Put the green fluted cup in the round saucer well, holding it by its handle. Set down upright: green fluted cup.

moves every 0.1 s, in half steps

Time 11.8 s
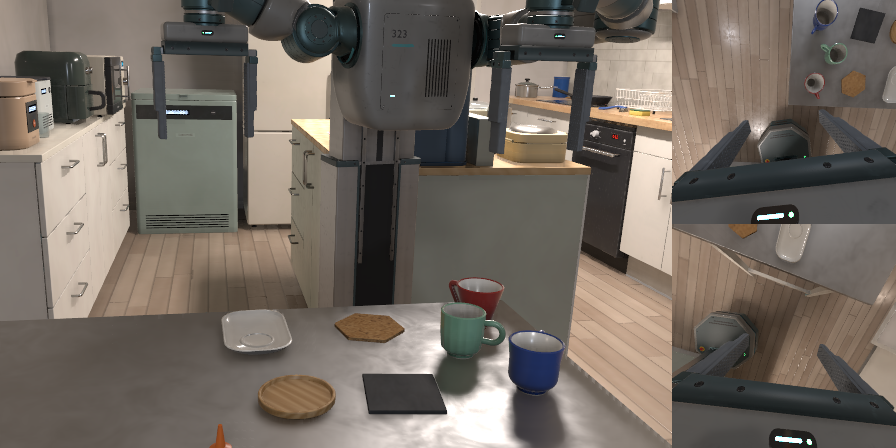C515 R448531518500600500406500465128e396440582 L574529490500600500406500465128e628474555

R501498504500500500496 L501498504
R501510502499500496500
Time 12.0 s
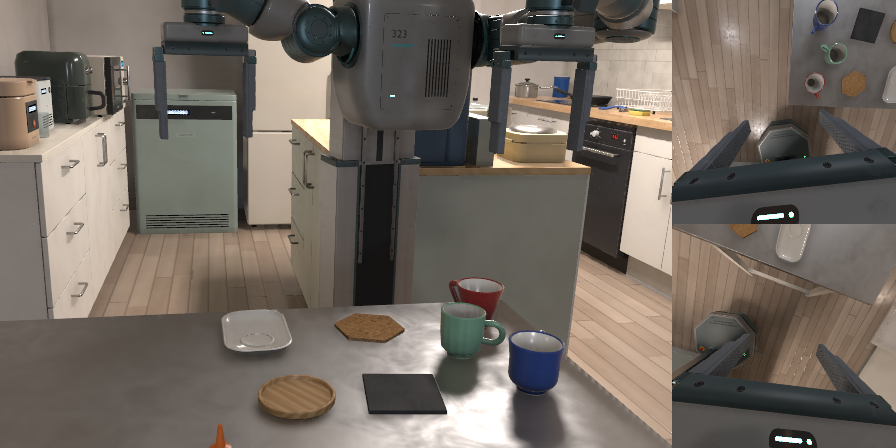C515 R448531518500600500406500465124e396440582 L574529490500600500406500465128e628474555

R498528501499500490491
R494558495499500477500
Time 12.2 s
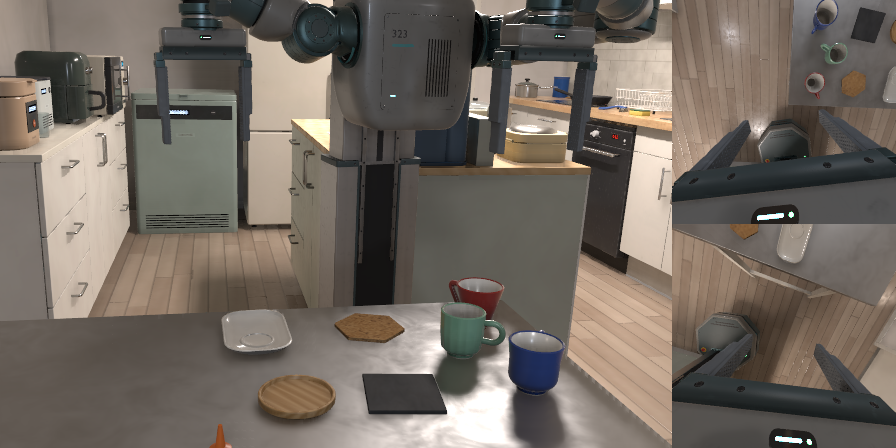C515 R448533517503600500406503465115e395442582 L574529490500600500406500465128e628474555

R495588489500500466492
R506604477498494459500
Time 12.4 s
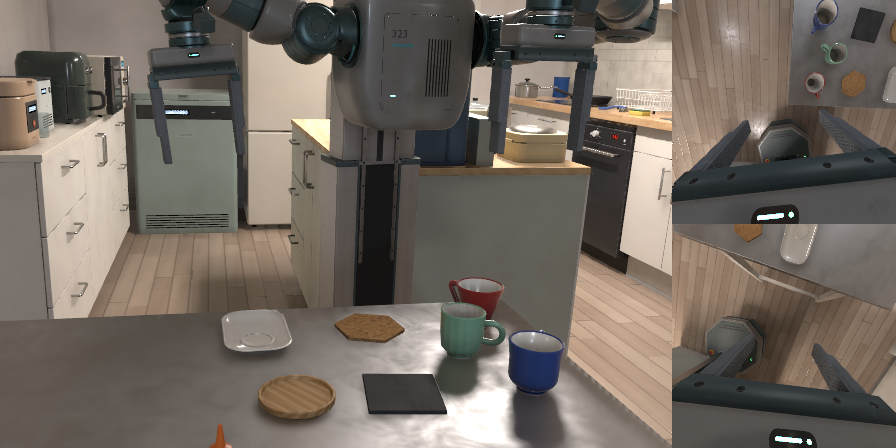C515 R448539517511599500407510465107e392448583 L574529490500600500406500465128e628474555

R523602466496488457492
R549584454490482461500
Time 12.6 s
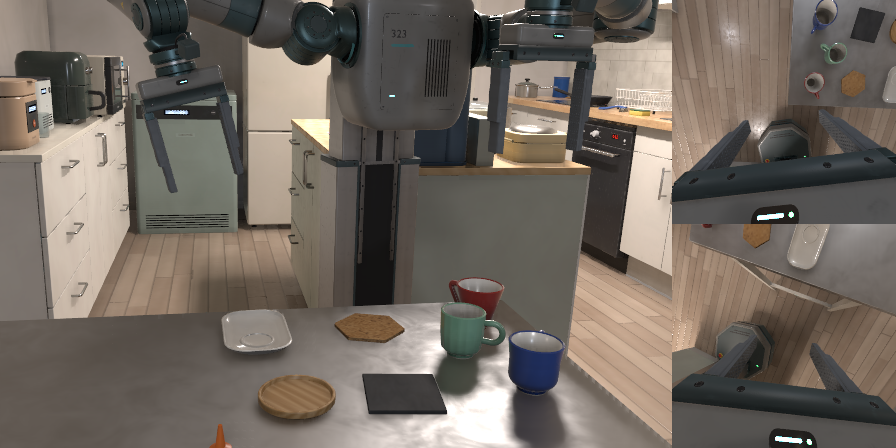C515 R449550513527596500411525461099e389456583 L574529490500600500406500465128e628474555

R575562442488480468491
R593538434487478479500
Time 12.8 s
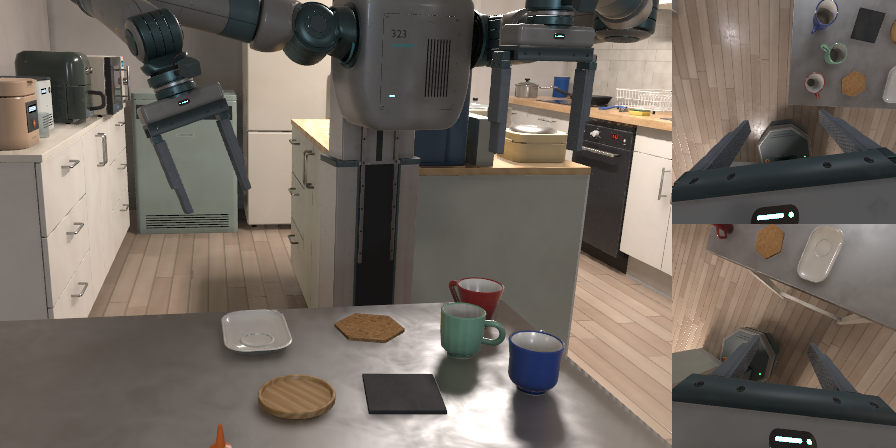C515 R456556508536593499417532454090e388466579 L574529490500600500406500465128e629474555

R601518432486478489500
R603508434485478498490
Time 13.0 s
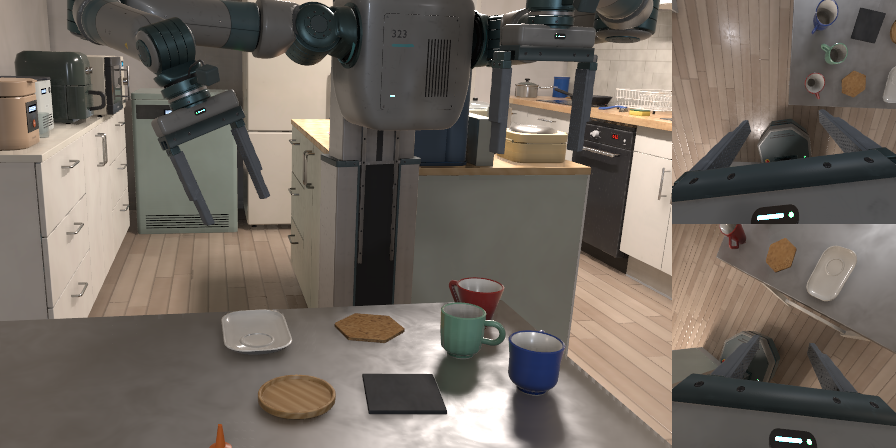C515 R465558502539592498421533448080e389480573 L574529490500600500406500465128e629474555

R601502432485480505500
R603500432486480510491
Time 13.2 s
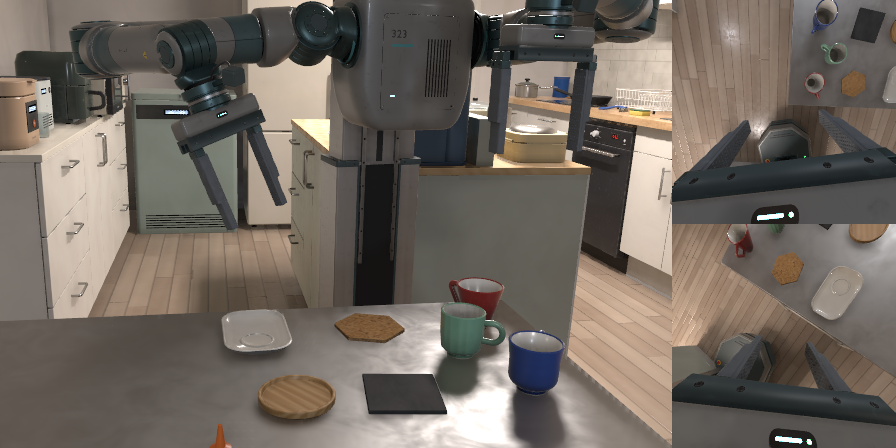C515 R473558496538592497424529441071e392497566 L574529490500600500406500465128e628474555

R606500429488478514500
R610500427489476518491
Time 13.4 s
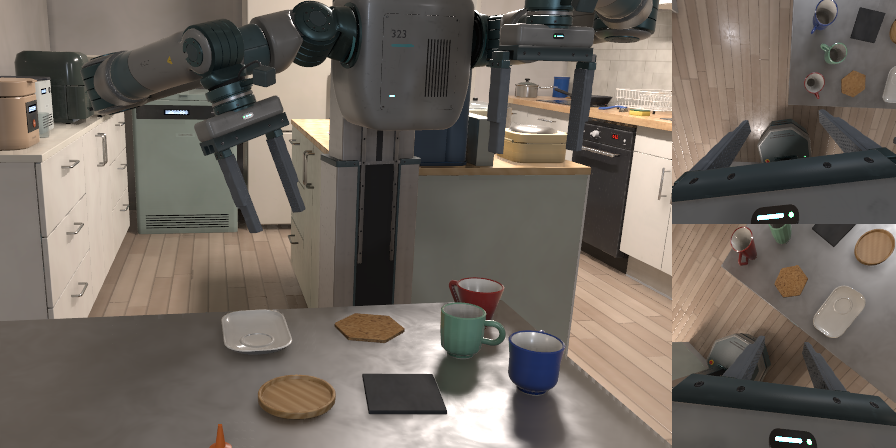C515 R482558490535594496427524436062e401511557 L574529490500600500406500465128e628474555

R612498427487474520500
R612498427488474522490
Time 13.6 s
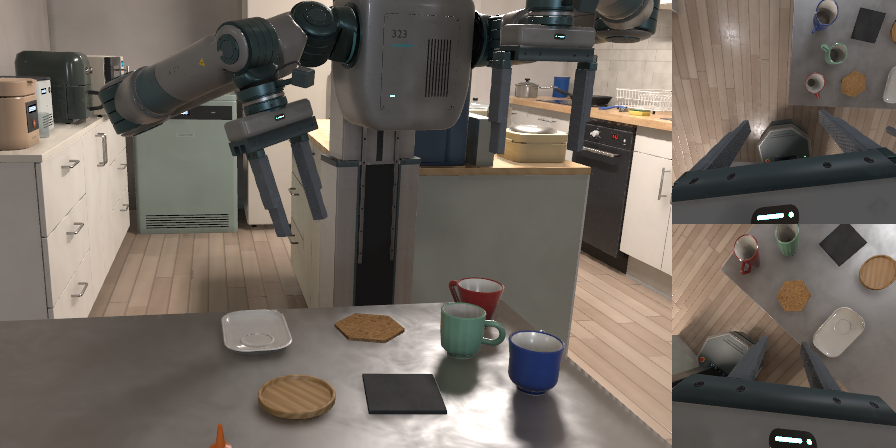C515 R491558483529596496431518430052e412519546 L574529490500600500406500465128e629474555

R610498427489474524500
R610498427490474524491
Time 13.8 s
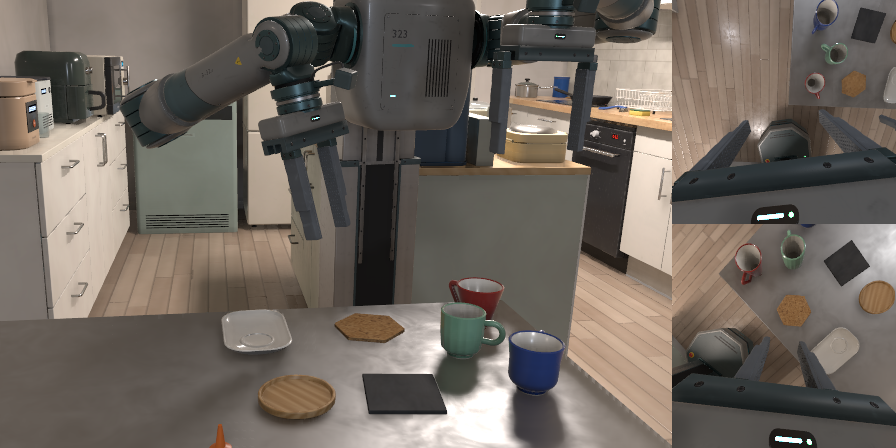C515 R501559477523597495436511424043e424522537 L574529490500600500406500465128e629474555

R610498427492472523500e634480405
R610500427493472519497e631466415
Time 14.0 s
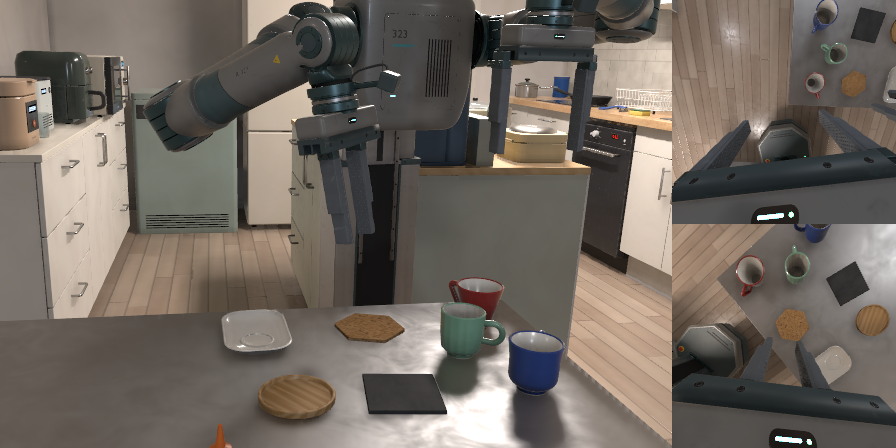C515 R510559470517598496442506419040e436522528 L574529490500600500406500465128e628474555

R609498425494472516500e630462425
R609500425493474511500
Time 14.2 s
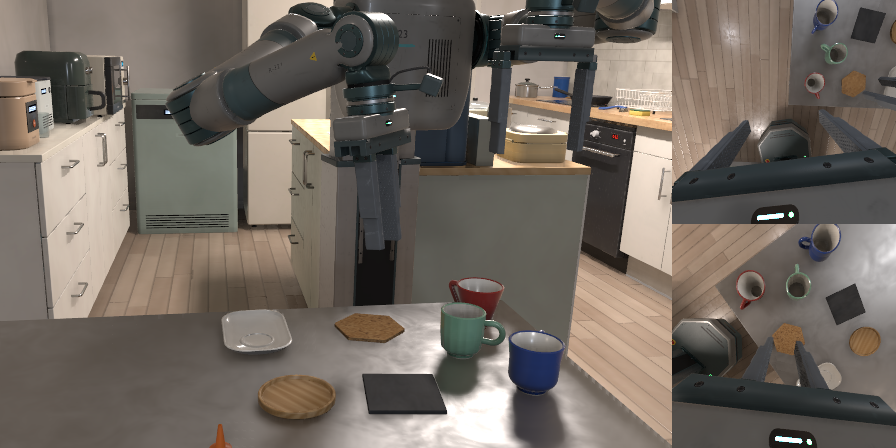C515 R517559465514599496447504415040e447519521 L574529490500600500406500465128e628474555

R612500427493474506500
R614500426494474502500
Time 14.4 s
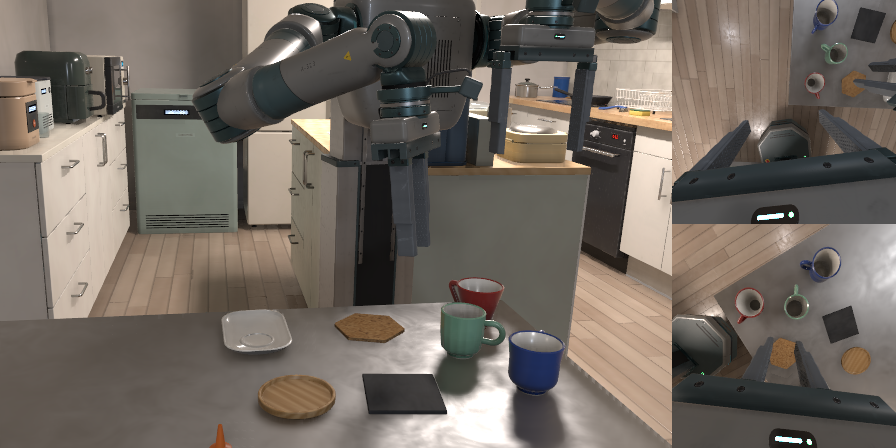C515 R529559457511599495456501410040e459517517 L574529490500600500406500465128e628474555

R614502426496476499500
R610512429497480497500
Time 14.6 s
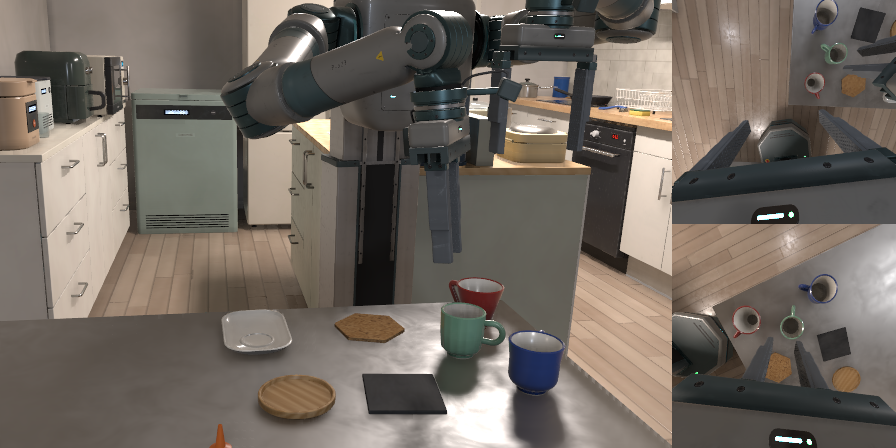C515 R539559451512599496463501407040e471514513 L574529490500600500406500465128e628474555

R597540440
R577562452498494499500
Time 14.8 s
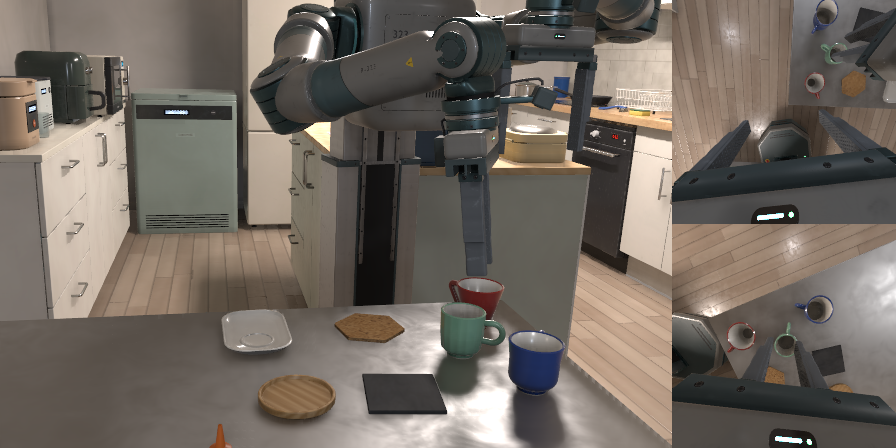C515 R548562445513599497466501406040e482512511 L574529490500600500406500465128e628474555

R547570469
R523556485496500499500
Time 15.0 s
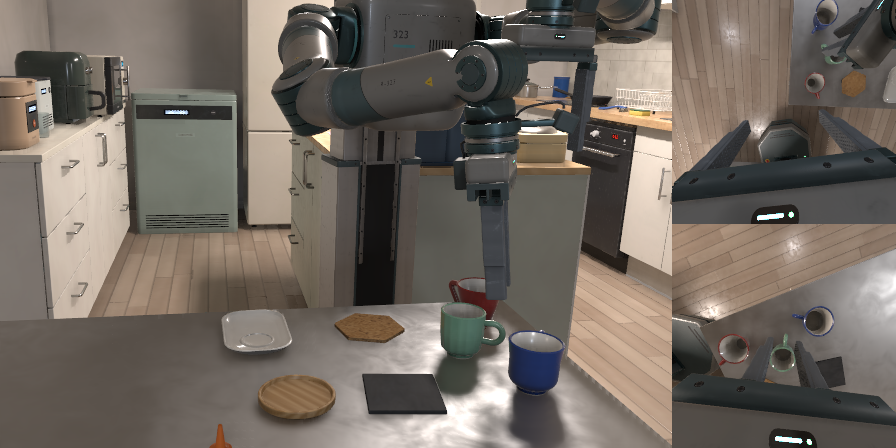C515 R552568443513599497467501406040e490512511 L574529490500600500406500465128e628474555

R505534496
hold
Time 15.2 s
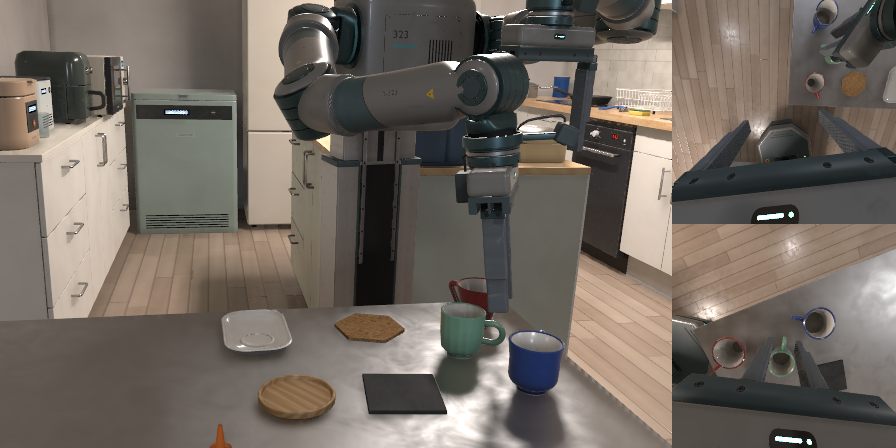C515 R553571442513599496466500406040e491514512 L574529490500600500406500465128e628474555

hold
R499498502
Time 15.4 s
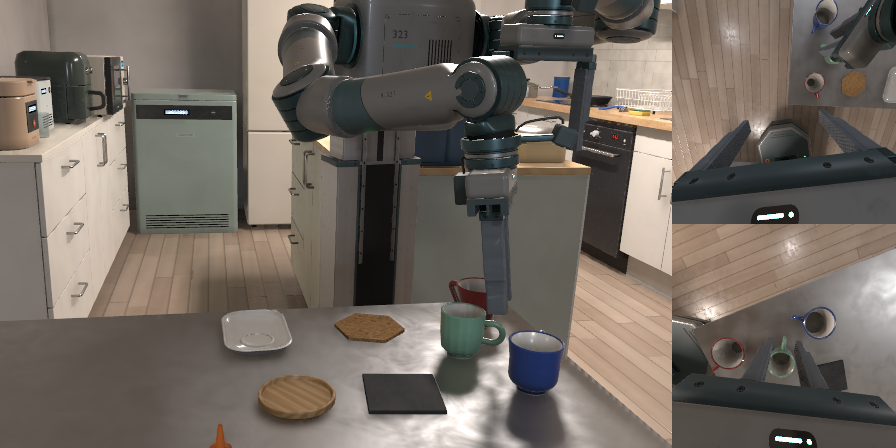C515 R552571442513599495466500406040e490514512 L574529490500600500406500465128e628474555

hold
hold
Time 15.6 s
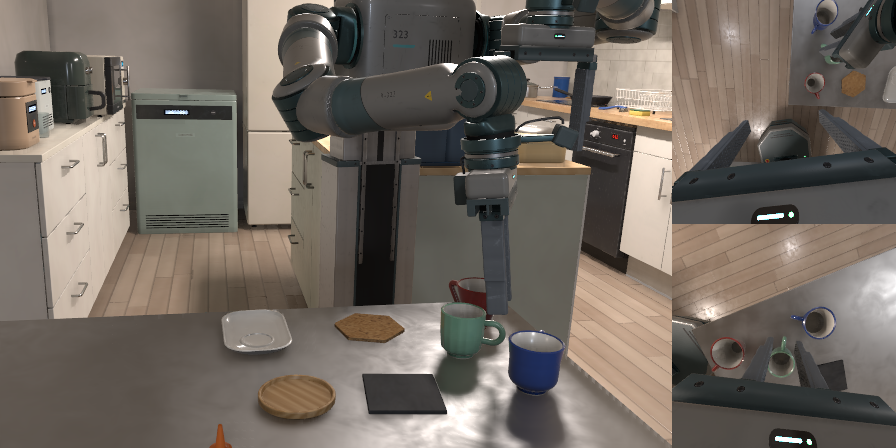C515 R552571442513599495466500406040e490514512 L574529490500600500406500465128e628474555

hold
R499496504
R500496506
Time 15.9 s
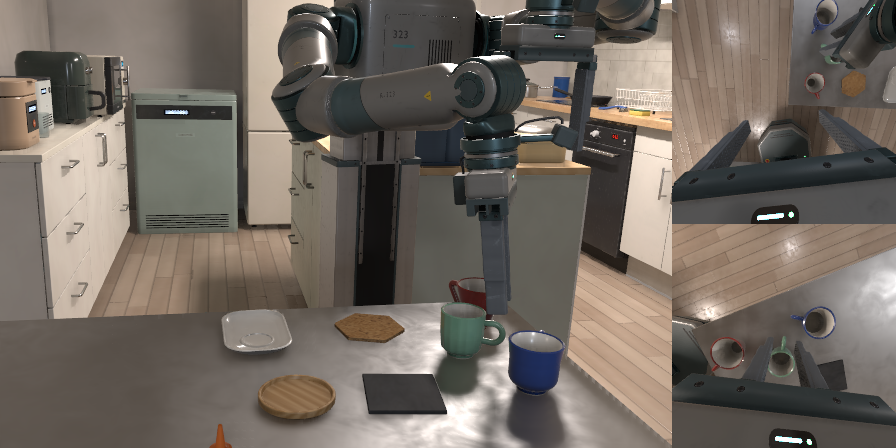C515 R552571442513599495466500406040e490514512 L574529490500600500406500465128e628474555

hold
hold
R501496504
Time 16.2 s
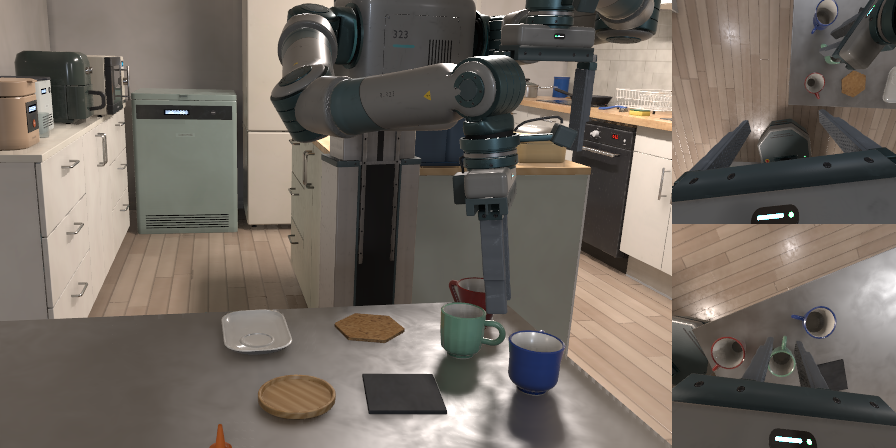C515 R552571443513599495466500406040e490514512 L574529490500600500406500465128e628474555

hold
R501496504500500500484
R503506503
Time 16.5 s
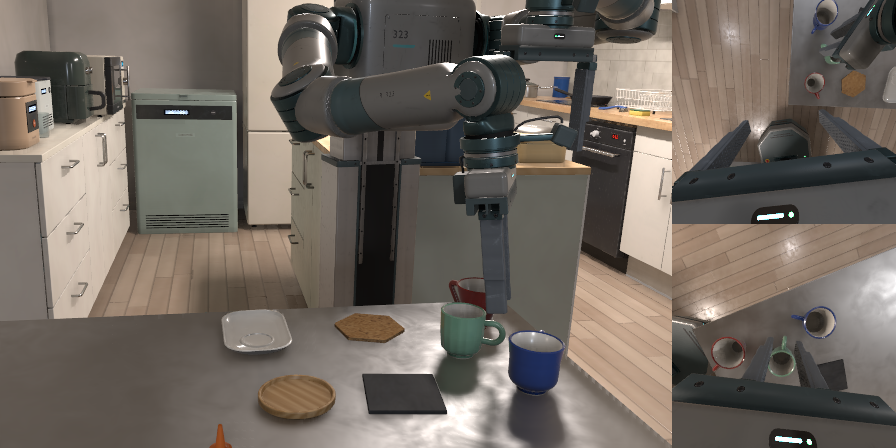C515 R552571443513599495466500406038e490514512 L574529490500600500406500465128e628474555

R504520501
R506538498
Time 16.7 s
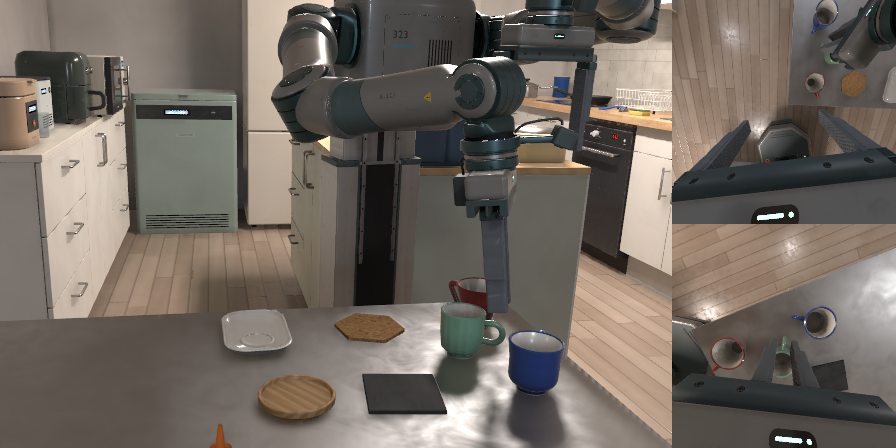C515 R553572443513599495466500406024e490515512 L574529490500600500406500465128e628474555

R506552498
R506554500
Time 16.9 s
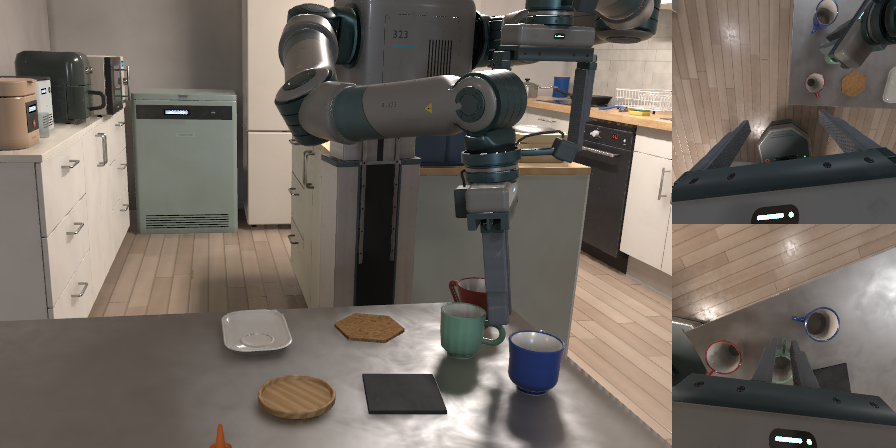C515 R553577442513599495466500406024e492516513 L574529490500600500406500465128e628474555

R504548501
R504534501
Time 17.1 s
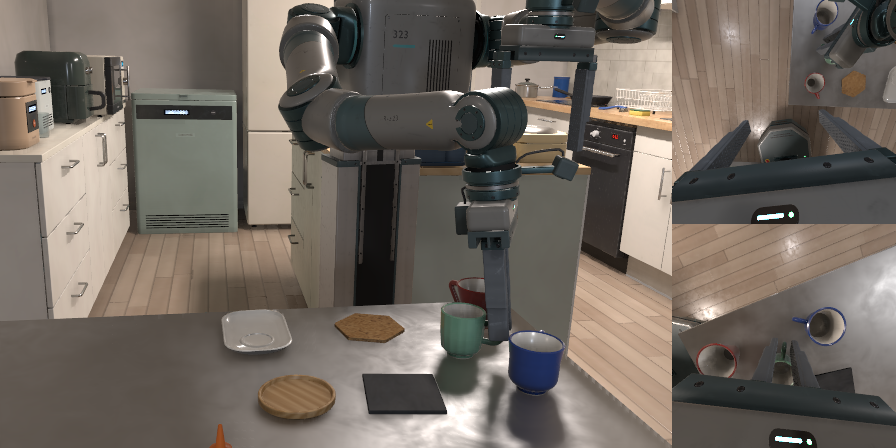C515 R553582442513599496466500406024e493518513 L574529490500600500406500465128e628474555

R502522501
R503512503
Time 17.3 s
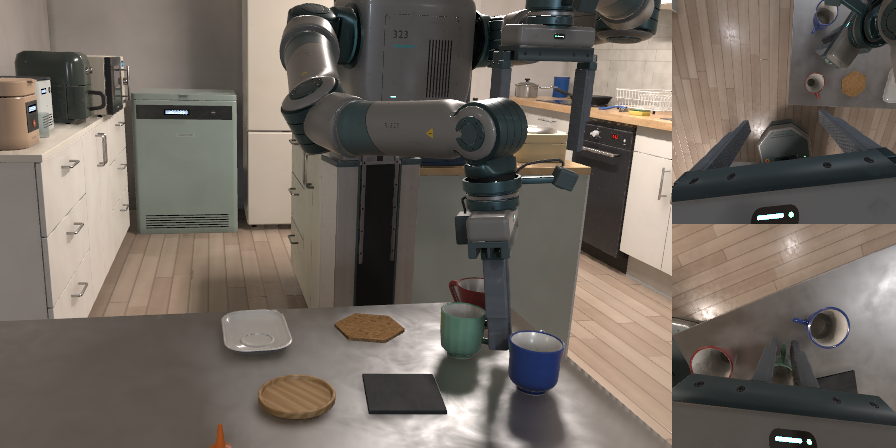C515 R554584441513599495466500406024e494519514 L574529490500600500406500465128e628474555

hold
hold
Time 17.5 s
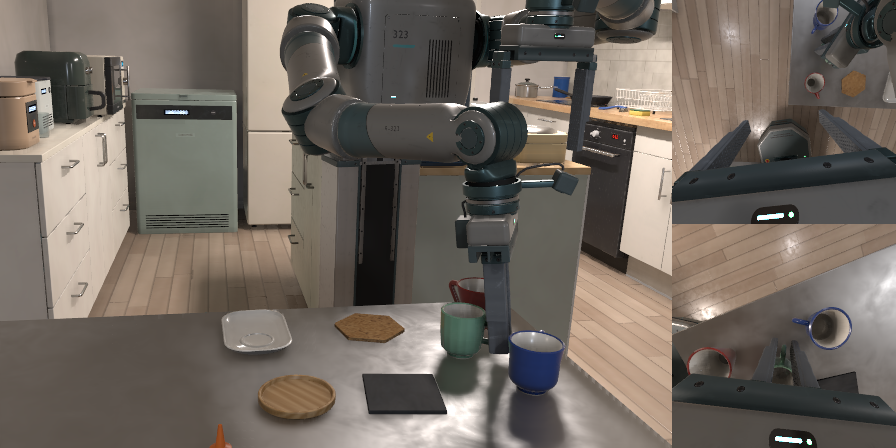C515 R554585441513599495466500406024e494520514 L574529490500600500406500465128e628474555

R499498504500502500476
R499496504
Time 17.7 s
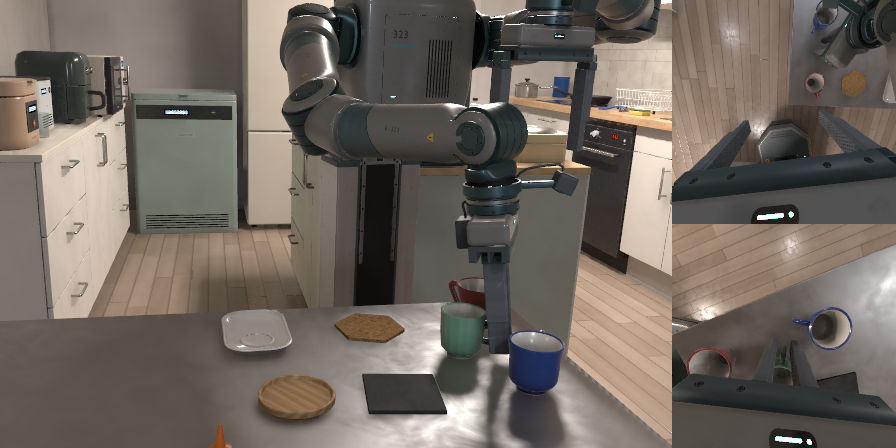C515 R554585442513599495466500406009e494520514 L574529490500600500406500465128e628474555

hold
R501496504
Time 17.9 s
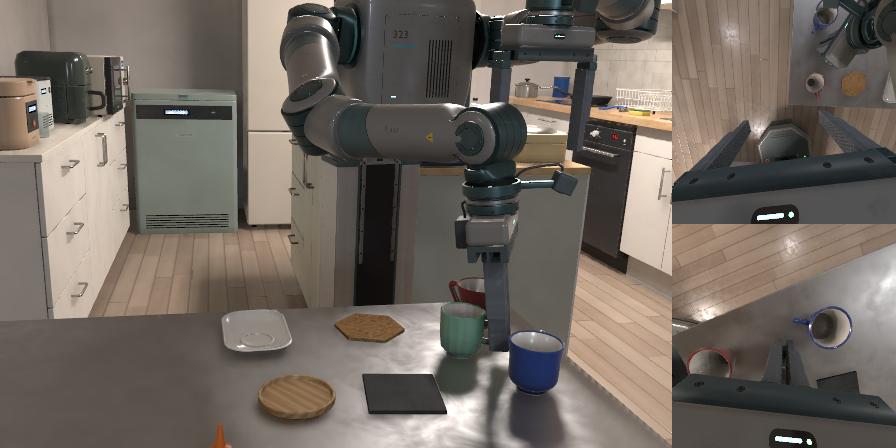C515 R554585442513599495465500406007e494520514 L574529490500600500406500465128e628474555

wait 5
R501496504
hold
hold
R497482505
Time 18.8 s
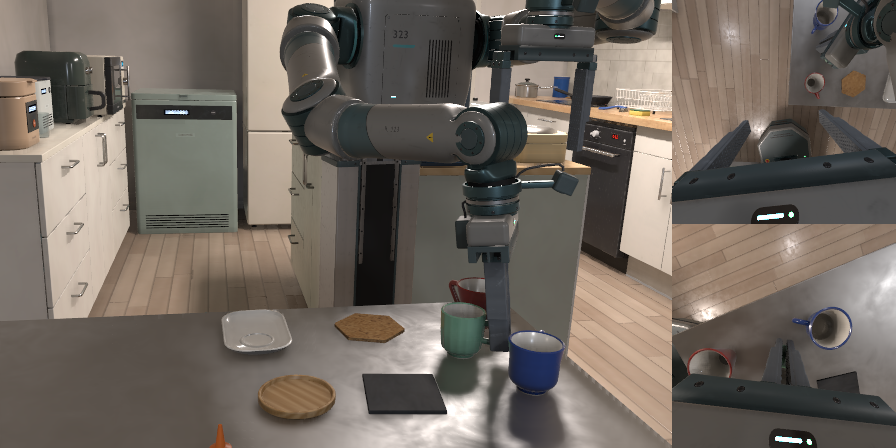C515 R554585442513599495465500406007e494520514 L574529490500600500406500465128e628474555

R489468505
R464448507
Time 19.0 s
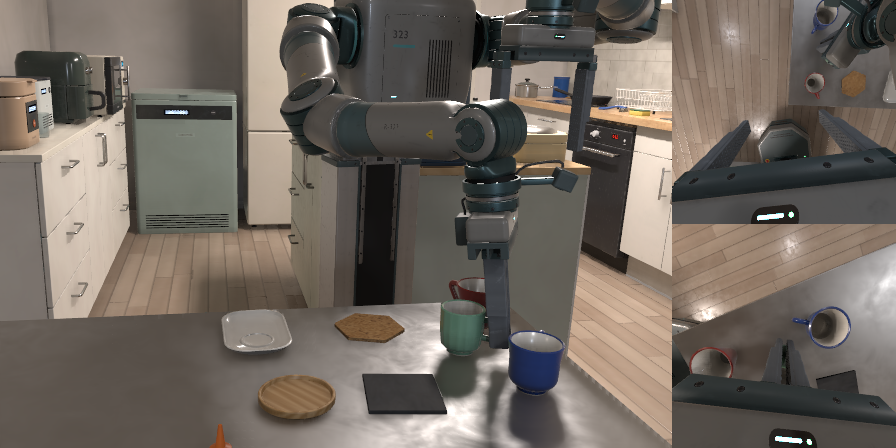C515 R553583442513599495465500406007e493519514 L574529490500600500406500465128e628474555

R440436508500498500500e441476493
R409436511
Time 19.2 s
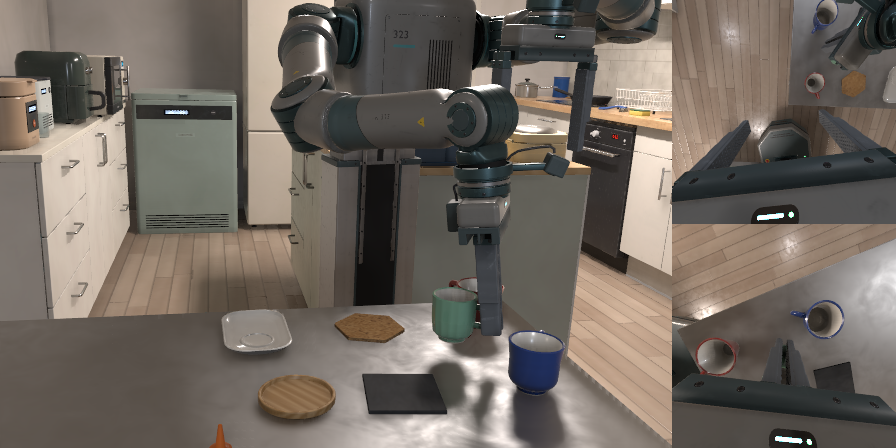C515 R549578442513599495465500406007e488518513 L574529490500600500406500465128e628474555

R393444511
R383460512
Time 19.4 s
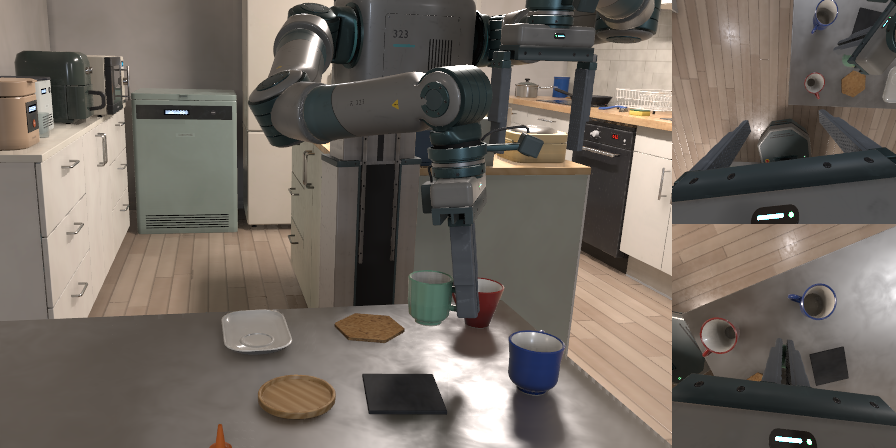C515 R540573443513599495466499406007e479517513 L574529490500600500406500465128e628473555

R378470512
R376482512
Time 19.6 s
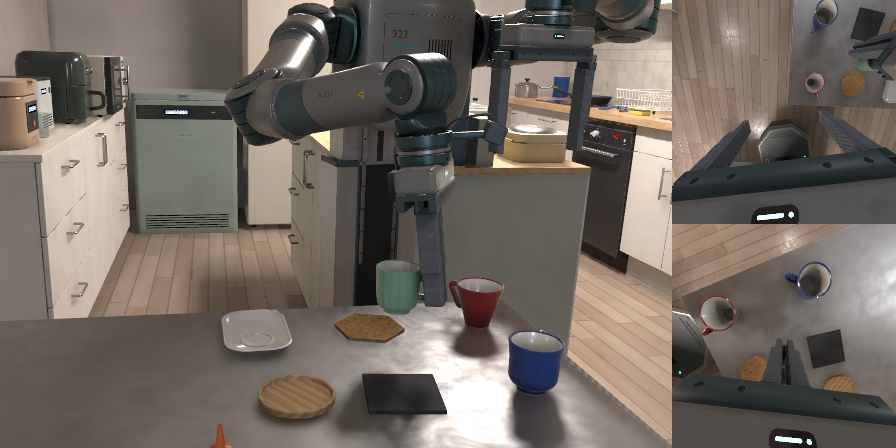C515 R530571443514599495466500406007e470517514 L574529490500600500406500465128e628474555

R374488513
R374496513
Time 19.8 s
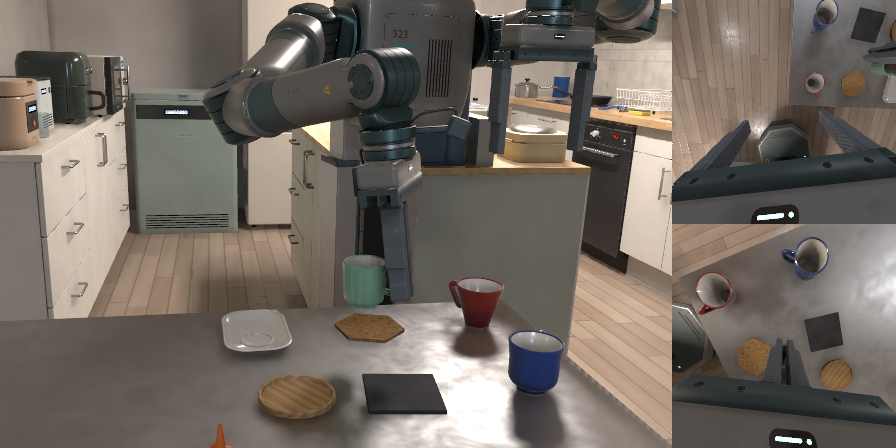C515 R519570444514599495466500406007e461517516 L574529490500600500406500465128e628474555

R376504512
R380514511
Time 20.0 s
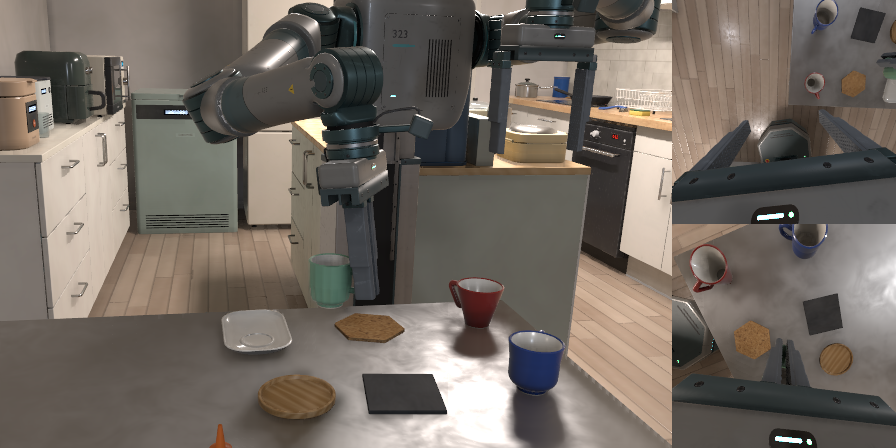C515 R508570445514599495466500406007e453517519 L574529490500600500406500465128e628474555

R388522511501498502500
R407532509
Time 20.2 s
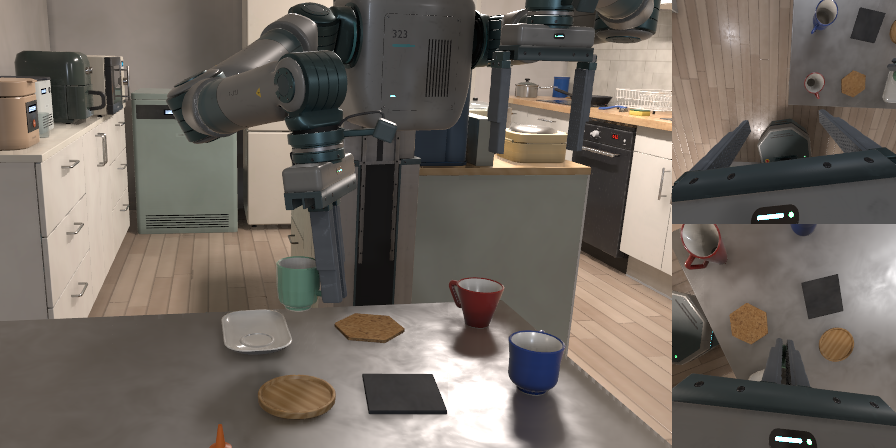C515 R501572445514599495466500406007e446518522 L574529490500600500406500465128e628474555

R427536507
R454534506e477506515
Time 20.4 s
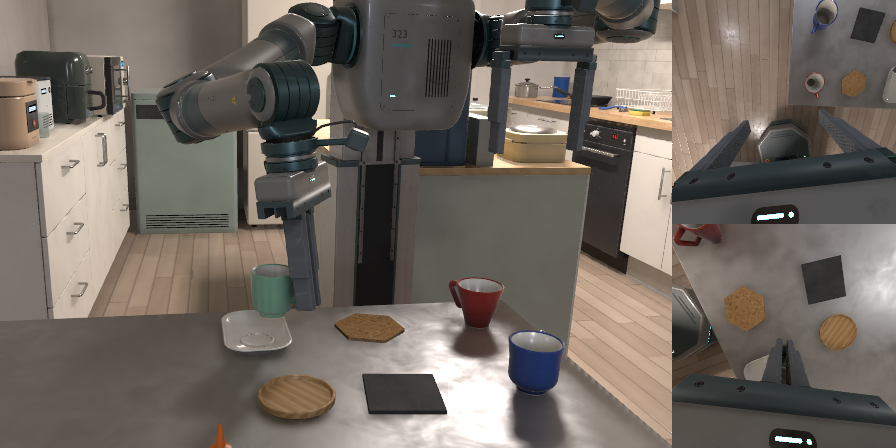C515 R491575446513599495467500406007e442519524 L574529490500600500406500465128e629474555

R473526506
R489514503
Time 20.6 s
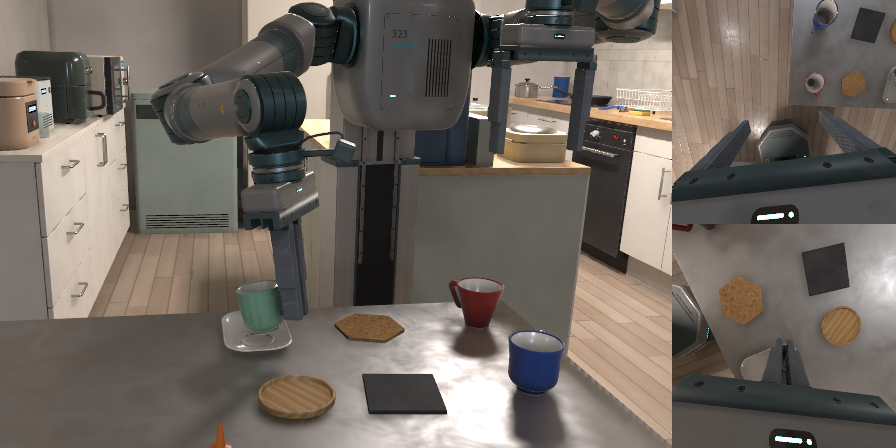C515 R488578446513599496467500406007e440519525 L574529490500600500406500465128e629474555

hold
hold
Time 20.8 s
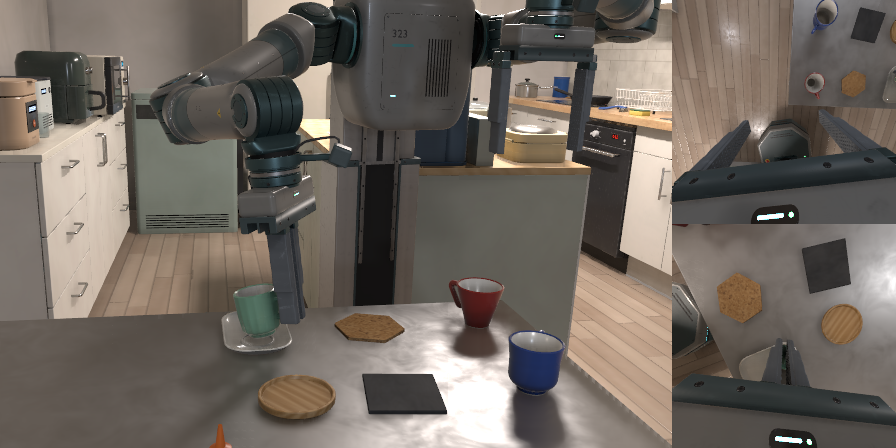C515 R488579446513599495467500406007e440519525 L574529490500600500406500465128e629474555

R501496504
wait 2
R501496504502500506500
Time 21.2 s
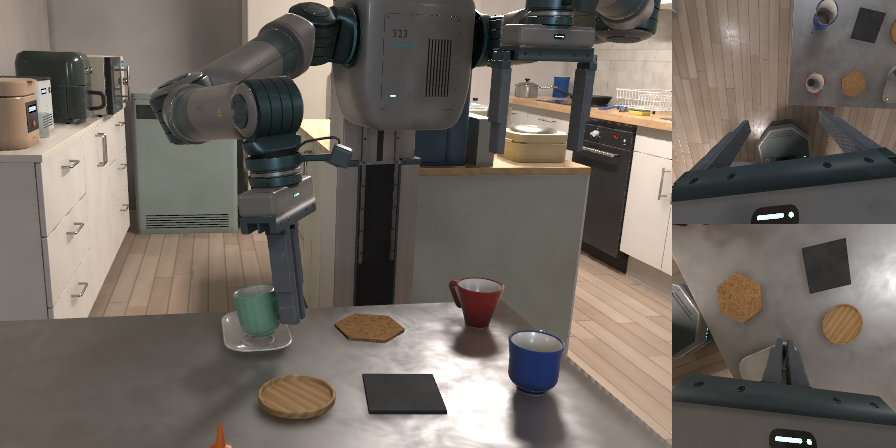C515 R488579446513599495467500406007e440519525 L574529490500600500406500465128e629474555

R499496504503500511500
R499498504506500519500
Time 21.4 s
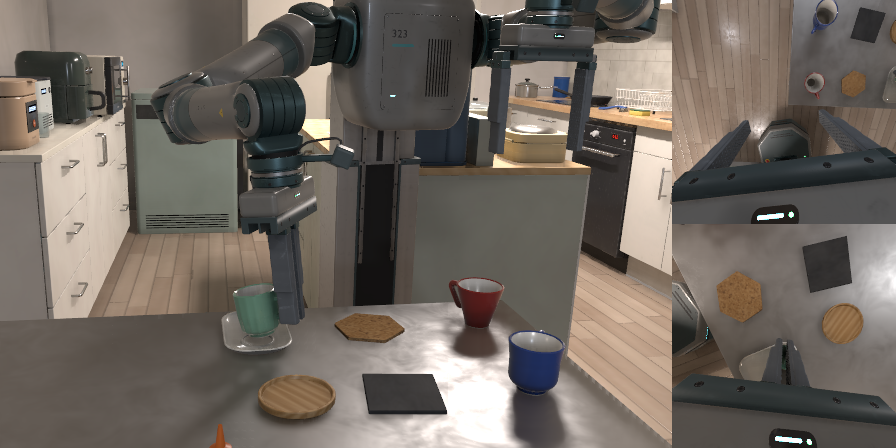C515 R487579446510599496467500406007e441519524 L574529490500600500406500465128e629474555

R497498505507500525500
R497498505507500525500
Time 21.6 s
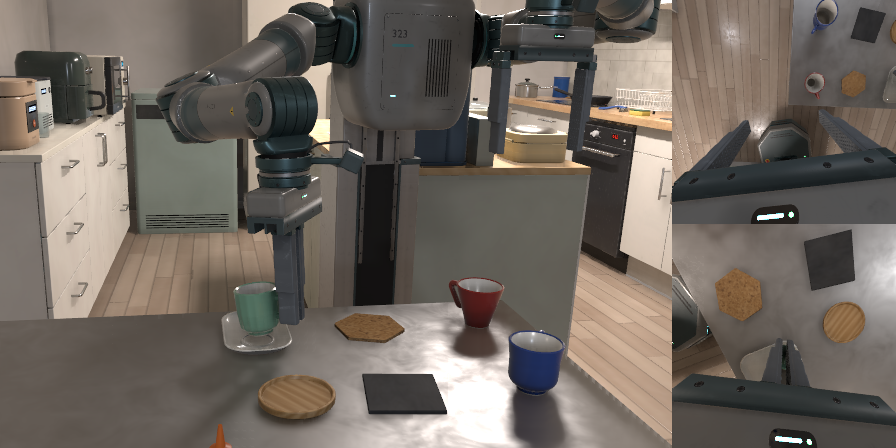C515 R487580446504600498467500406007e444518523 L574529490500600500406500465128e629474555

R497496505506500521500
hold
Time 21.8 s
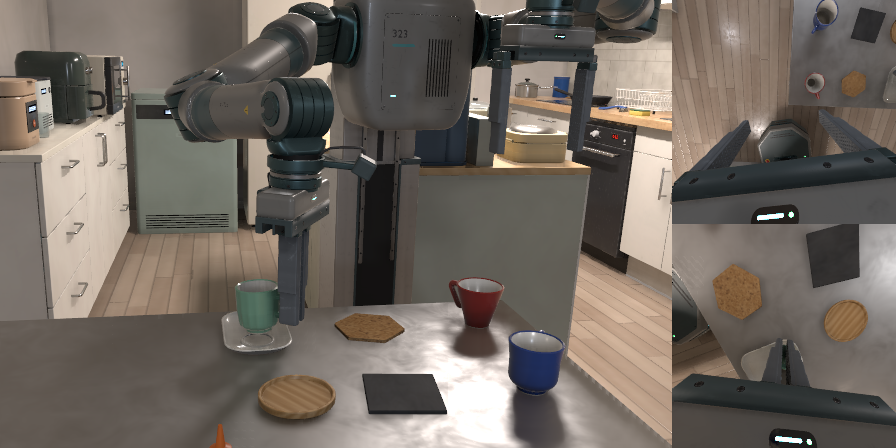C515 R487580447497600501467500406007e447517521 L574529490500600500406500465128e629474555

hold
hold
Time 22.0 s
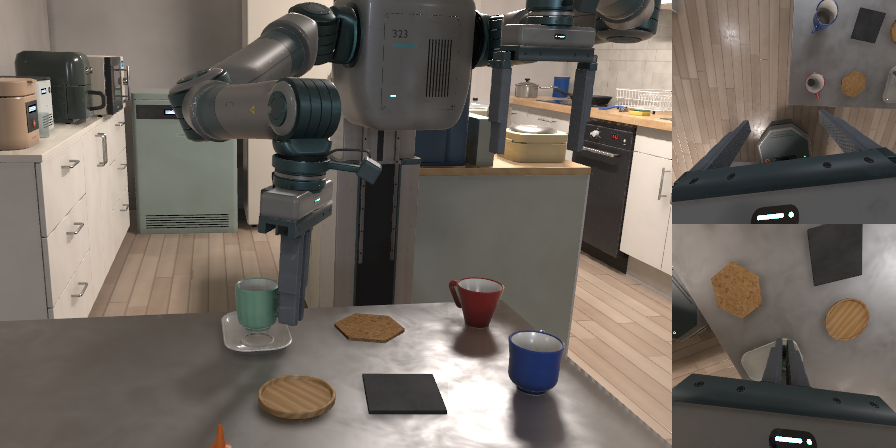C515 R487580447495600501467500406007e448517521 L574529490500600500406500465128e629474555

hold
hold
R501504502
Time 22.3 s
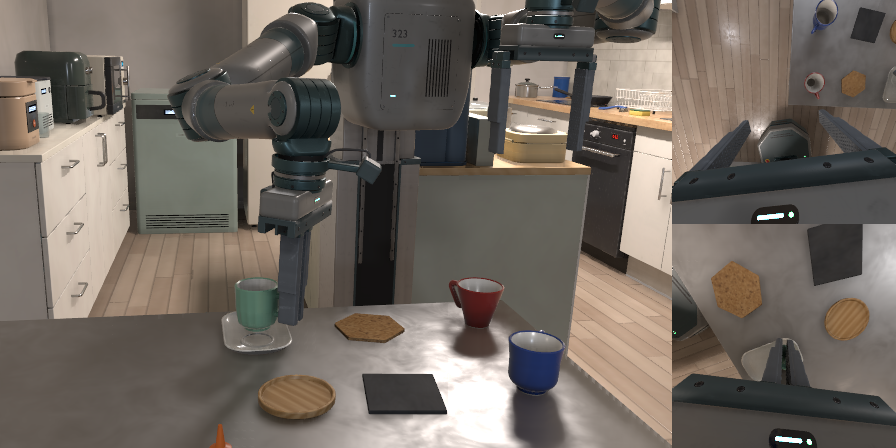C515 R487580447495600501467500406007e448517521 L574529490500600500406500465128e628473555

R501510502501500502500
R501518502
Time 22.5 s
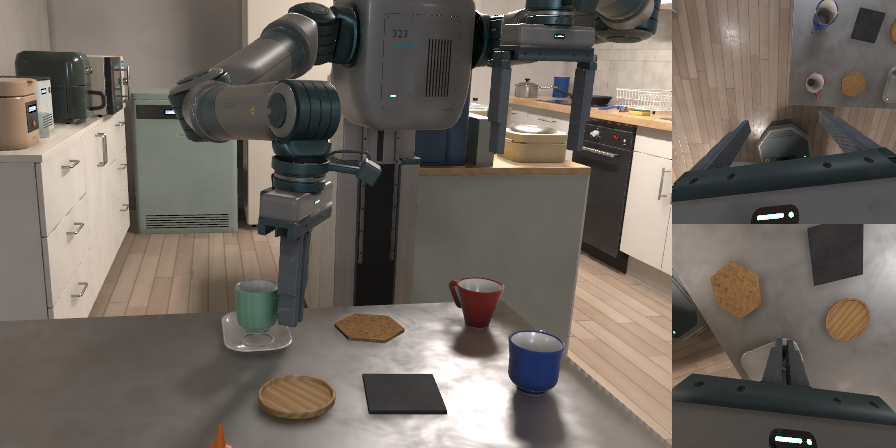C515 R487581447495600501467500406007e449517520 L574529490500600500406500465128e629474555

R502518501
R501516502
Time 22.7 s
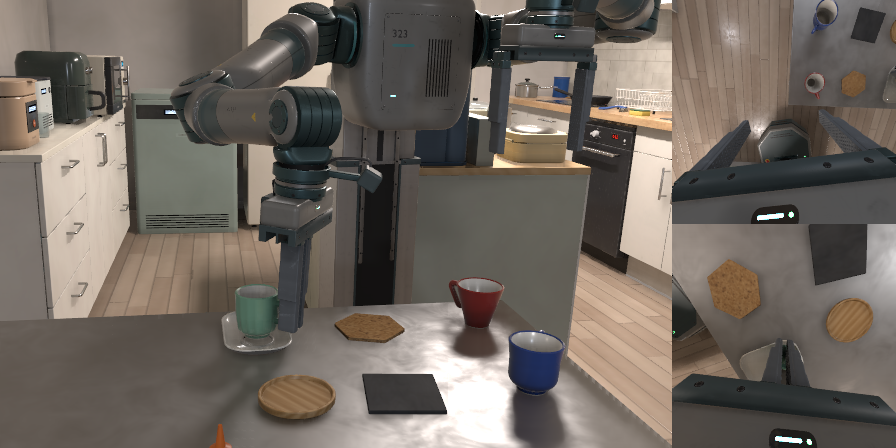C515 R487583446494600502467500406007e449518520 L574529490500600500406500465128e629474555

R501510502
hold
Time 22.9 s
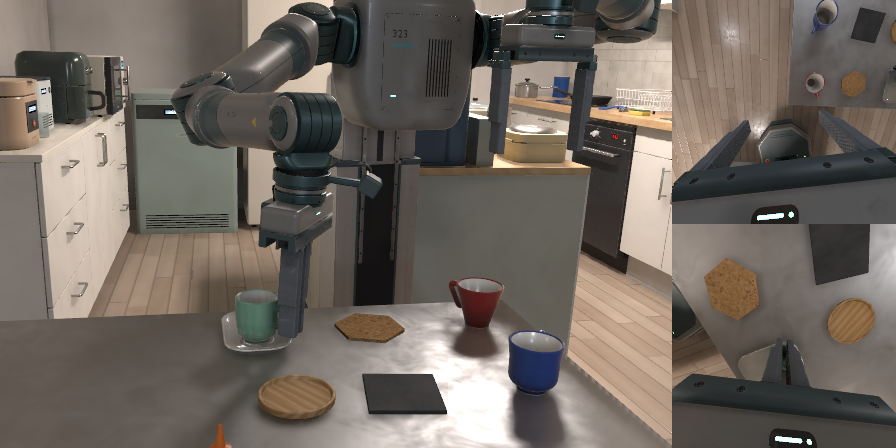C515 R487584446494600502467500406007e449519521 L574529490500600500406500465128e629474555

hold
hold
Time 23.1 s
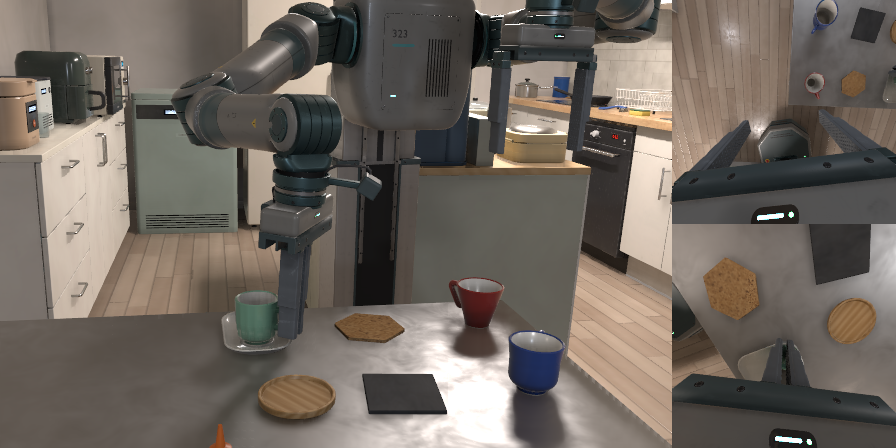C515 R487584446494600502467500406007e450519521 L574529490500600500406500465128e629474555

R501498504500500500522
hold
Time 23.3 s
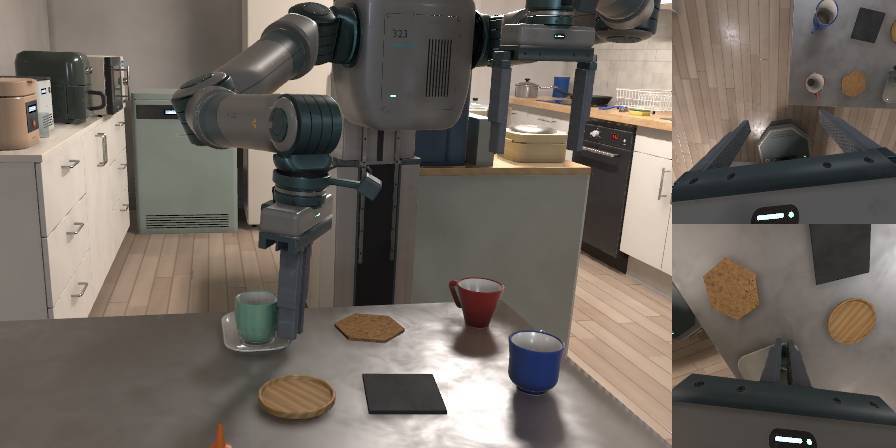C515 R487584446494600502467500406025e450519521 L574529490500600500406500465128e629474555

hold
hold
R503488503
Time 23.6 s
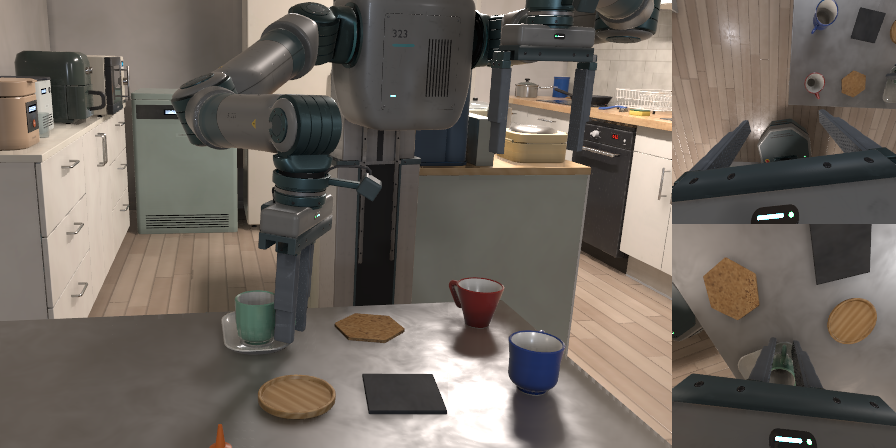C515 R487584446494600502467500406029e450519521 L574529490500600500406500465128e629474555

R503474503
R505444503
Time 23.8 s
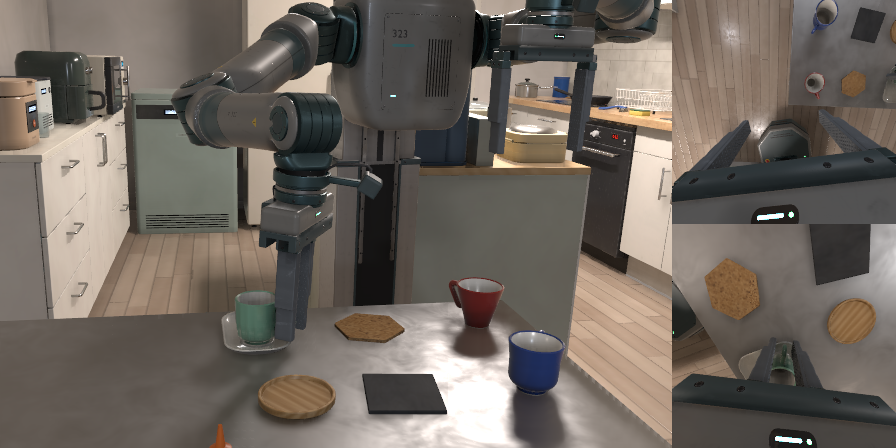C515 R487583446494600502467500406029e449518520 L574529490500600500406500465128e628474555

R506412507500500500503
R506386513500500500511
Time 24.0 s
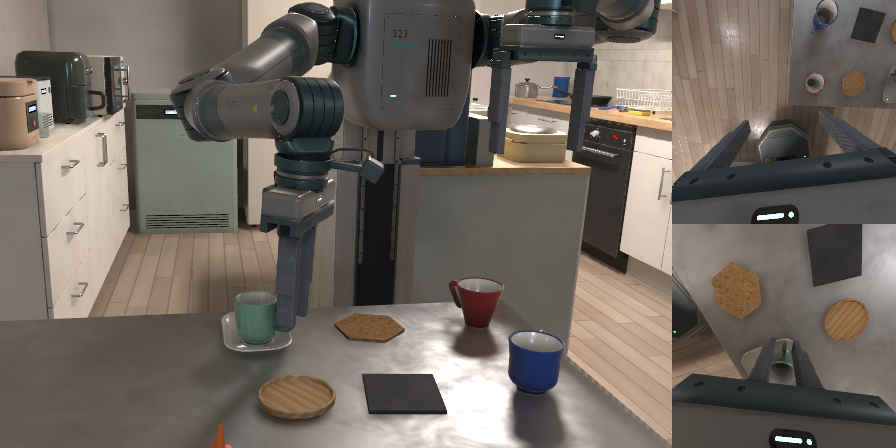C515 R487577446494600502467500406032e449516520 L574529490500600500406500465128e629474555

R507374523
R506382527500500500505e486450494
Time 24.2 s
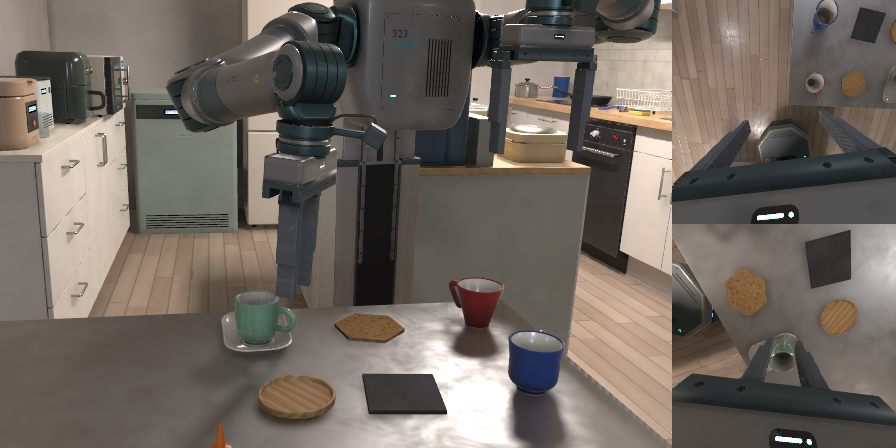C515 R488569447494600501467500406040e447512519 L574529490500600500406500465128e629474555

R507402531e484446494
R504432526e486454496
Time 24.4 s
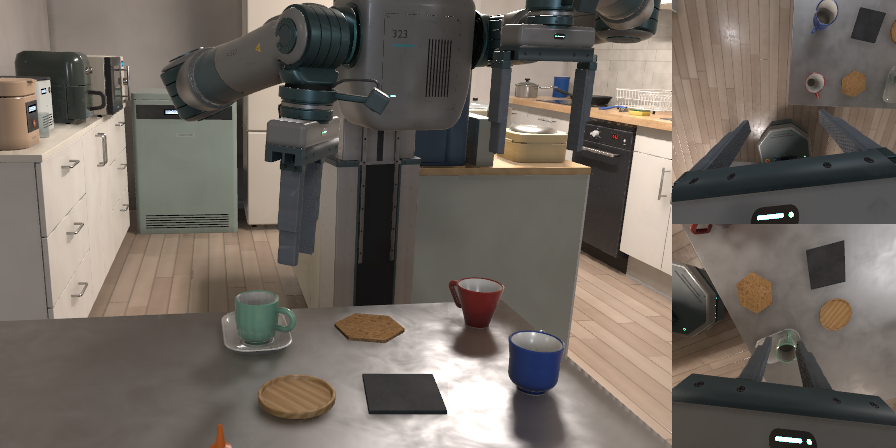C515 R488558450494600501467499406045e445508519 L574529490500600500406500465128e629474555

R503462518
hold
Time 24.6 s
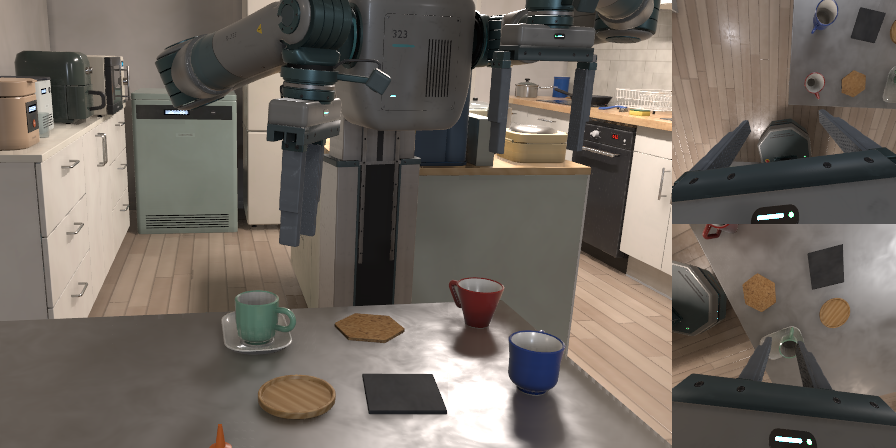C515 R488554452494600501467499406045e444504519 L574529490500600500406500465128e628474555

hold
hold
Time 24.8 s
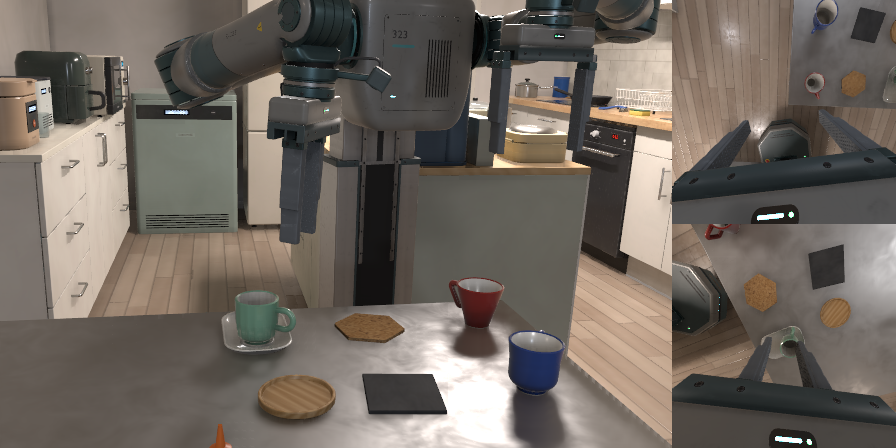C515 R488553452494600502467500406045e444504519 L574529490500600500406500465128e628474555

hold
hold
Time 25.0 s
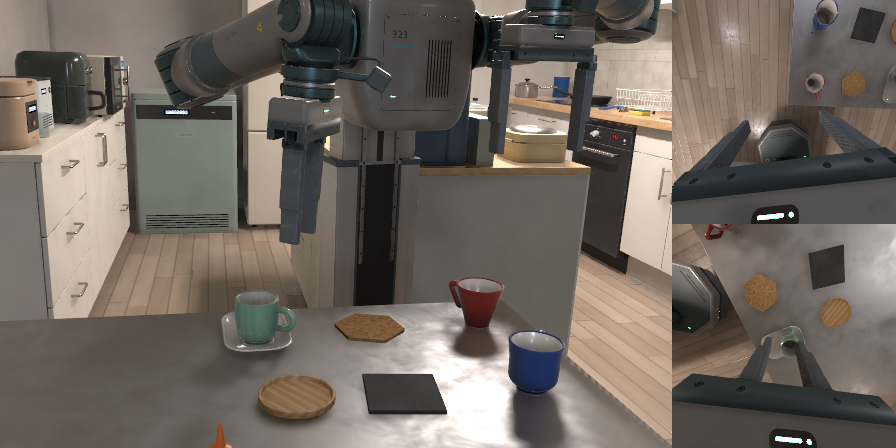C515 R488553452494600502467500406045e444504519 L574529490500600500406500465128e628474555

hold
hold
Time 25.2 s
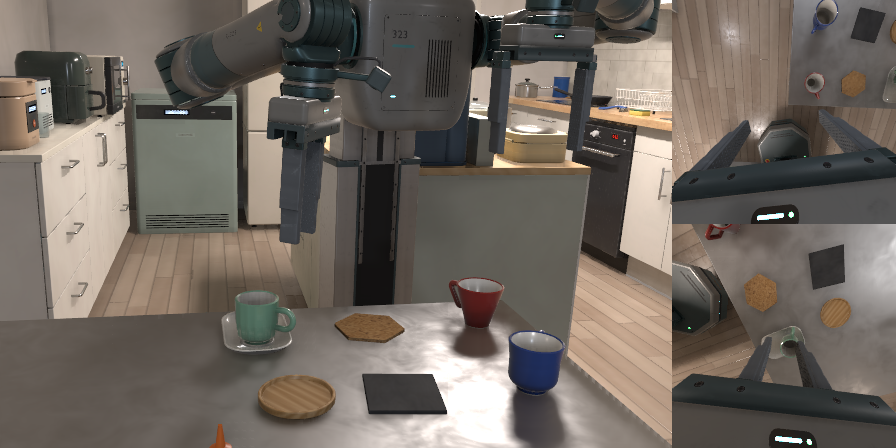C515 R488553452494600502467500406045e444504519 L574529490500600500406500465128e628474555

hold
hold
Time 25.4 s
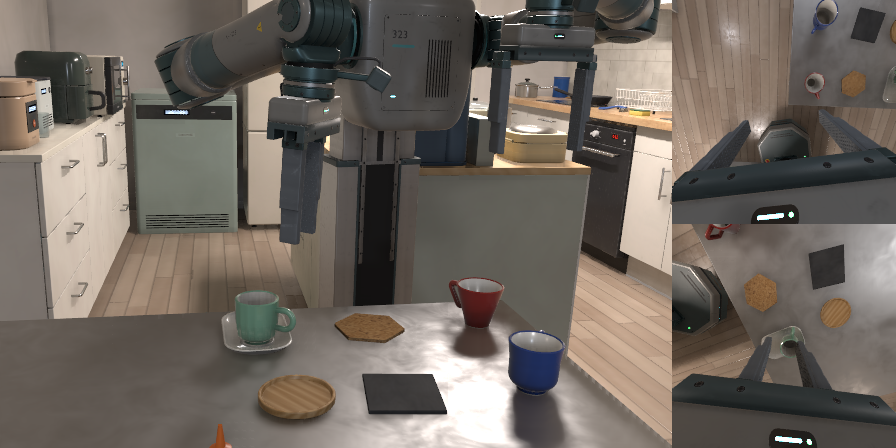C515 R488553452494600502467500406045e444504519 L574529490500600500406500465128e628474555

hold
hold
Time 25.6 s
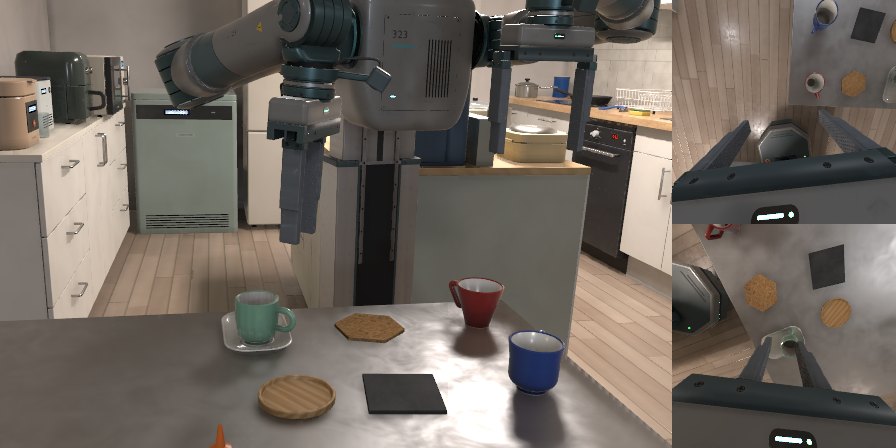C515 R488553452494600502467500406045e444504519 L574529490500600500406500465128e628474555

done
